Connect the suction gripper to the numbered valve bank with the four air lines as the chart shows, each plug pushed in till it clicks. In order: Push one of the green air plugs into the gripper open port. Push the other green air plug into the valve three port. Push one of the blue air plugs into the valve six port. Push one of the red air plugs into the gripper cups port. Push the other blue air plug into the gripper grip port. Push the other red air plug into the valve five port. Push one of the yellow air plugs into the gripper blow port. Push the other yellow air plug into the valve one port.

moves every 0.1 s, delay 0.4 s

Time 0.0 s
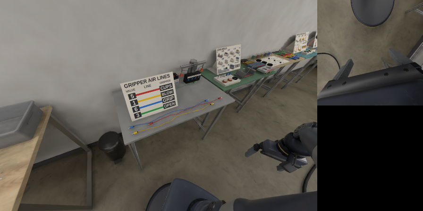C546 R617632288500600499412500548110e559528246 E529546

hold
B502499503
B508497510
B516493520
B525490531
B532488540
B540486550
B545484557
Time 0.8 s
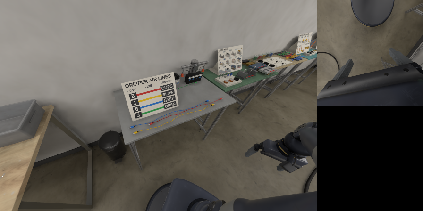C546 R617631288500600499412500548110e559528245 E529546

B551481565
B556480571
B559479573
B562479577
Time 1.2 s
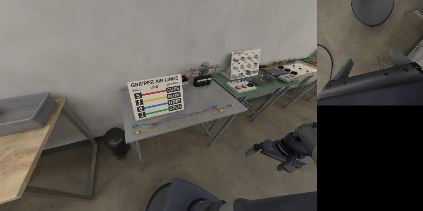C546 R617631288500600499412500548110e558528244 E529546

B564479579
B565478581
B563478579
B562479577
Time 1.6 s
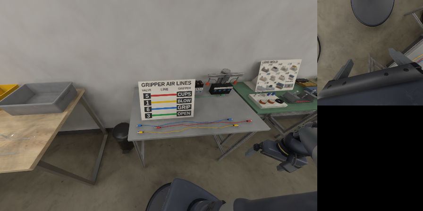C546 R617632288500600499412500548110e557528243 E529546

B559480574
B556481570
B551482564
B543484554
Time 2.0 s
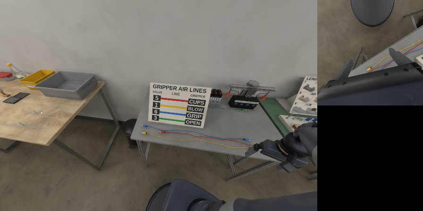C546 R617632288500600499412500548110e557528243 E529546

B537486548
B530488538
B522491528
B514494518
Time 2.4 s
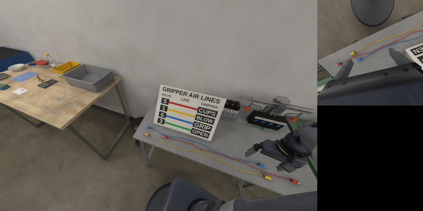C546 R617632288500600499412500548110e558528244 E529546

B507498509
hold
hold
hold
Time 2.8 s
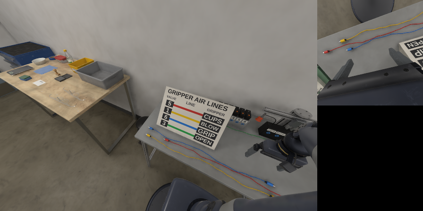C546 R617632287500600499412500547110e559528245 E529546

hold
E499500
E484501
E456502
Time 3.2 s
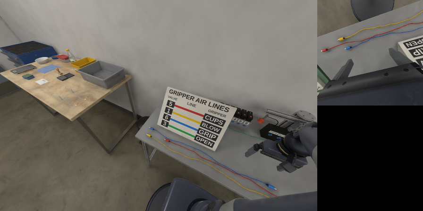C546 R617632288500600499412500548110e559528246 E529546

E422504
E394506
E379507
E383506
E405505
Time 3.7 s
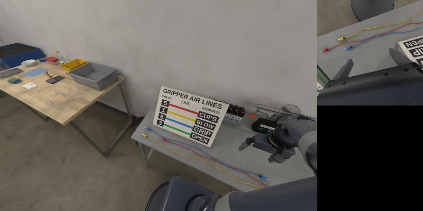C546 R610631299500600499408500539110e558528252 E523546

E440503
hold
hold
hold
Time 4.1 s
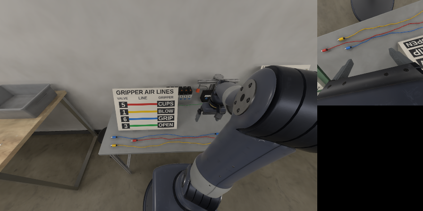C548 R564631343500600499400500490110e540527276 E495548

hold
hold
hold
R505501508500502501460
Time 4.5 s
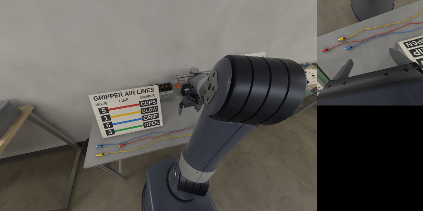C548 R547631352500600499403500475110e533527282 E486548

R510503517501505501460
R513504522501510502460
R514504523502514503460
R515504524503515504460
R515504525503516504460
R515504526503517504460
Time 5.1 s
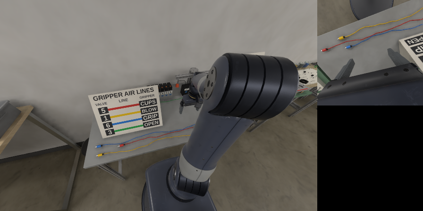C548 R548631355499600500402499479098e534528286 E486548

R515504526503517503460
R515504526504517503500
R515503525504517503500
R514503525504517503500
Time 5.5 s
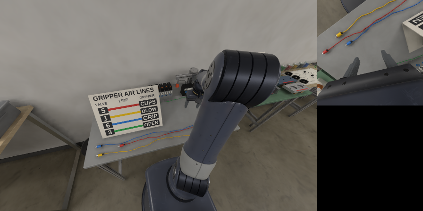C548 R554633366494600504400494501062e538530295 E486548

R515504526505517502500
R515505526505517502500
R514505525505517502500
R514505525505517502500
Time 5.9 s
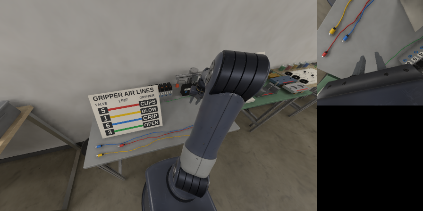C548 R561635377491599510404489526026e542534303 E486548

R514505524505517502500
R513506524505517501500
R512508525505517501500
R511509525505517500500
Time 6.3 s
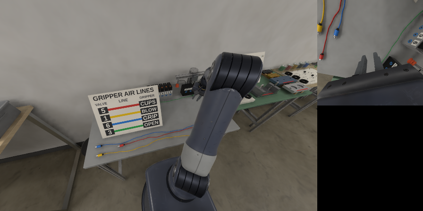C548 R567637389492598519414483549022e546538309 E486548

R512509525505517500500
R511509525505517500500
R511510525505517500500
R510511524505517499500
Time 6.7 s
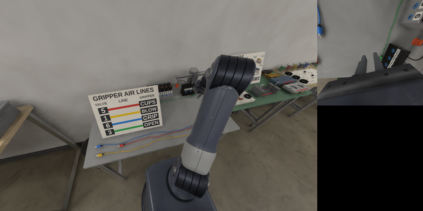C548 R573640400495596527430477567022e549542316 E486548

R509512523505517499500
R507512522504515499500
R507512520504514499500
R506512518503512499500
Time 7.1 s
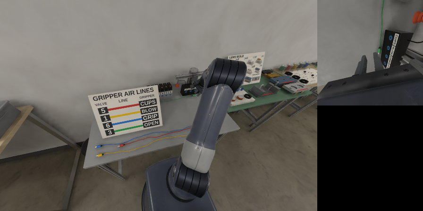C548 R578645411503594534449472581022e550547322 E486548

R505512517503509499500
R504510515502505499500
R503507512
R502503506
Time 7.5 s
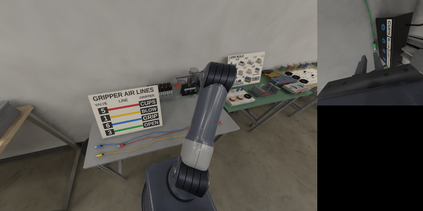C548 R581650421513592538469468589022e551553330 E486548

hold
hold
hold
hold
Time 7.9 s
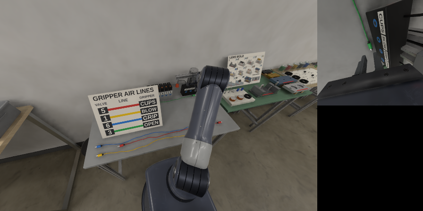C548 R583655428517591538477466591022e551559335 E486548

hold
hold
R499498498
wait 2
R500500499500501500500
hold
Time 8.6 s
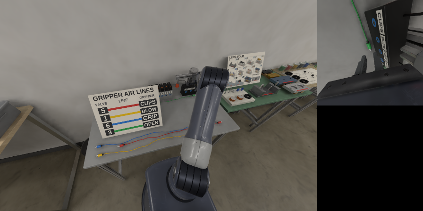C548 R583655428517591539476466591022e551560336 E486548

R500503500
R500509503
R499514505501499501500
R498517506
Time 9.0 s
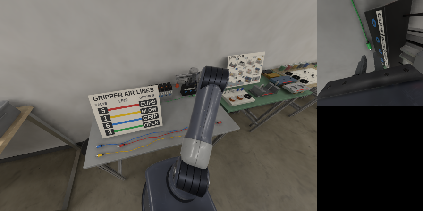C548 R583655428518591538477466591022e551560335 E486548

R499517506
R498515506
R499512504
R499511503
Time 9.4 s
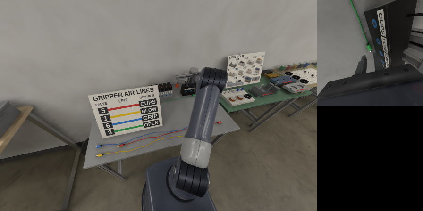C548 R583659429517591539477465591022e552562337 E486548

R499509502
R499506502
R500503500500500499500
R500501496498500499500
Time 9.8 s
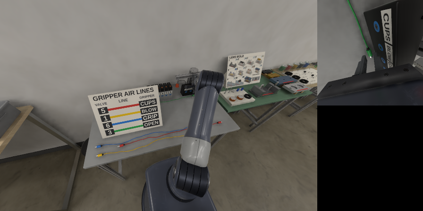C548 R582666432517591539477465591022e552567341 E486548

R500500493495500499500
R501500491493500498500
R502501489492500498500
R502503487491500498500
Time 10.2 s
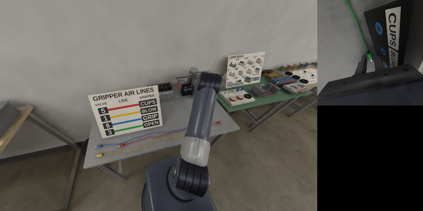C548 R582669433517591539477465591022e552569342 E486548

R502504486490500498500
R502505486489500498500
R503504487490500498500
R502500489492500498500
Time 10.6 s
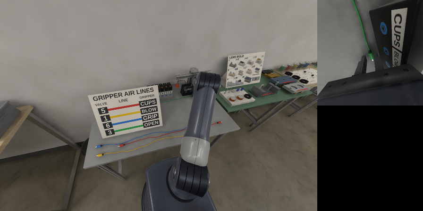C548 R583669430519593531476474593023e552570343 E486548

R502500490493500498500
R501501492494500498500
R501502493495500498500
R500502494496500499500
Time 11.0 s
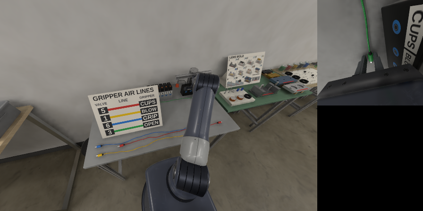C548 R583670425522596518475488596022e551572344 E486548

R500502495497500500500
hold
hold
hold
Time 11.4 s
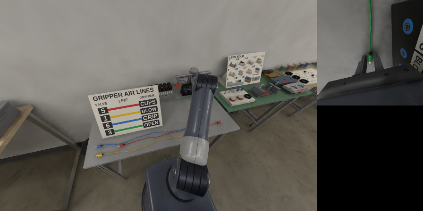C548 R584671422525596509475497597021e551573345 E486548

R500502497499500500479
hold
hold
hold
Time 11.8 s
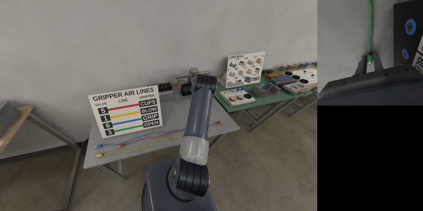C548 R584671421525597507475500597021e551574345 E486548

hold
hold
R504492499
R510482499501499499500
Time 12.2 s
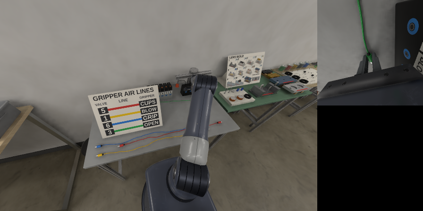C548 R584671421525597506475501597014e551574346 E486548

R518470499502498497500
R523463498502496494500
R529460498502494492500
R533459498503493490500
R537460498504493490500
R538461497504493490500
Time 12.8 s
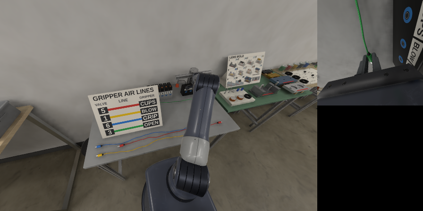C548 R588664421527596507473500596014e552571343 E486548

R537463498504493490500
R537463498504493490500
R539462498504493491500
R538462498505493491500
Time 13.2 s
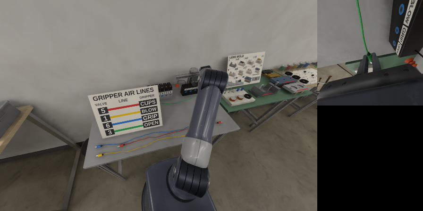C548 R602647420538591515464500593014e554563337 E486548

R538462498505494491500
R538462498505494491500
R537463499506493491500
R538462498506493491500
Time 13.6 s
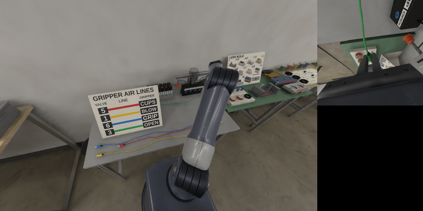C548 R619631420548584524454501589014e558558331 E486548

R538461498506493491500
R537463498506493491500
R535465498506493492500
R532467498506494493500
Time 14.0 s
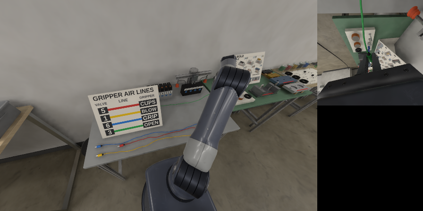C548 R635616420556575536446500584014e562555326 E486548

R528471498505495494500
R523476498504496496500
R518481499
R513486499501499499500
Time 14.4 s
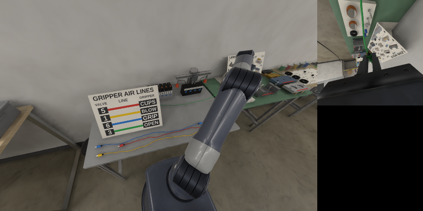C548 R651600420560564548437501578014e568555322 E486548

R507492499
hold
hold
hold
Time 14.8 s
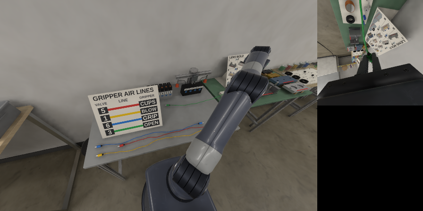C548 R662589419560558555433500574014e573558322 E486548

hold
hold
R498499499
hold
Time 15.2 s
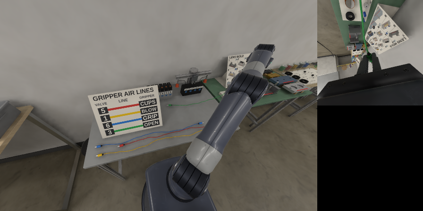C548 R664588419560558555432500574014e575559322 E486548

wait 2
R491506497500499500500
R481513494499496501500
R472519491496492503500
R468523490494489506500
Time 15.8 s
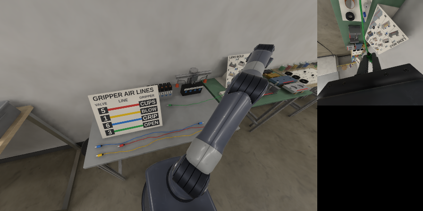C548 R664588419560558555432500574014e574559322 E486548

R464527489493486507500
R464527489493485506500
R462529489492484506500
R462529490491484505500
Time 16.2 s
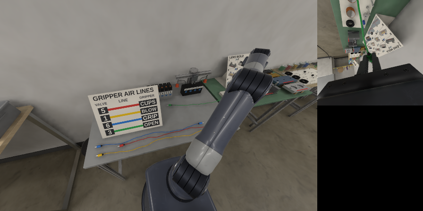C548 R655595417554562558426501568014e571553318 E486548

R462530491491485505500
R463532494491485505500
R464533497491485504500
R466534500491485503500
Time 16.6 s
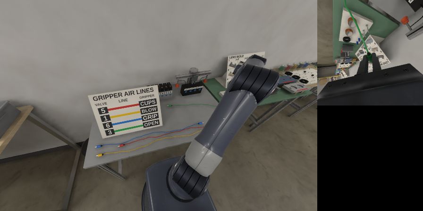C548 R639607412535572560413501550014e567547313 E486548

R467535504490484503500
R469536508490484502500
R473536513490485501500
R475538517490485501500
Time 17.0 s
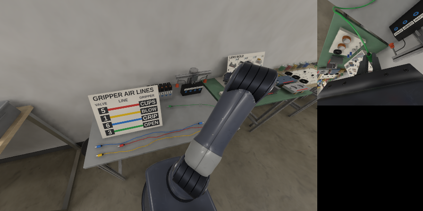C548 R624621410517581555404501529014e565546314 E486548

R477537520491485501500
R478536522491485500500
R480533522491486499500
R482529522492487499500
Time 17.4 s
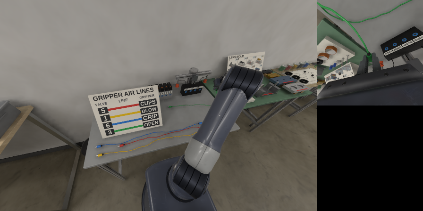C548 R611637415503589545400501506014e566552321 E486548

R485524522494490499500
R488518520496493499500
R492512517498496499500
R495507512
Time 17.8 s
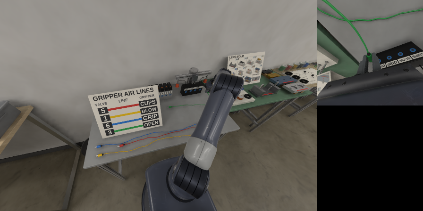C548 R602652424495595531401500484014e567567334 E486548

R497503506
hold
hold
hold
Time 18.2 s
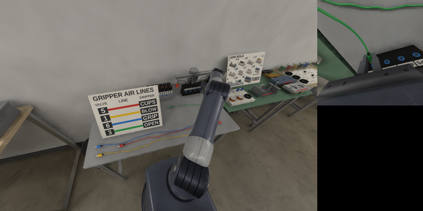C548 R598660433494597525403500475014e567581343 E486548

hold
hold
R501498499
hold
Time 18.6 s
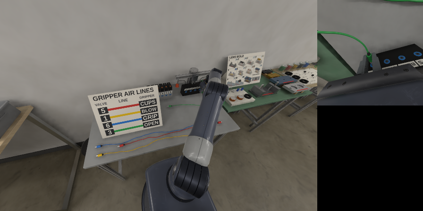C548 R597660434494596526403500475014e566583344 E486548

R500499499
hold
hold
R499500500
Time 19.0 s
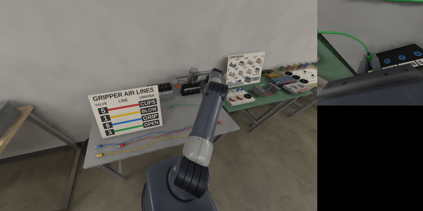C548 R598660434494596526403500475014e566583344 E486548

R498500502
R497499503
R498499504
R499499504
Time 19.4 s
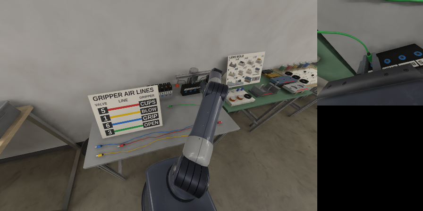C548 R598660434494596526403500475014e566583344 E486548

R499499504
R498499505
R497499506
R497499507
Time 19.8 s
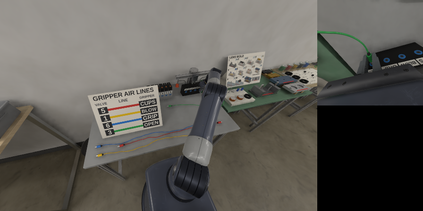C548 R597661436494596525403500475014e566585345 E486548

R497499508
hold
hold
R499499500
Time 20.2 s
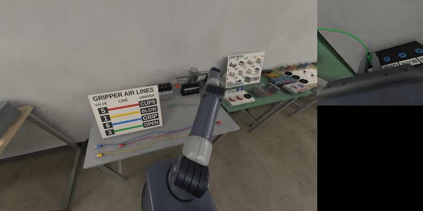C548 R597660437494597525403500475014e566589347 E486548

R500499496
R500499495
hold
hold
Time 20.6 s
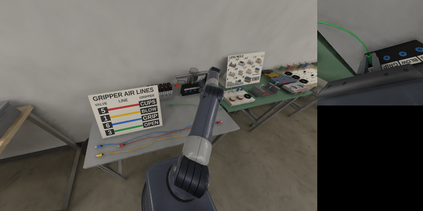C548 R596660438494597525403500475014e566591348 E486548

hold
hold
R500498496499499500514
R500498496499499500512
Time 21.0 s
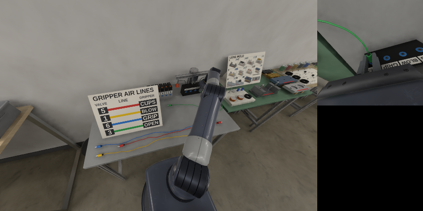C548 R597661438494596526403501476014e566588346 E486548

hold
hold
hold
hold
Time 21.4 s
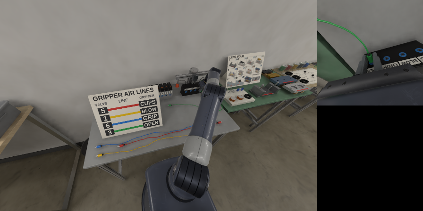C548 R597660437494596526403500475023e566588346 E486548

R501489495
R501479491500498500500
R498471487500493500500
R494468485500488500500
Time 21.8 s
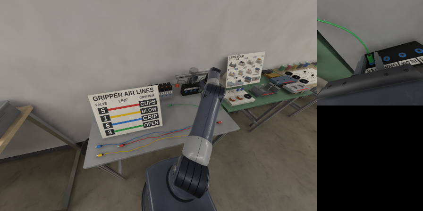C548 R597660437494596525403500475026e566588346 E486548

R487469484500484500500
R479474483500483500504
R472480483500483500500
R469485484500483500500
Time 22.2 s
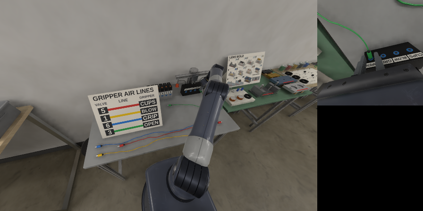C548 R596651433492597525405500468026e566582344 E486548

R467490485499482500500
R466493487499482500500
R464496487500482500500
R464497487500482500500
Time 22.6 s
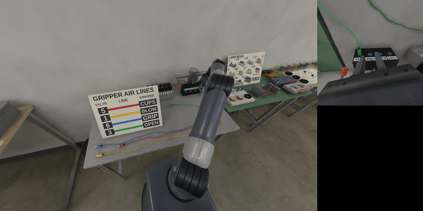C548 R587641427486596522416501445030e562569338 E486548

R465498488500482500500
R465499488500483500500
R465500488500483500500
R464501487499482500500
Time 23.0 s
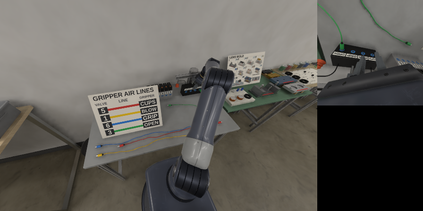C548 R572639421481597518434501425030e556561335 E486548

R464503487499482500500
R466506487500483500500
R467509487500483500500
R467511487500482500500
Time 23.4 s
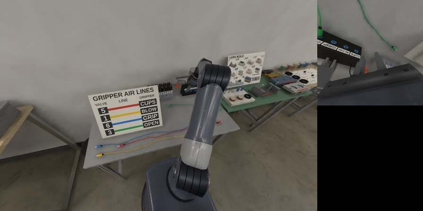C548 R557639416477597512456501410030e549556332 E486548

R469514487500482500500
R471518487500483500500
R475520487500484500500
R478522488500485500500
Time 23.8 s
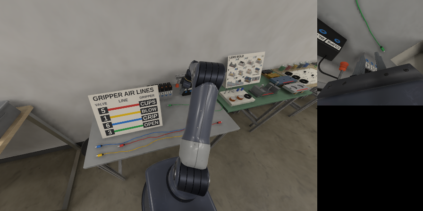C548 R542642411475597505481500402030e543553331 E486548

R482522490500490500500
R485521491500494501500
R489517492
R492513494
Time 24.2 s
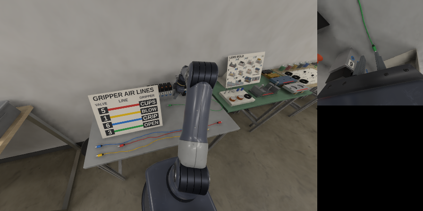C548 R530651406475597498507500400030e538553332 E486548

R495506497
hold
R501499499
R501499499
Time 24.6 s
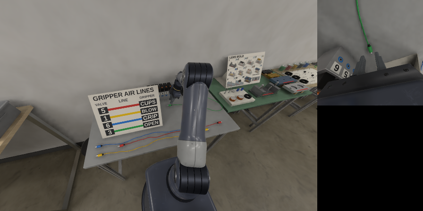C548 R524659402474597496515500401030e535555334 E486548

hold
hold
R501506499500501500500
R501513499500502500500
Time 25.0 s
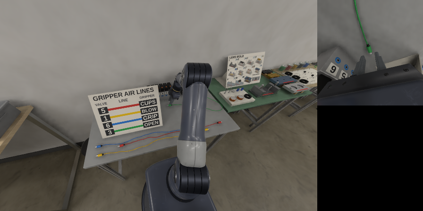C548 R523660402474597496515500401030e534555335 E486548

R501517499
R501515499500501500500
R501513499
R500510499
R500508499
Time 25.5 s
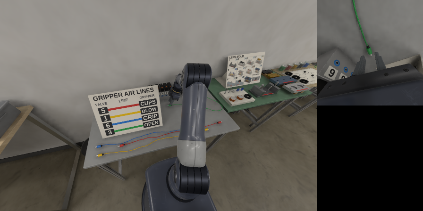C548 R524663402474597497513500401030e535556336 E486548

R500506499
hold
hold
R500500499500500500470
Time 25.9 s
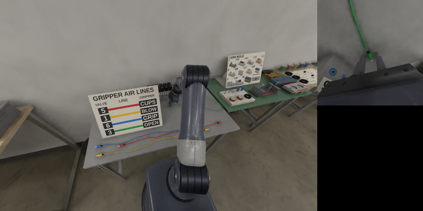C548 R524669402474597497512500401030e535559338 E486548

hold
R500500500
hold
hold
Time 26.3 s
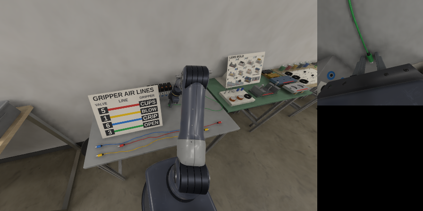C548 R524671402474597497512500401030e535560339 E486548

hold
hold
hold
R499493500500503500500
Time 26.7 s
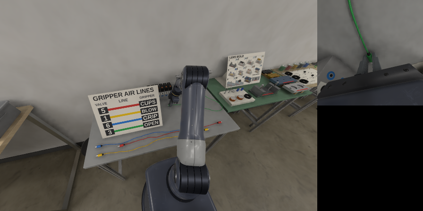C548 R524671402474597496512500401014e535560339 E486548

R498486500499506500500
R497484500498510500500
R498487500498514500500
R498488500497517500500
R497488500496517501500
R496488501496518501500
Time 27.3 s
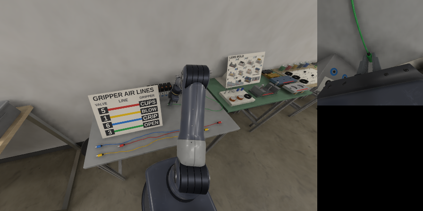C548 R523667402474597497506499400014e535559338 E486548

R497488500497518501500
R496488500497518501500
R495489500497517501500
R493489501497518502500
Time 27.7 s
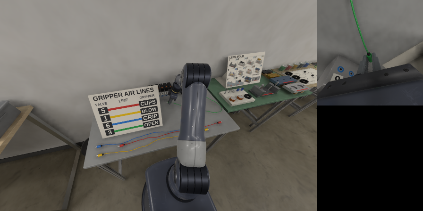C548 R522663402473596499481494402014e534556335 E486548

R492490501497518502500
R491493501497517502500
R490495502497518502500
R490497502498518503500
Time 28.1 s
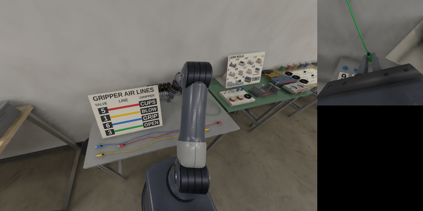C548 R520658403472596502456489411014e533553333 E486548

R489499502498517503500
R489500502498518503500
R489501503498518503500
R489502503498518503500
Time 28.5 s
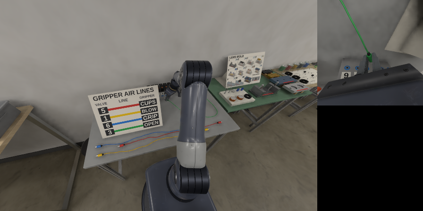C548 R516655404471595505434484427014e532552331 E486548

R490503503498517503500
R491502503499516503500
R491502503499516503500
R490503503500513502500
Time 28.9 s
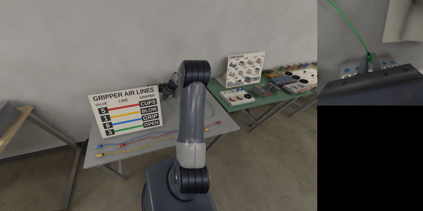C548 R511656405469594511417478448014e530551331 E486548

R489505503500509502500
R489506504500505501500
R489506505
R493503503
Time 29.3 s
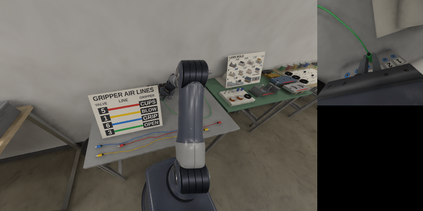C548 R506657407468593517408474470014e528551331 E486548

hold
hold
hold
hold
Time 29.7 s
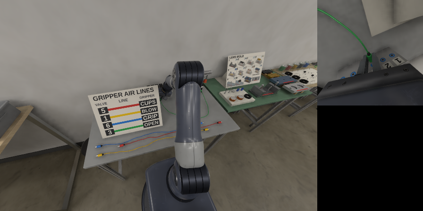C548 R501660409468593519407473476014e526553332 E486548

hold
R501499499
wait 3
R500500501
R500501503
R500500503
R499499503
R499499504
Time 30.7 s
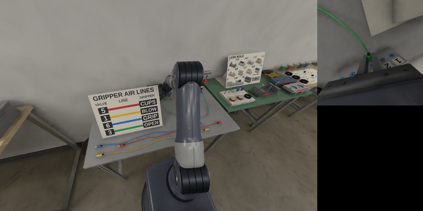C548 R502660409468593519407473475014e525553332 E486548

R499499505
R499499506
R499499507
R498499508
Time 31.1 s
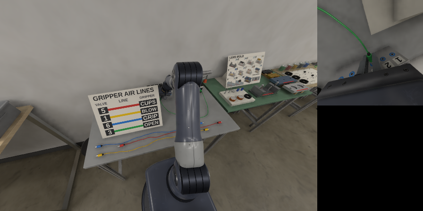C548 R501660411468593519407473475014e525554333 E486548

R498499509
hold
hold
R500499501
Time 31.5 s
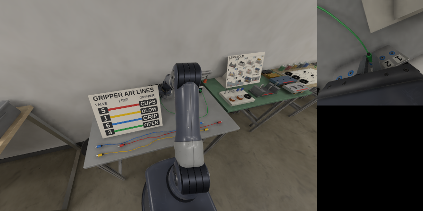C548 R501660413468593517407473475014e525555335 E486548

R501499497
R501499496
hold
hold
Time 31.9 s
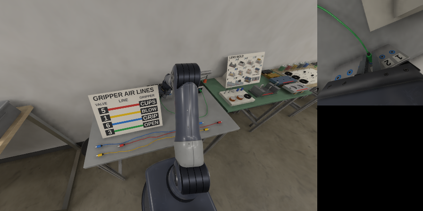C548 R500660414469593517407473475014e525556336 E486548

R501499496499500500514
R501499496499500500512
hold
hold
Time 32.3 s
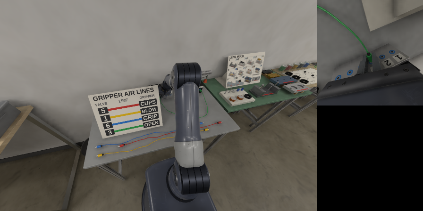C548 R501660413468593519407473476014e525555334 E486548

hold
hold
hold
R503489496
R507477493
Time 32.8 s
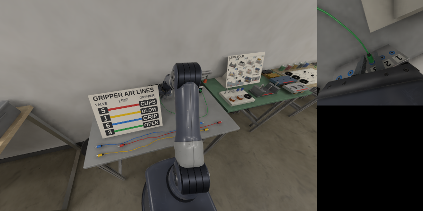C548 R501660413468593518407473476026e525555334 E486548

R511465489
R515460488
R524461488
R531466485500499500504
R526470473500496500500
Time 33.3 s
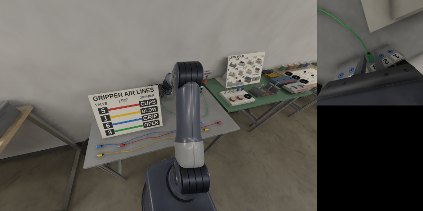C548 R502656411468593518407473476026e526552332 E486548

R514473460500492499500
R506473453501489498500
R503473452501487497500
R499474451500486497500
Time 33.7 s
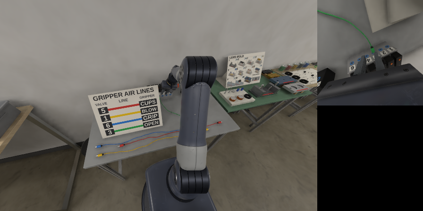C548 R512640406468593519407473475026e530543322 E486548

R496475451500485498500
R490478451501485498500
R483481451501485498500
R475487455501486498500
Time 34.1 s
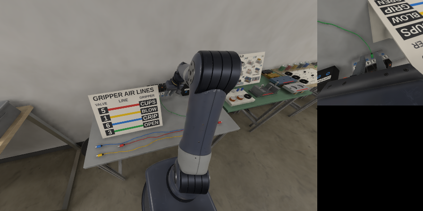C548 R516628388468594515411476461030e532534304 E486548

R467493458501485498500
R460499464501485498500
R455503469501485498500
R453508475501486498500
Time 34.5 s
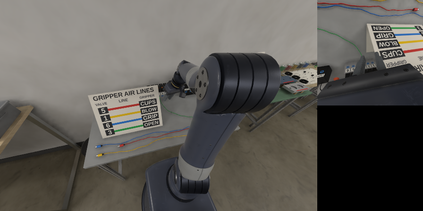C548 R512619367468594510421479443030e530528285 E486548

R451511478501486499500
R451512480502486500500
R451512480502486500500
R451512481502486499500
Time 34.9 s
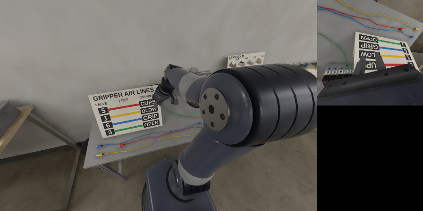C548 R496618351470595505434484427030e529526273 E486548

R450512481502486499500
R450512480502486500500
R450512480502485500500
R450512480502485500500
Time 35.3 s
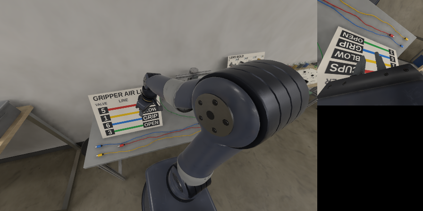C548 R475623342471596502450487414030e527526275 E486548

R450512480502486500500
R450512480502486500500
R450512480502486501500
R451513480502486501500
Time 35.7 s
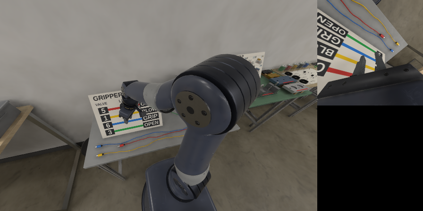C548 R454628333473596499470491405030e519528281 E486548

R451515480502486501500
R453519481502486501500
R455524482503486501500
R464529485503487501500
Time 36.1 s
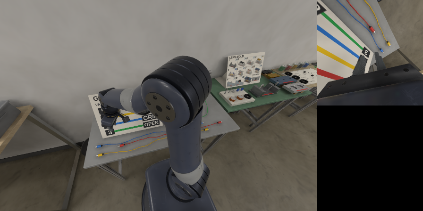C548 R433633325475597497490494401030e506531286 E486548

R472533488502488501500
R483534493501491501500
R492531497501494501500
R498524499501496501500
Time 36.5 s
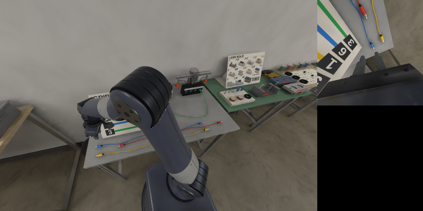C548 R413641317476597495511498401030e491538288 E486548

R501517499
R502509500
R501502500
hold
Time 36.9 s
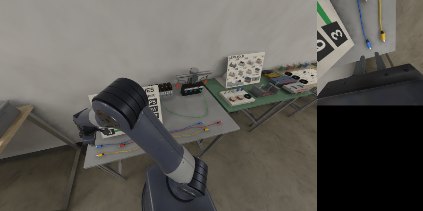C548 R405655313476597494525500403030e479545291 E486548

hold
R503507500
R505514501
R505516501
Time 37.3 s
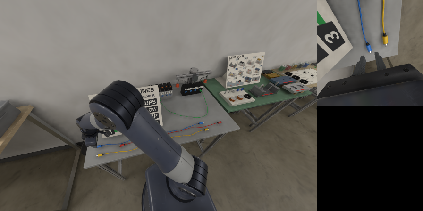C548 R404660313476597494527500404030e477547292 E486548

R504515500
R503513500
R503511500
R502508500
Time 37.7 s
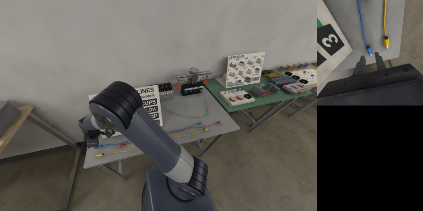C548 R405664314476597494527500404030e476548293 E486548

R501506500
hold
R501500500
R501500500500500500470
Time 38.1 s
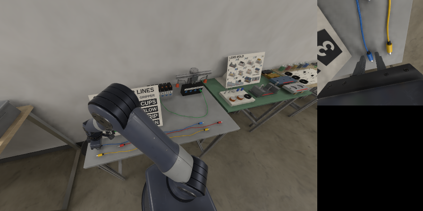C548 R406670314476597494527500404030e474551294 E486548

hold
hold
hold
hold
hold
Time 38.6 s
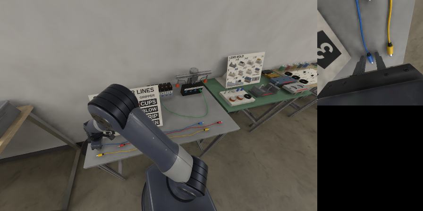C548 R406671314476597493527500404027e473552294 E486548

hold
hold
R503490502500502501500
R506477505500503501500
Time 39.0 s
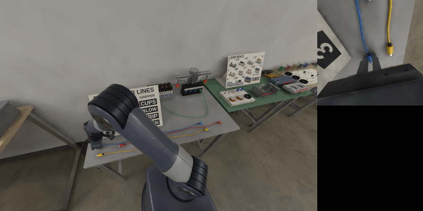C548 R406671314476597493527500404014e473552295 E486548

R511465507500506500500
R516459509500508499500
R522457511500510500500
R528456514500512500500
R534461516500512500500
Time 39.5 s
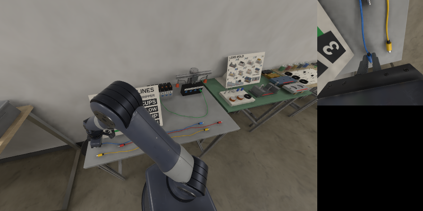C548 R408665315475597494523500403014e476549294 E486548

R538465517500512499500
R542473517500512499500
R546477518500512500500
R549482519500512500500
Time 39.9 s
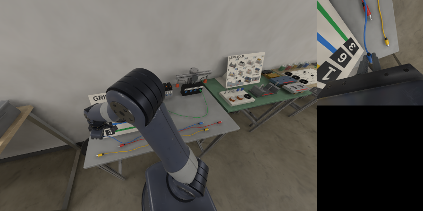C548 R418646320474597499507500400014e490539290 E486548

R550485519500512499500
R549487519500512499500
R550487519500512499500
R550487519500512500500
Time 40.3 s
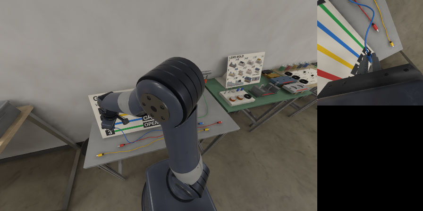C548 R436635328474597503489500401014e506531286 E486548

R550487519500512500500
R550487519500512499500
R550487519501512499500
R549487519501512499500
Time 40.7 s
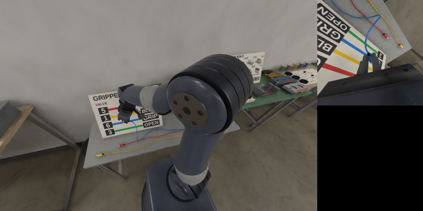C548 R457629336475597507472500404014e519528280 E486548

R549487519500512499500
R550487521500512499500
R549489523500512499500
R547493527500513499500
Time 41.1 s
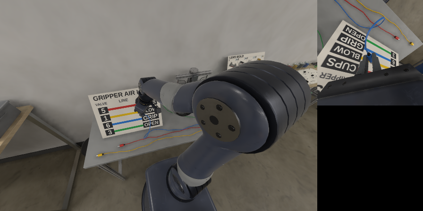C548 R478624344477597512455500411014e527526274 E486548

R545497531500512499500
R540502537500512500500
R535507542501512500500
R529513545501512499500
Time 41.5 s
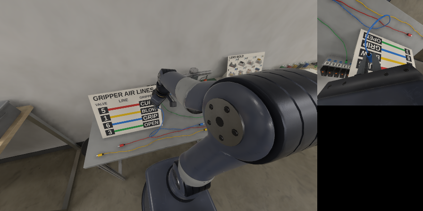C548 R500619354480597515439500421014e530526270 E486548

R524517547500512499500
R518521549500513499500
R514524549501513500500
R512525548501512500500
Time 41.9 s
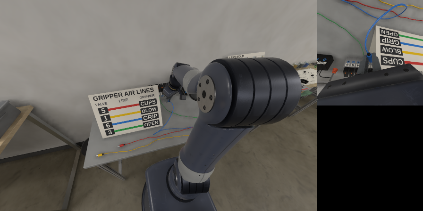C548 R516620369483597519426500433014e529527280 E486548

R511526547501511500500
R509530546501512500500
R508533542501512500500
R507535535501511500500
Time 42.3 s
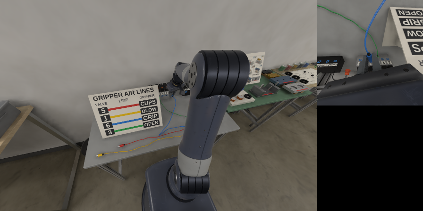C548 R523629389487597521414500448014e530532300 E486548

R505537528501510500500
R503535519501508500500
R501531511500505500500
R499524505500503500500
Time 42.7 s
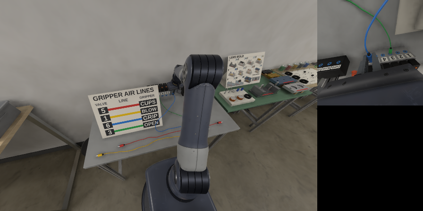C548 R527642408491597523407500464014e531542319 E486548

R499518502
R500509500
R500503499
hold
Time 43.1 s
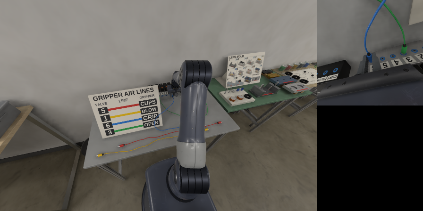C548 R528657415494597524403500474014e531551331 E486548

hold
hold
hold
R500499501
R499499503
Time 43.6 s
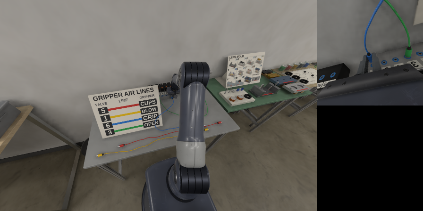C548 R528660416494597524403500474014e531554333 E486548

R499499504
R499499504
R499499504
R499499505
R498499506
R498499507
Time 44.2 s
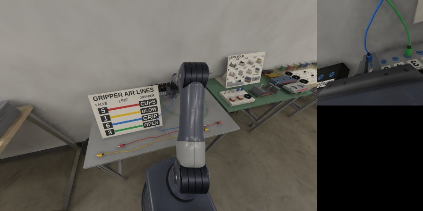C548 R528660417494597524403500474014e531554334 E486548

R498499508
R498499509502500500500
R498499508
R499499505
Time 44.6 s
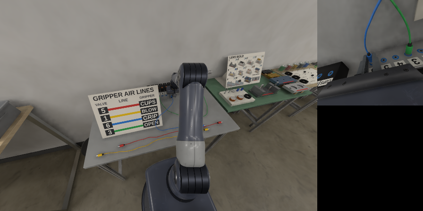C548 R527660419494597523403500474014e531556336 E486548

R500499501
R501499497
R501499496
hold
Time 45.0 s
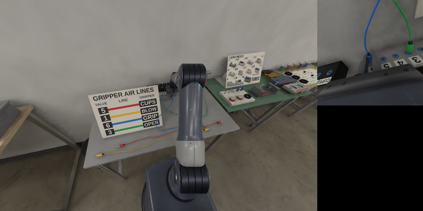C548 R527660420494597523403500475014e530557337 E486548

hold
R500499497499500500514
R500499497499500500512
hold
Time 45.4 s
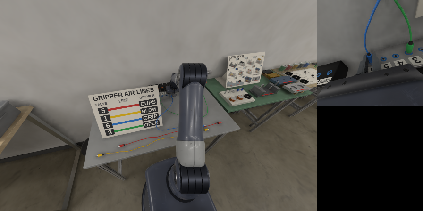C548 R527660420494597525403501475014e531556335 E486548

R501499498
hold
hold
hold
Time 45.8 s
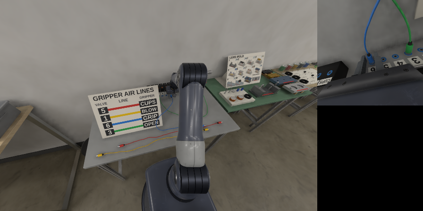C548 R527660419494597524403500475026e531556335 E486548

R502489496500502500500
R505479491500505500500
R510471486501509500500
R516469483500513500500
R523471479500516500500
R529476476500518500497
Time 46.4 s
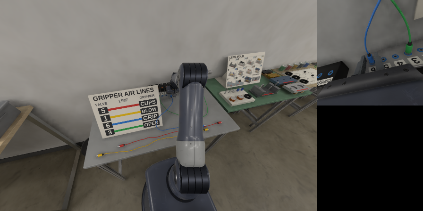C548 R527659418494597524403500476026e531555334 E486548

R532482475500518500500
R535487474500518500500
R538492474500518500500
R538495475499518500500
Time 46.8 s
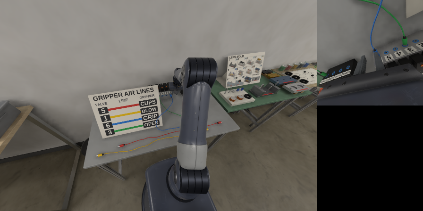C548 R534646412499597526400501494026e532546324 E486548

R538498475499518500500
R539500474500518500500
R538500475500517499500
R538499475500517499500
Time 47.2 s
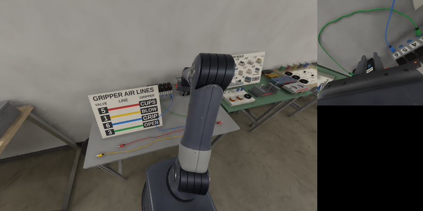C548 R549641401506597525402500521023e536539315 E486548

R539499475500518500500
R539500475500518500500
R538502476499518500500
R538504475499518500500
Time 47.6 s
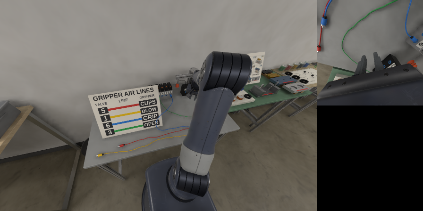C548 R565640390512597523411500546023e541537309 E486548

R537507475500518499500
R537510475500518499500
R535514476500517499500
R534518477500517500500
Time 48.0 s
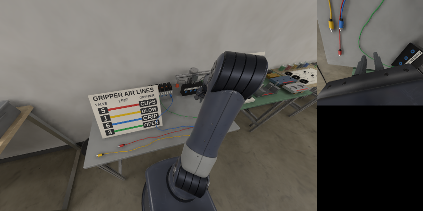C548 R582640380517597519427500568023e546535305 E486548

R530521479500517500500
R526522482500515500500
R520522485500512499500
R517521488500509499500
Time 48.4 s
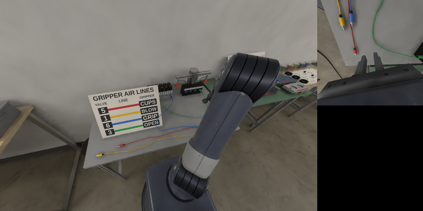C548 R598645369522597513448500585023e551536304 E486548

R512516491
R509512493499502500500
R505506496
hold
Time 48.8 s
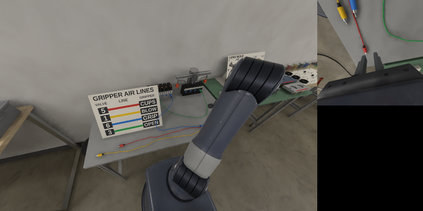C548 R610655361525597508468500595023e559540307 E486548

hold
hold
hold
hold
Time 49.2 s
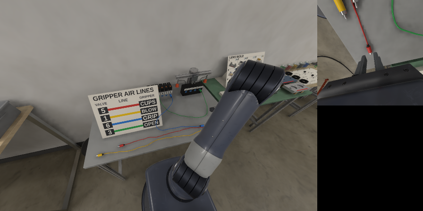C548 R614660359525597506473501596023e563543309 E486548

R499500500
R498500500
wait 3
R500507500501500500507
R500514499501501500500
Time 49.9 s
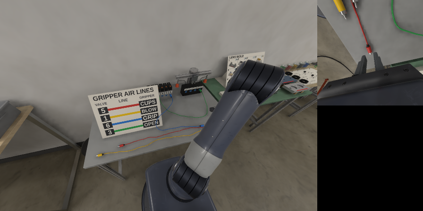C548 R613660359525597506473501596023e563543309 E486548

R500517499500501500500
R500515499
R500514499
R499512499
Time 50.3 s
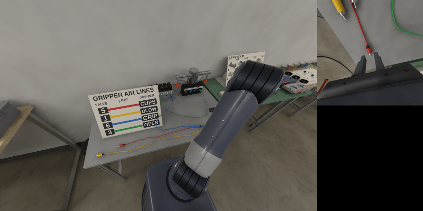C548 R613662359525597507473500596030e563543310 E486548

R499508499
R500505500
R500503499
hold
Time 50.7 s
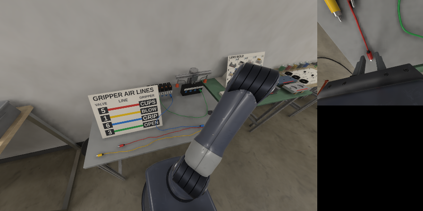C548 R613669359525597506473501596030e566546313 E486548

hold
R500500500500500500470
hold
hold
hold
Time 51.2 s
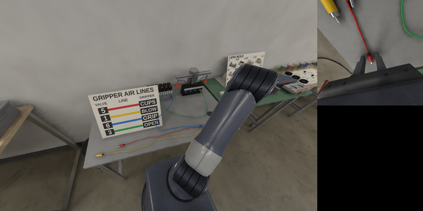C548 R613671359525597507473500596030e567548314 E486548

hold
hold
hold
hold
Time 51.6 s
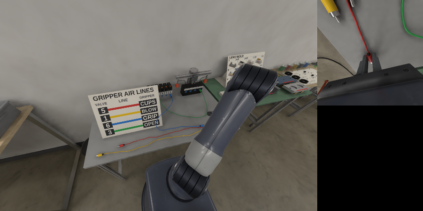C548 R614671359525597506473501596014e567548314 E486548

R497490502500498500500
R495479505500495500500
R493471508500491500500
R492468510500486500500
R490466514500483500500
R487467518500482500500
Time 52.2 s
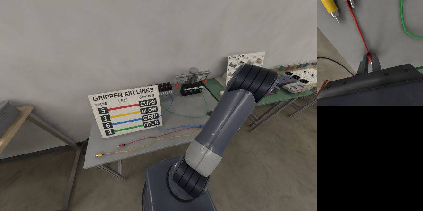C548 R613670359525597507472501596014e566547313 E486548

R483471522500482500500
R481475524500483500500
R480479527500482500500
R478484529500482500500
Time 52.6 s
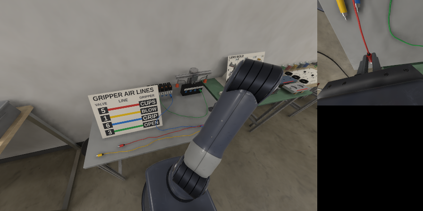C548 R610656364523597511455501589014e560541308 E486548

R477489529500482500500
R476493531501482501500
R476497531501483501500
R476498531500482500500
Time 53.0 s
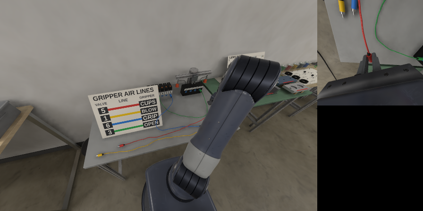C548 R602645374520597517433501574014e554538307 E486548

R475499532500482500500
R475500532500482500500
R476500531501482500500
R476500531501482500500
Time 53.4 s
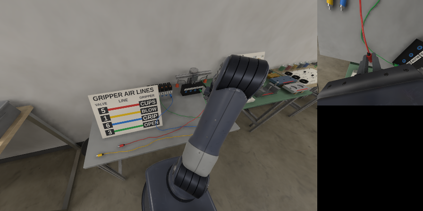C548 R592642387514597522416500554014e552540311 E486548

R476502531500482500500
R476504531500482500500
R477508531501482500500
R478512529501483501500
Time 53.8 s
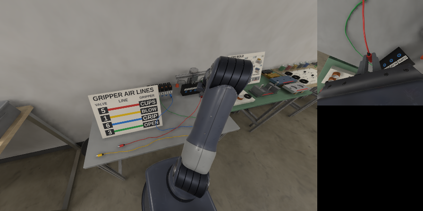C548 R581642401508597524404501529014e550544318 E486548

R482517524500484500500
R486521519500485500500
R491523513501488500500
R495523508501491500500
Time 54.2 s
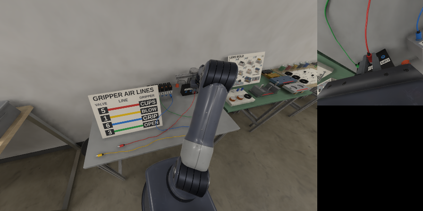C548 R571644415501597525400501502014e548550327 E486548

R498520503
R500516501500498500500
R500508500
hold
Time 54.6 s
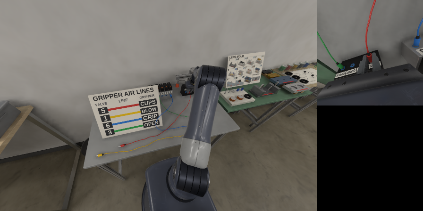C548 R565653424495597525402501480014e548559336 E486548

hold
hold
hold
hold
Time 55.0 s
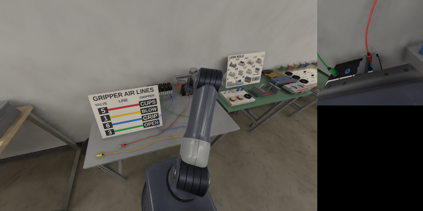C548 R564660425494597525403501475014e549563339 E486548

R500499498
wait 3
R500498501
R500498503
R499499504
R499500504
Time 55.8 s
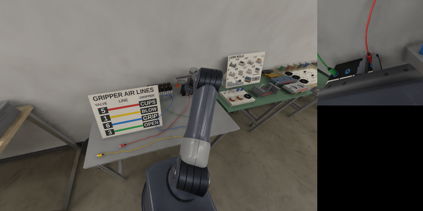C548 R564660425494597525403501475014e549563339 E486548

R499499504
R499499504
R499498506
R498498507
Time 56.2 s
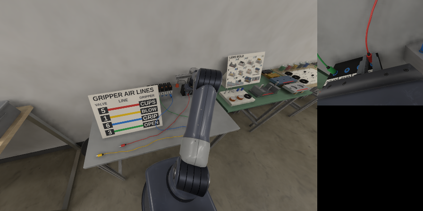C548 R564660427494597525403500475014e549564339 E486548

R498499508
R498499509
hold
R499499504
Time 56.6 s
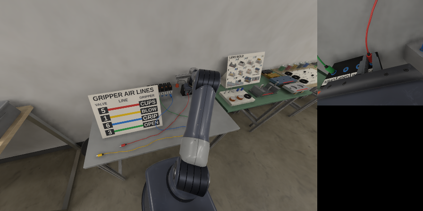C548 R563660428494597523403500475014e549566341 E486548

R500499500
R501499496
hold
R501498496
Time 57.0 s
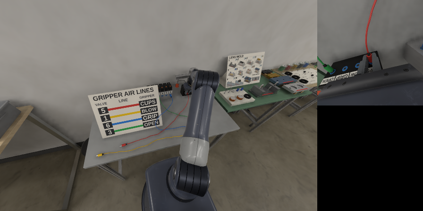C548 R563660430494597523403500475014e548567342 E486548

hold
hold
R501498496500500500515
R501498496500500500512
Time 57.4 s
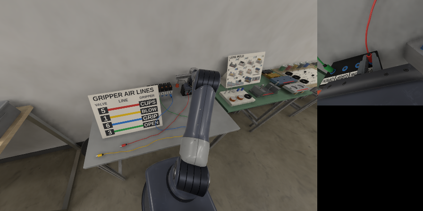C548 R563660429494597525403501475014e549566341 E486548

hold
hold
hold
hold
R501490495500502500500
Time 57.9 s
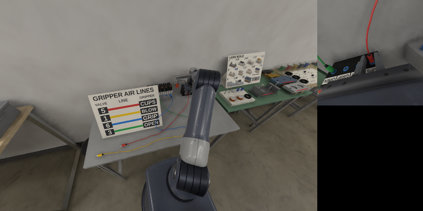C548 R564660428494597525403501475026e549565341 E486548

R502481490500506500500
R503477486500510500500
R503478484500514500500
R504479481500517500500
R505480478500517500504
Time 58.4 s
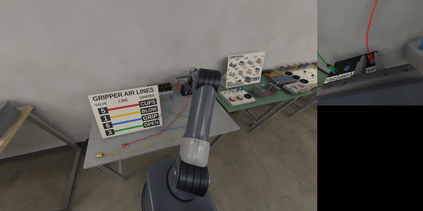C548 R564658427495597525403501478026e548564340 E486548

R505483475500518500500
R506486473500518500500
R506489472500518500500
R506491472499518501500
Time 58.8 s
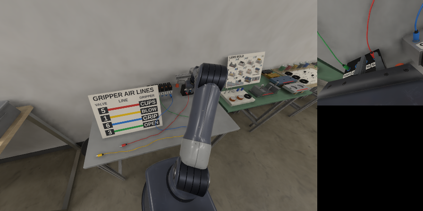C548 R565649420501597526400501499026e547555333 E486548

R506493471499518501500
R506495470500518500500
R506496470500518499500
R506498471500517500500
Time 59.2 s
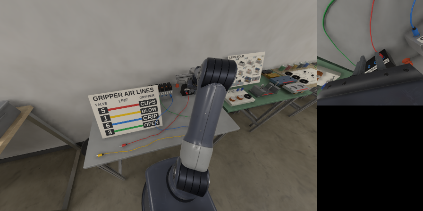C548 R568643409507596525403501526030e545547324 E486548

R506499470500518500500
R506500470499518500500
R506502471499517500500
R507503471500518500500
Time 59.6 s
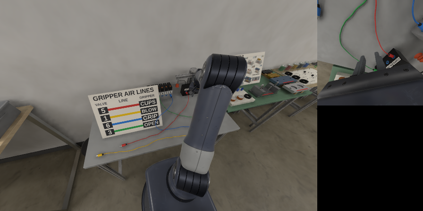C548 R571641397514596522414501551030e543540315 E486548

R506504470500518500500
R506505470500518500500
R506506471500518500500
R506508472499518500500
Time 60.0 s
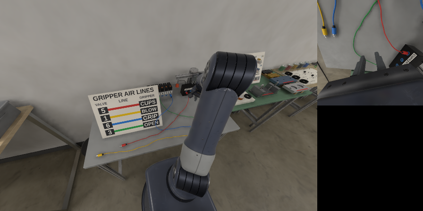C548 R573642384519597518430501572030e542537309 E486548

R506510472499518500500
R505511473500518500500
R505512475500517500500
R505513478500515500500
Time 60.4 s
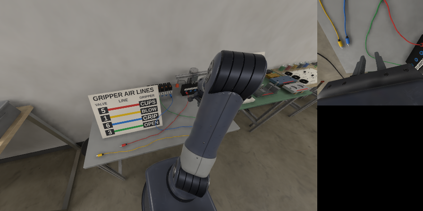C548 R576644372523596512452500588030e542534303 E486548

R504515480500512500500
R504514481500509500500
R503513484500506500500
R502510488
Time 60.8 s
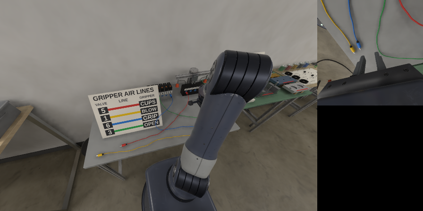C548 R578649361526596506477500597030e542533301 E486548

R501505494
hold
hold
hold
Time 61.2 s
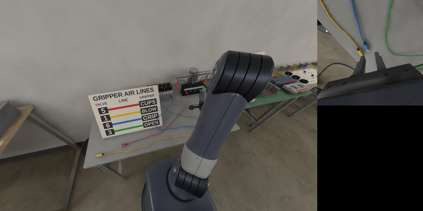C548 R580655353526596503488500599030e544534302 E486548

hold
R500500500
hold
R501500501
hold
R500500500
hold
R499503499500500500494
R499510498500498500500
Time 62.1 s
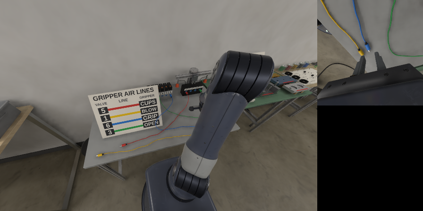C548 R580656353526596503488500599030e544534302 E486548

R499516497500496500500
R499519497500496500500
R499518498500497500500
R499517498500498500500
R500514498
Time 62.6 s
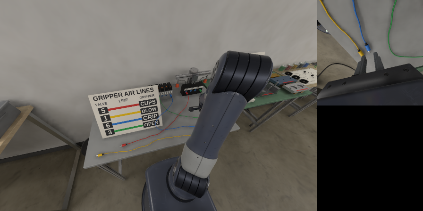C548 R580658353526596503487500599024e545535304 E486548

R500511499
R500509499
R499507499
R500504500
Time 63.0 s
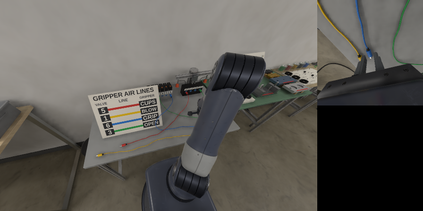C548 R579666352526596504482500598024e547538309 E486548

R500501500
hold
R500501500500500500476
hold
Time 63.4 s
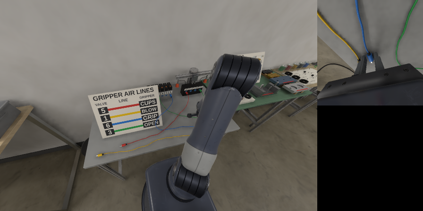C548 R579671351526597504482500598024e549540312 E486548

hold
hold
hold
hold
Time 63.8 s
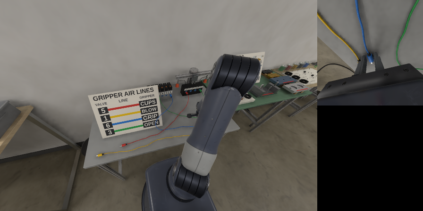C548 R579671351526597504482501598019e549540312 E486548

R500490503500497500500
R501479507500494500500
R501471510500489500500
R502469513500485500500
R502468517500483500500
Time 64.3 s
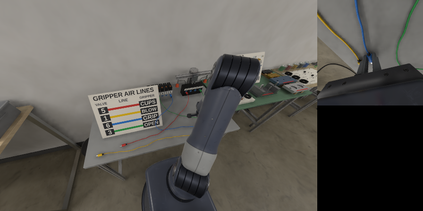C548 R579671351526597504482501598014e549540312 E486548

R502469521500482500500
R502471525500481500500
R503475529500481500500
R504481531500482500500
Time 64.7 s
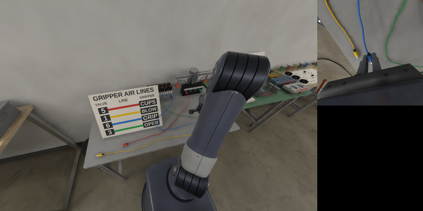C548 R580658357525597509464501593014e546535305 E486548

R504485533500482500500
R504488535501481500500
R504492537501481500500
R504496537500481500500
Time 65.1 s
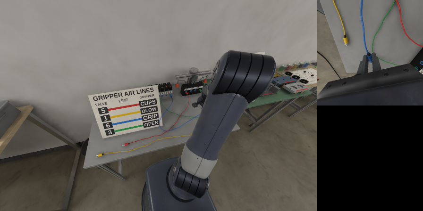C548 R581647368521597515440501580014e544533301 E486548

R504498537500481500500
R504499538501481500500
R504499538501481500500
R504500537500482500500
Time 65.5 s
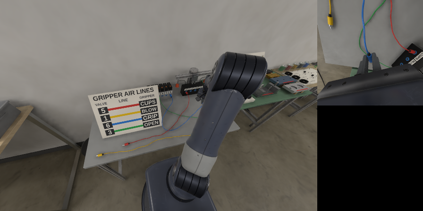C548 R583642384516597520420501560014e546536307 E486548

R504501537500482500500
R503502537501481500500
R503504536501481500500
R503507536501481500500
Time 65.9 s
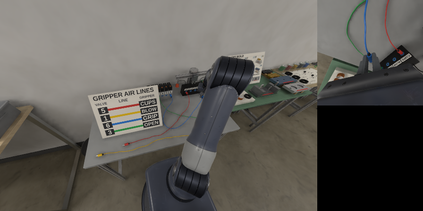C548 R584642400510597524406501535014e550543317 E486548

R503511534501482500500
R502516529501483500500
R502520524500484500500
R501523517500487499500
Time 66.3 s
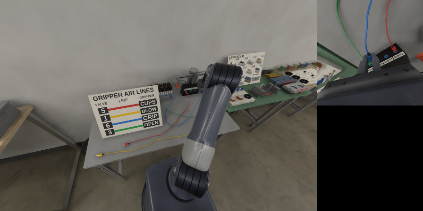C548 R586644416502597525400500507014e555553328 E486548

R500524510501490499500
R499521505501494500500
R500516501
R500509499
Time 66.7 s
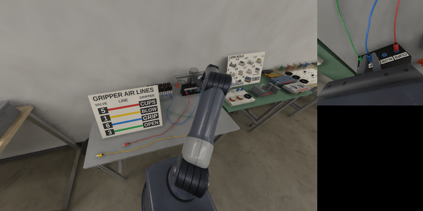C548 R587651429496597525401500483014e559567338 E486548

R500502499
hold
hold
hold
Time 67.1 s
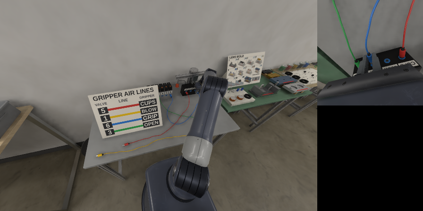C548 R587660431494597525403500476014e560574342 E486548

hold
R499498498500499500500
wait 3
R499499500
R499500502
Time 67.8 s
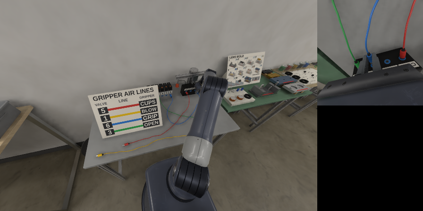C548 R586660431494597525403500475014e560574342 E486548

R499500504
R499499504
R498499504
R498499504
R498499506
R498499507
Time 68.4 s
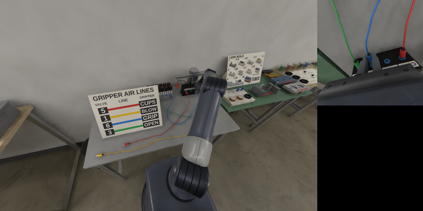C548 R586660432494597525403500475014e560575343 E486548

R498499508
R497499508
R498499507
hold
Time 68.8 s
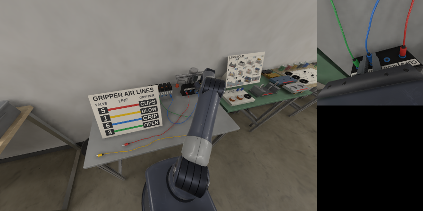C548 R586660434494597524403500475014e560578345 E486548

R499499500
R500499496
hold
R500499496
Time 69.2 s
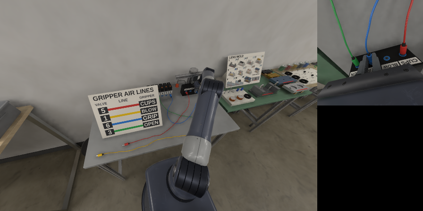C548 R585660435494597524403500475014e560580346 E486548

hold
hold
R500499496500500500514
R500499496500500500512
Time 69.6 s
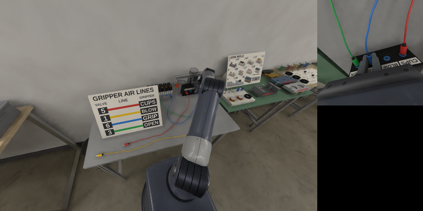C548 R586660434494597525403501475014e560578344 E486548

hold
hold
hold
hold
R500488497
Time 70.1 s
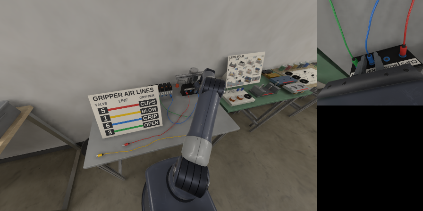C548 R586660434494596526403501475028e560577344 E486548

R500475494500499500500
R497465488500497500500
R491462481500494500500
R480464473500489500500
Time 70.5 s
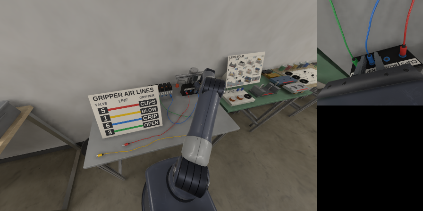C548 R586660434494597525403501475026e560577344 E486548

R471471468500485500504
R465480465499483500500
R462488462499482500500
R459495462500482500500
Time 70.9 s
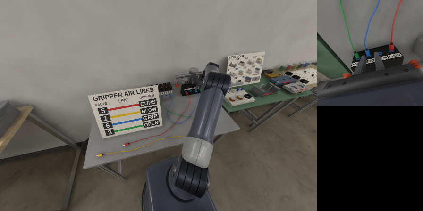C548 R583645428492596525405501469026e558567339 E486548

R457499462500482500500
R459500464499483500500
R459500463499482501500
R459500463499482501500
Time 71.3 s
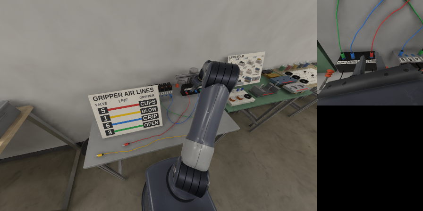C548 R568638413487597522416501445030e551551327 E486548

R459501463500482500500
R459500464500483500500
R458500463499483500500
R459500463499482500500
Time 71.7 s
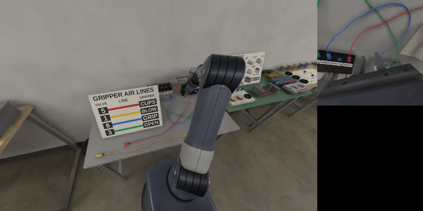C548 R550638397481597518434501425030e543541316 E486548

R459500463500482500500
R460500464500483500500
R458501463499482501500
R458501463499482501500
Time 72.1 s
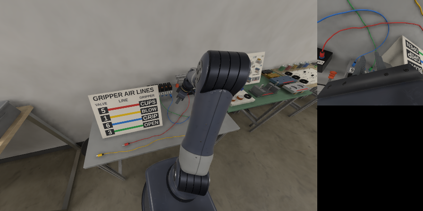C548 R532639381478597512455501411030e536535306 E486548

R460500464500483500500
R460500463500482500500
R459500463499482501500
R459500464499483501500
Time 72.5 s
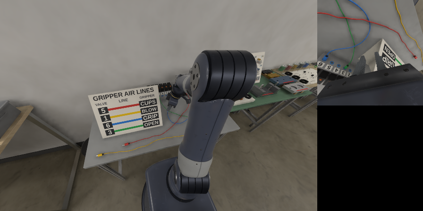C548 R514639365475597505481500402030e530531297 E486548

R459500463500483501500
R459501464500483500500
R458502464499484500500
R458505466499489501500
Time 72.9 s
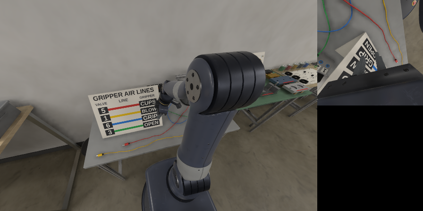C548 R497639349475597499507500400030e526528288 E486548

R458508469500494501500
R458514470499497501500
R458519473
R461523479
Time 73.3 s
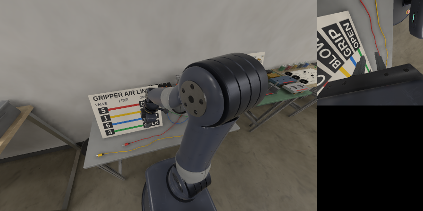C548 R479640334477597493531500405030e523528283 E486548

R464525484
R470525489
R478522493
R484518496
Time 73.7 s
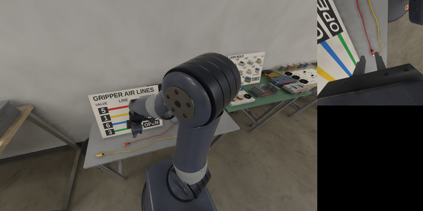C548 R462647321477597491535500406030e517528284 E486548

R488513497
R494506498
hold
hold
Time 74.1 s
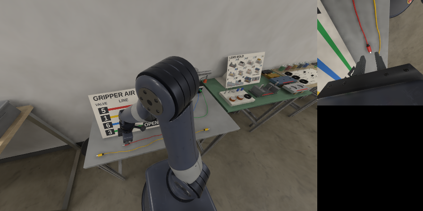C548 R450658317476597491535500406030e504533290 E486548

hold
hold
hold
R502500501
hold
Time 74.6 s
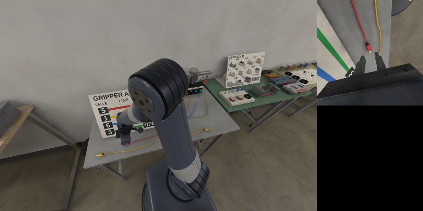C548 R447660316476597491534500406030e500534292 E486548

hold
R501500500
hold
R502501500
R503507500
R504513501500501500500
R504516501
R504515501
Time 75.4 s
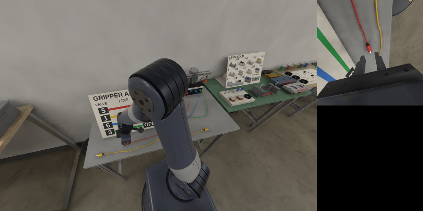C548 R448660316476597491534500406030e500534292 E486548

R503513501
R502511500
R501509500
R501506500
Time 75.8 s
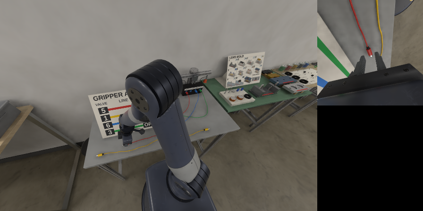C548 R449665317476597491533500406030e498536295 E486548

hold
hold
R501500500500500500470
hold
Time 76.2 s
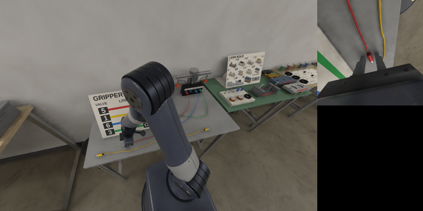C548 R449670317476597491533500406030e494539298 E486548

hold
hold
hold
hold
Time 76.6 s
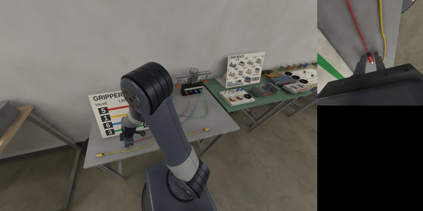C548 R449671317476597491534500406023e494539298 E486548

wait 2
R503489503501502500500
R506477506501504500500
R511465508500508500500
R515458511499512500500
R524456513500515500500
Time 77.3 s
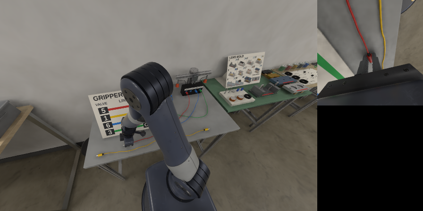C548 R449671317476597491534500406014e494539298 E486548

R533460514500516500500
R541468514500516500500
R547477514500516499500
R550486513500516499500
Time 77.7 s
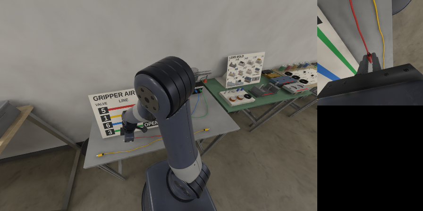C548 R453657321475597494522500402014e505532291 E486548

R554493512500516500500
R555498511500516500500
R554500512500516499500
R556500515500517499500
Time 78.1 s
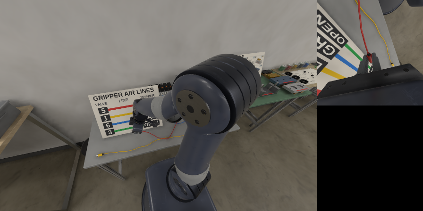C548 R470643327474597501498500400014e522527279 E486548

R554501519500516499500
R549501526500516498500
R543501534500516498500
R535501543500517499500
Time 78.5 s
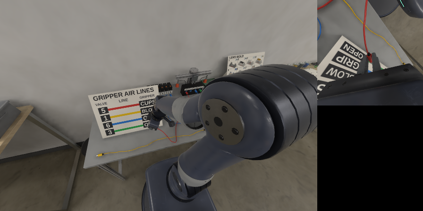C548 R493641332474596507474500403014e529526271 E486548

R526501550501517500500
R516501555501517500500
R507501556500516499500
R502501557500516499500
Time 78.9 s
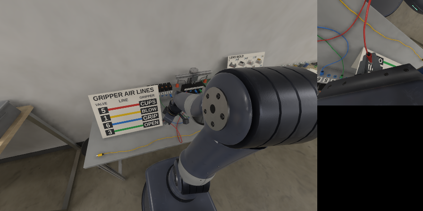C548 R513641343477597512451500413014e530526274 E486548

R500500555501516500500
R499500556501517500500
R499502556501517500500
R499506555501516500500
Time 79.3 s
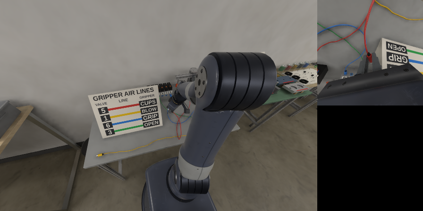C548 R521641365482597517431500428014e530529291 E486548

R499510554501516500500
R498518548501515500500
R498525540501514500500
R499529526501511500500
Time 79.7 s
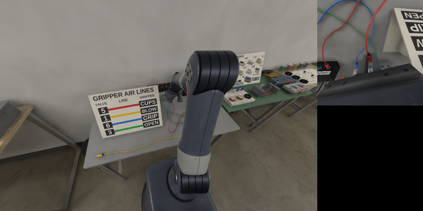C548 R521641389487597521415500447014e530535308 E486548

R499530514500507501500
R499524506501504501500
R500518502501502500500
R500509499
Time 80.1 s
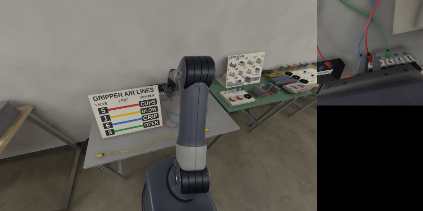C548 R520649409493597524405501467014e528546324 E486548

R500502499500500500500
hold
hold
hold
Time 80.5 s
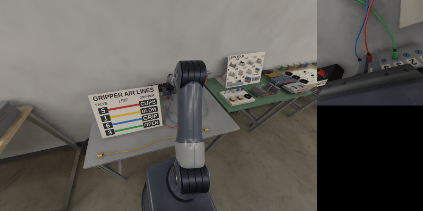C548 R520659414494597525403500475014e527552331 E486548

hold
R500499499
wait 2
R499500500
R498500502
R498500503
R499500504
R500499504
R499499505
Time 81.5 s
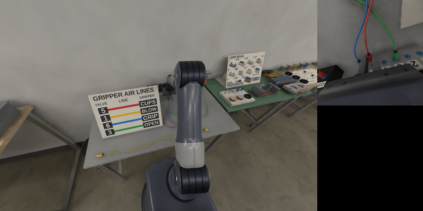C548 R519660414494597525403500475014e527552332 E486548

R498499505
R498499507
R497499508
R497499509
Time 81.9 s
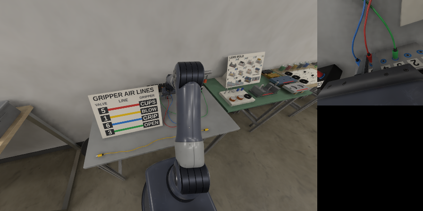C548 R519660416494597525403501475014e526554333 E486548

hold
R498499504
R499499500
R500499497
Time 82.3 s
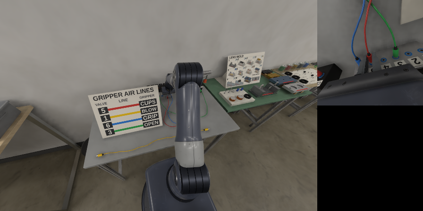C548 R518660417494597524403501475014e526555335 E486548

R500499496
hold
hold
R500499496499500500514
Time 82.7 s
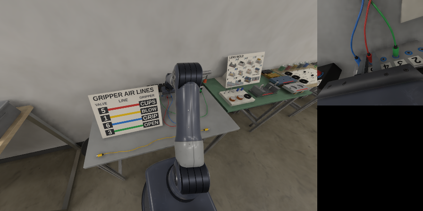C548 R518660418495597524403501475014e526555335 E486548

R500499496499500500512
hold
hold
hold
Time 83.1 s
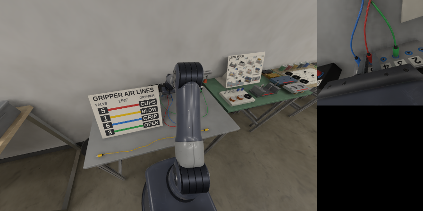C548 R518661417494597526403501475014e526554334 E486548

hold
R502489495501502500500
R505478491501505500500
R508471485500510500500
R512471481499514500500
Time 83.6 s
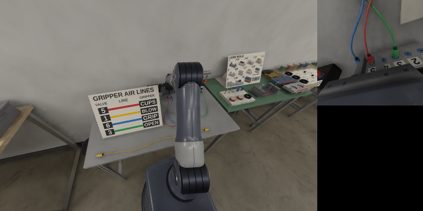C548 R518660417494597525403501475026e526554334 E486548

R517473477500516500500
R522476473500517500500
R524482471500518500500
R526486470500518500500
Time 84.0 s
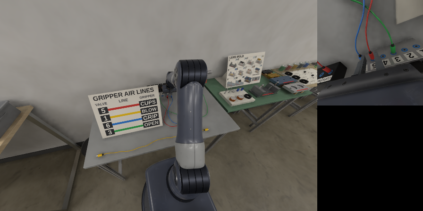C548 R520653413497597526401501483026e527549328 E486548

R528491470500518500500
R529494469499518500500
R529497469499518500500
R530499469500518500500
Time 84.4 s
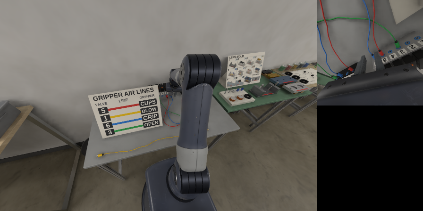C548 R529643402503597526400501509026e529540317 E486548

R530500469500518500500
R529499469500518500500
R530500469499518500500
R530501469499518500500
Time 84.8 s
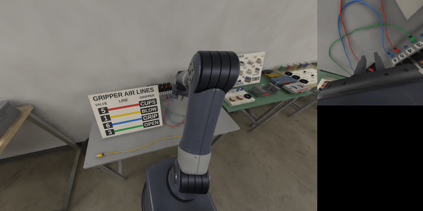C548 R541640390510597524406500535026e532535307 E486548

R530503469500518500500
R529504469500518499500
R529508470499518499500
R528511470499518500500
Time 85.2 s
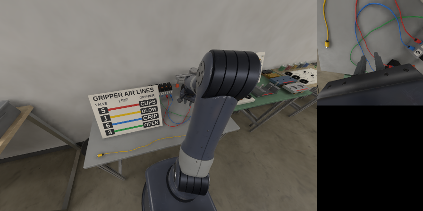C548 R554640376515597521419500559026e535531298 E486548

R527514471500518500500
R526517472500518499500
R522520476500517500500
R520522478500515500500
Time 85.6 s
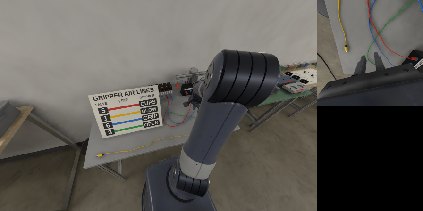C548 R566642363521597516438501579026e537530293 E486548

R517521481499512499500
R514520484499509499500
R510517488500505500500
R508513492
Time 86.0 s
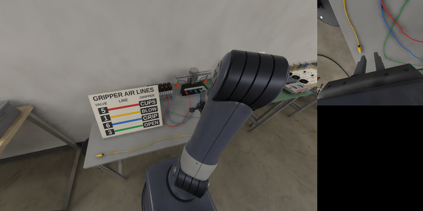C548 R577650351524597510461500592026e541530294 E486548

R504506496500501500500
hold
hold
hold
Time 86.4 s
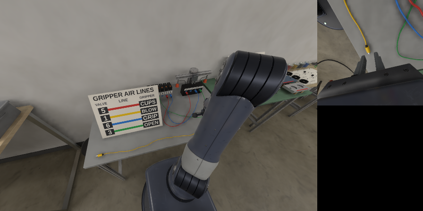C548 R583658344525597506474501597026e546533298 E486548

hold
hold
R500500500
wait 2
R500507500500500500504
R500515500
R500518500
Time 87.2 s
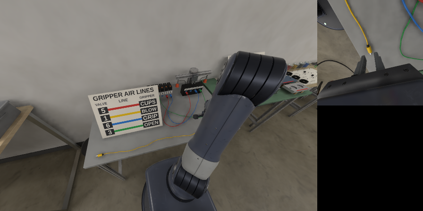C548 R584660344525597506475501597026e547533299 E486548

R500516499
R500513499
R499511499
R500508500
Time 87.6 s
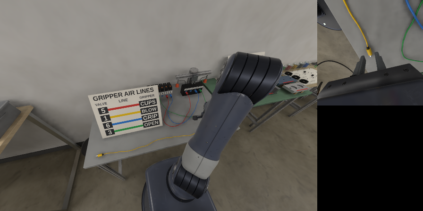C548 R584664344525597506475501597030e549535302 E486548

R500506500
hold
R500501500
R500501500500501500470
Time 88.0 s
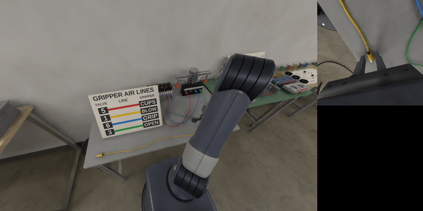C548 R584670343525597506475501597030e551537307 E486548

hold
hold
hold
hold
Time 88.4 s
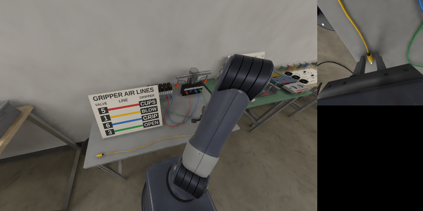C548 R584671344525597506475501597030e552538308 E486548

hold
hold
hold
hold
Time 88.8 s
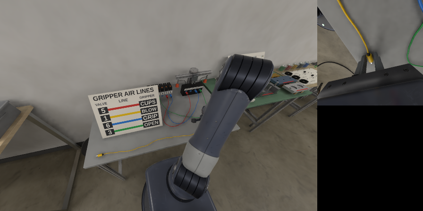C548 R584671344525597506476501597019e552538308 E486548

hold
R500490502500497500500
R499479506500494500500
R499470510500490500500
R498467514500486500500
R498467518500484500500
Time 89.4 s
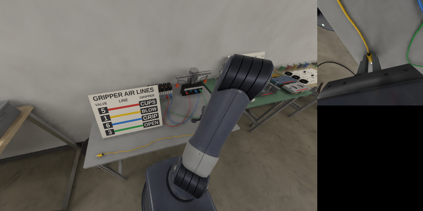C548 R584671344525597506476501597014e552538308 E486548

R498468522500483500500
R498470528500482500500
R497474531500481500500
R496479535501481500500
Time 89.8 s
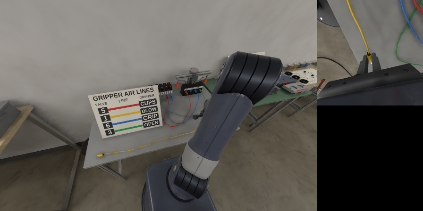C548 R584660348524597509462501593014e547534300 E486548

R496484537501482500500
R496490539500482500500
R497494539500482500500
R497497539500482500500
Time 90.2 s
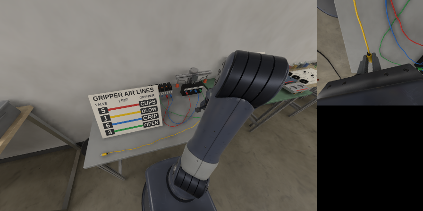C548 R583647359521597515439501579014e544532296 E486548

R496498540501482500500
R496499539501483500500
R496499540500482500500
R496500540500482500500
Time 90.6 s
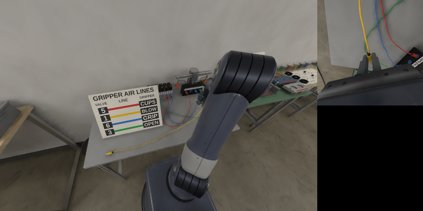C548 R581642376516597520420501560014e545534303 E486548

R496501539501482500500
R496502539501482500500
R496504539501482500500
R496508538500482500500
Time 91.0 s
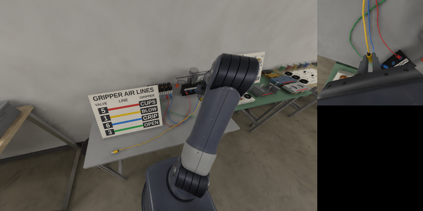C548 R579642394510597523407501536014e548540313 E486548

R496512536500483500500
R496518532501483500500
R497522526501484500500
R498524516501488500500
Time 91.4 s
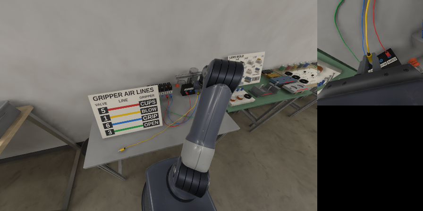C548 R577643411503597525400501509014e550549325 E486548

R498524509501492500500
R499521504500495500500
R499515502500497500500
R500508500
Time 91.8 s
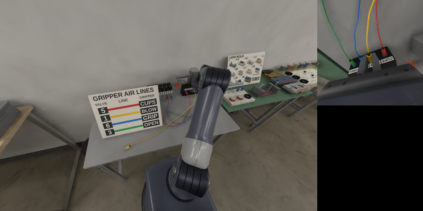C548 R576650425496597525401500484014e553562336 E486548

hold
hold
hold
hold
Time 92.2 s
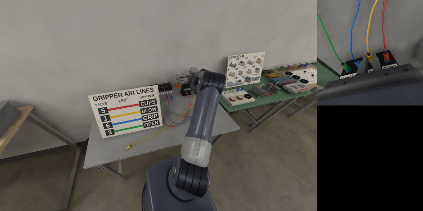C548 R575660428494597524403500475014e555568341 E486548

hold
R500498498
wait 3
R499500500
R498500502
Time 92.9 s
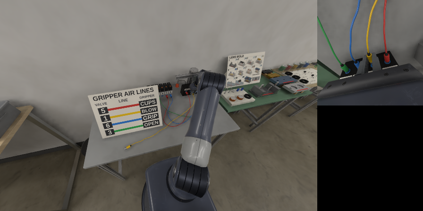C548 R575660428494597524403500475014e555568341 E486548

R498500504
R499499504
R499499504
R498499504
R498499505
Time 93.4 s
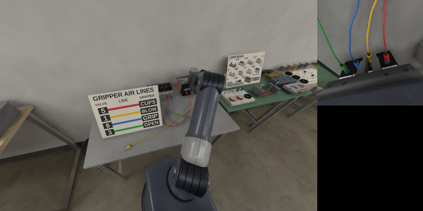C548 R575660429494597524403500475014e555569341 E486548

R498499507
R497499508
R497499508
hold
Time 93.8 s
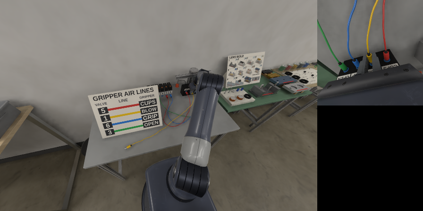C548 R575660431494597524403500475014e554570342 E486548

hold
R499499500
R500499496
R500499495
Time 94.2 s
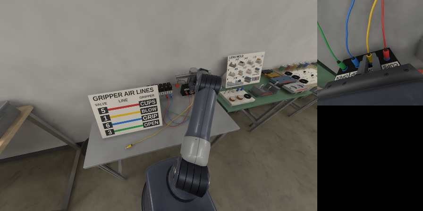C548 R574660432494597523403500475014e554572344 E486548

hold
R500499496
hold
R500499496499500500514
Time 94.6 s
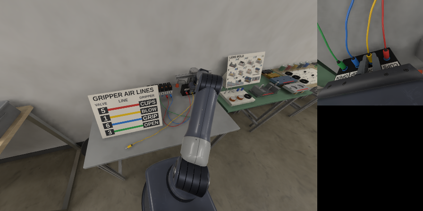C548 R574660432494597525403501475014e554571343 E486548

R500499496499500500512
hold
hold
hold
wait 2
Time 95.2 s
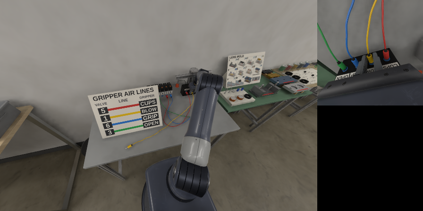C548 R574660431494597524403501475024e554571343 E486548

R500488497501499500500
R500475495501497500500
R497463489500493500500
R492458484500489500500
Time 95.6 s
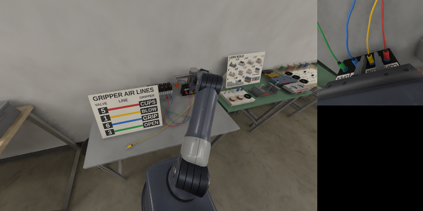C548 R574660431494597524403500475026e554571343 E486548

R483461476501486500500
R474467468501483500504
R466477462500481501500
R463486460500481501500
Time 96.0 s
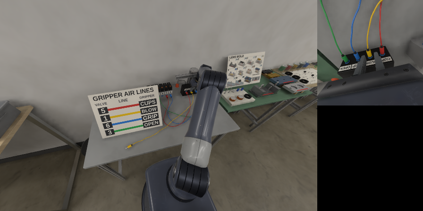C548 R574649428492597524405501468026e554565339 E486548

R461493460500482501500
R461498460500482500500
R461500460500481500500
R461500460500481501500
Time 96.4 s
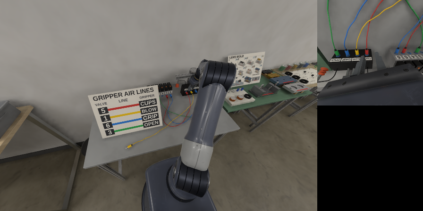C548 R562637414486596523417501445030e549551328 E486548

R461500460500482501500
R460500460500482501500
R461500460500482501500
R461500460500481501500
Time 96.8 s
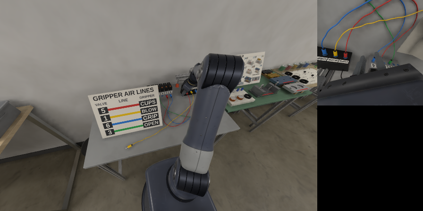C548 R545636397480596519435501424030e541540316 E486548

R461500460499481501500
R460500460499482501500
R460499460500482501500
R460499460500481501500
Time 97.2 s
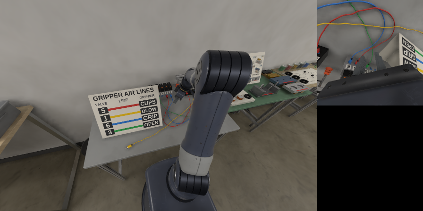C548 R528636380474596513458501409030e535534304 E486548

R461500460500481501500
R461500460500482501500
R461500461499482501500
R461500460499481501500
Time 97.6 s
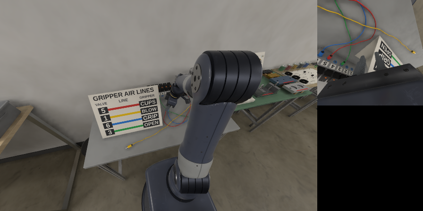C548 R511636363471596505484501401030e530530294 E486548

R462501461499482501500
R461502461499482501500
R460505463499482502500
R459510464499482502500
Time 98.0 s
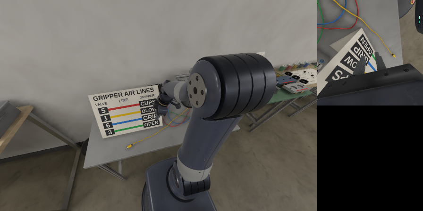C548 R494637346470595497512500401030e527528285 E486548

R460516467499484501500
R462521470499486501500
R465526476500491501500
R468530480500496501500
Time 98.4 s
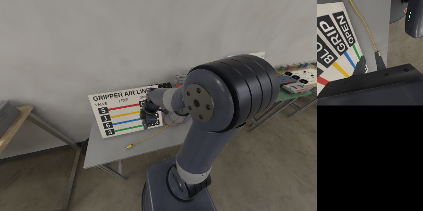C548 R477639329471595488539500408030e524527280 E486548

R474529486
R481525491
R486520495
R490514496
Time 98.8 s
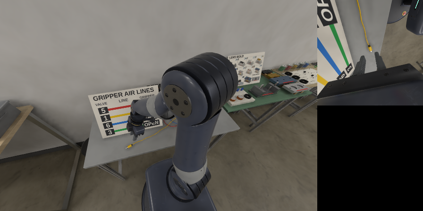C548 R462649317473595483554500416030e516529285 E486548

R496507498500500500500
hold
hold
hold
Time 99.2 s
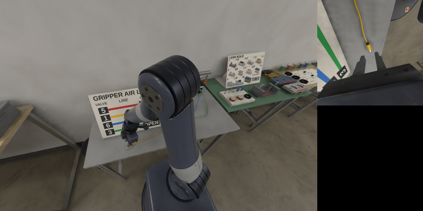C548 R454659313473595483554500416030e505533291 E486548

hold
hold
R501500501
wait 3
R503507500
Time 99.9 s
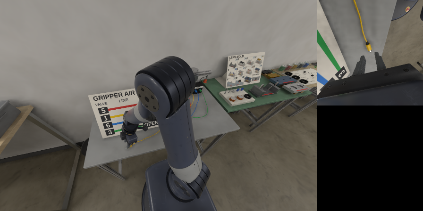C548 R453660313473595483555500416030e503534293 E486548

R505514501
R505517501
R504516501500501500500
R503513501
R502511500
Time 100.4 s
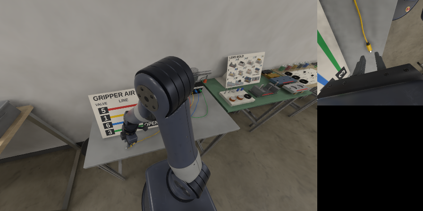C548 R453661313473595483555500416030e503534294 E486548

R501508500
R501506500
hold
hold
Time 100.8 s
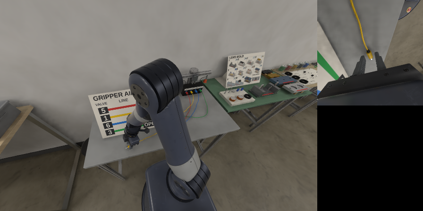C548 R455668314473595483554500416030e499537298 E486548

R501500500500500500470
hold
hold
hold
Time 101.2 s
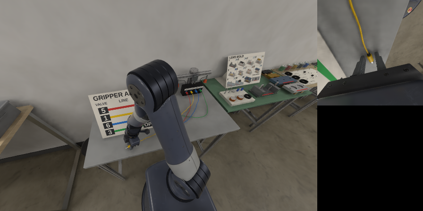C548 R455671314473595483554500416030e497538300 E486548

hold
hold
hold
hold
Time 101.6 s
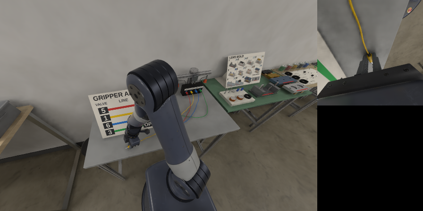C548 R455671314473595483554500416014e497539300 E486548

R502489503499502500500
R503478506498505500500
R508467509497509499500
R512462511495512497500
R519462513493515497500
R526465514493517497500
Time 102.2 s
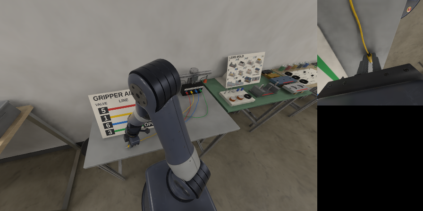C548 R455668314473595482552499415014e498538299 E486548

R533470515493517498500
R538477515492516498500
R542484515492517498500
R543490514493517498500
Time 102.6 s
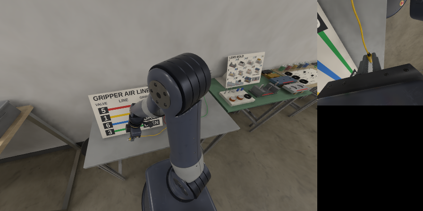C548 R461652320473594480534490406014e510532292 E486548

R545494512492517499500
R545497512492516500500
R546498512492516500500
R547498512492517500500
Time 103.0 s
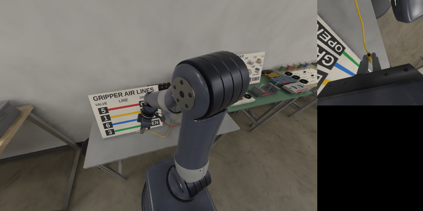C548 R478643326470592477509479403014e520529287 E486548

R546499513493517501500
R545499514493516502500
R542499518493516502500
R539499524493516502500
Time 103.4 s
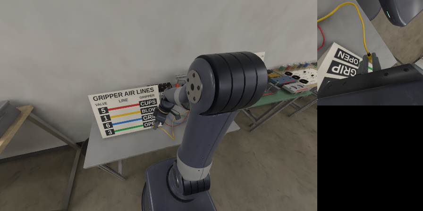C548 R497641331463589475485467407014e527528288 E486548

R532499532493516503500
R524499538493517504500
R512500543494517504500
R501500545495517504500
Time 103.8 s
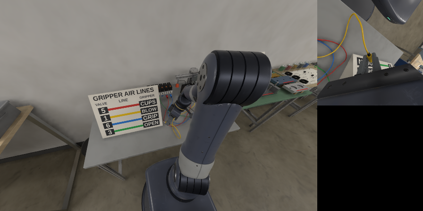C548 R515640338454585476463457417014e533530293 E486548

R492500546495517505500
R487500544495517506500
R483500543495517506500
R481500543496517506500
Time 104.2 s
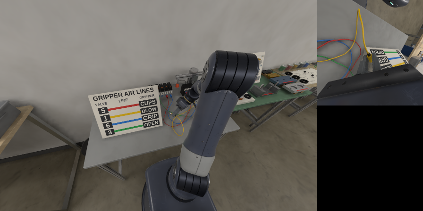C548 R523640355444581480447447433014e540535306 E486548

R479501543497517507500
R478501541497517507500
R477501539497517507500
R476502537498516507500
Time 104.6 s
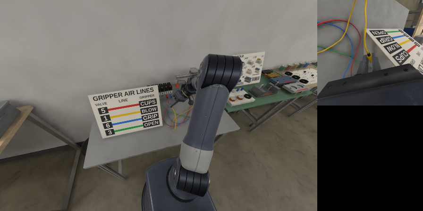C548 R518640375434574489437438453014e542541317 E486548

R476502533499514506500
R477502528499511505500
R480502522500507503500
R484502517500504502500
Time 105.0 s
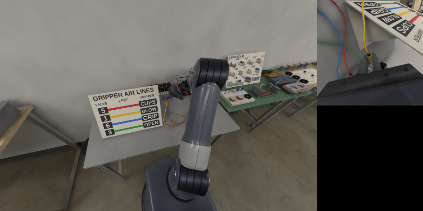C548 R508641393426567503435429473014e541547326 E486548

R492500509
hold
hold
hold
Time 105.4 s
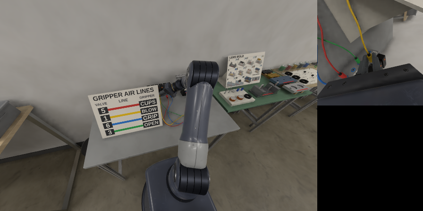C548 R499642404423563512436425483014e538552331 E486548

R500499499
hold
R499499498
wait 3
R495507498
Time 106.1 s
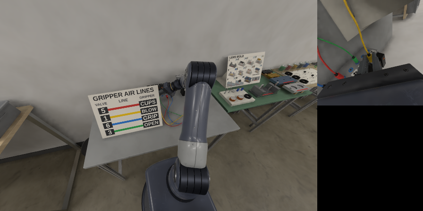C548 R497642406423562513436425484014e537553333 E486548

R488516498
R482524498
R480526498
R481525497
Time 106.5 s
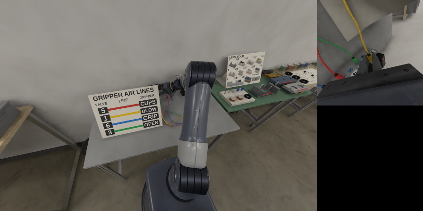C548 R497642406423562513436425484014e536553332 E486548

R483520497
R486515497
R490510498
R495505498
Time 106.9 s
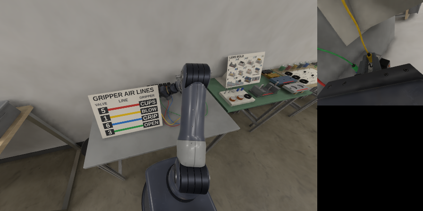C548 R490652405423563513436425483014e533557336 E486548

hold
hold
hold
R500499502
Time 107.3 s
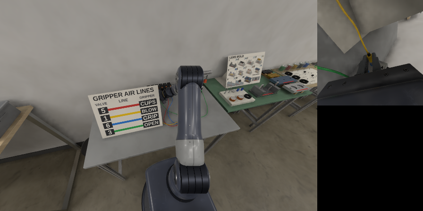C548 R484659404423563513436425483014e530560339 E486548

R500499504
R500500504
R499499504
R499499504
R499499504
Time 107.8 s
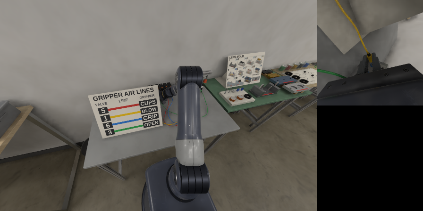C548 R483660405423562513436425483014e530561340 E486548

R499499505
R498499507
R498499508
R498499509
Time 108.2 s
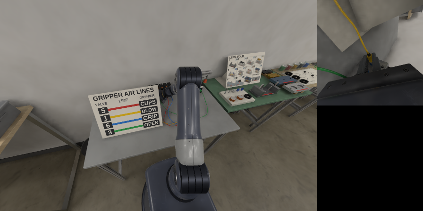C548 R483660407423563513436425484014e529562341 E486548

hold
R499499504
R500499500
R501499497
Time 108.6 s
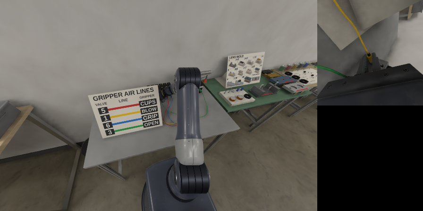C548 R483660408423563511436425484014e529563342 E486548

R501499496
hold
R501498496500500500500
hold
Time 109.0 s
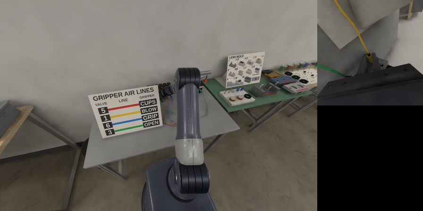C548 R482660409423563512436425484014e529564342 E486548

hold
hold
R502498496500499500514
R502498496500499500508
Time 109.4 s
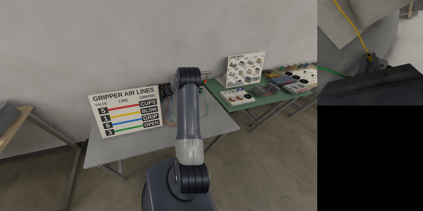C548 R483660408423563514436425484014e529563341 E486548

hold
R500500500
hold
hold
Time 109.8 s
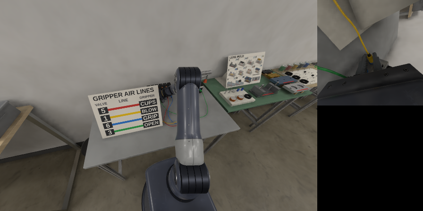C548 R483660408423563513436425484022e529562341 E486548

hold
R509492499
R519484499
R530476499
R535473498500500499500
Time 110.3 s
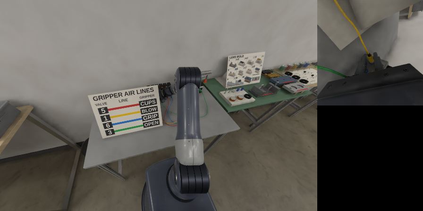C548 R483660408423563513436425483022e529563341 E486548

R538472497502500493500
R538474495503500486518
R537474494504500483500
R535476495504500482500
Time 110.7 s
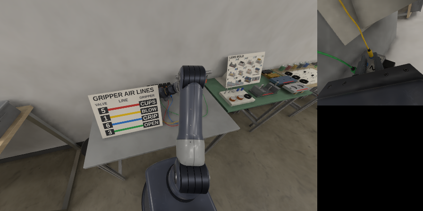C548 R490654408423563513436425483022e533559338 E486548

R534478495504500482500
R533479494504500482500
R530481494504500484500
R527482495503500487500
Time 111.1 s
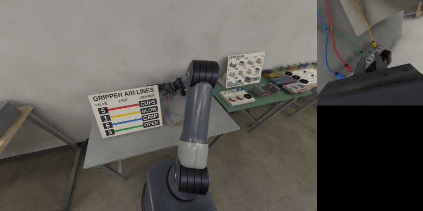C548 R506643406434574516425437481032e537550329 E486548

R522485496502500493500
R518487497501500497500
R511493498
hold
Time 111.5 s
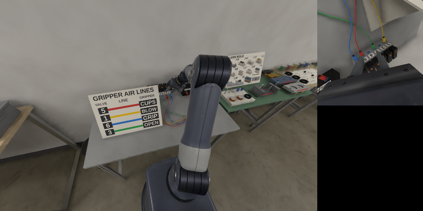C548 R520634404455587521411460477040e537542319 E486548

hold
hold
R500499499
hold
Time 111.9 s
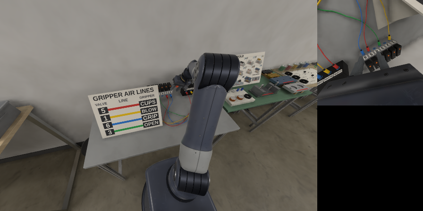C548 R528629403461589523409466477040e538539315 E486548

hold
hold
hold
hold
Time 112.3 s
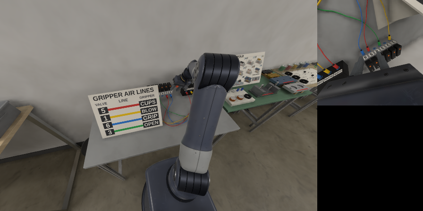C548 R528629403461589523409466477040e538540315 E486548

hold
hold
hold
hold
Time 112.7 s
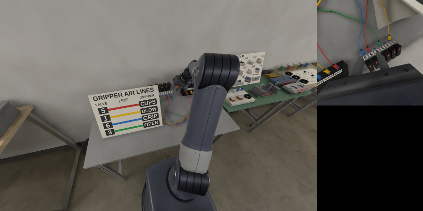C548 R528629403461589523409466477040e538539315 E486548

done
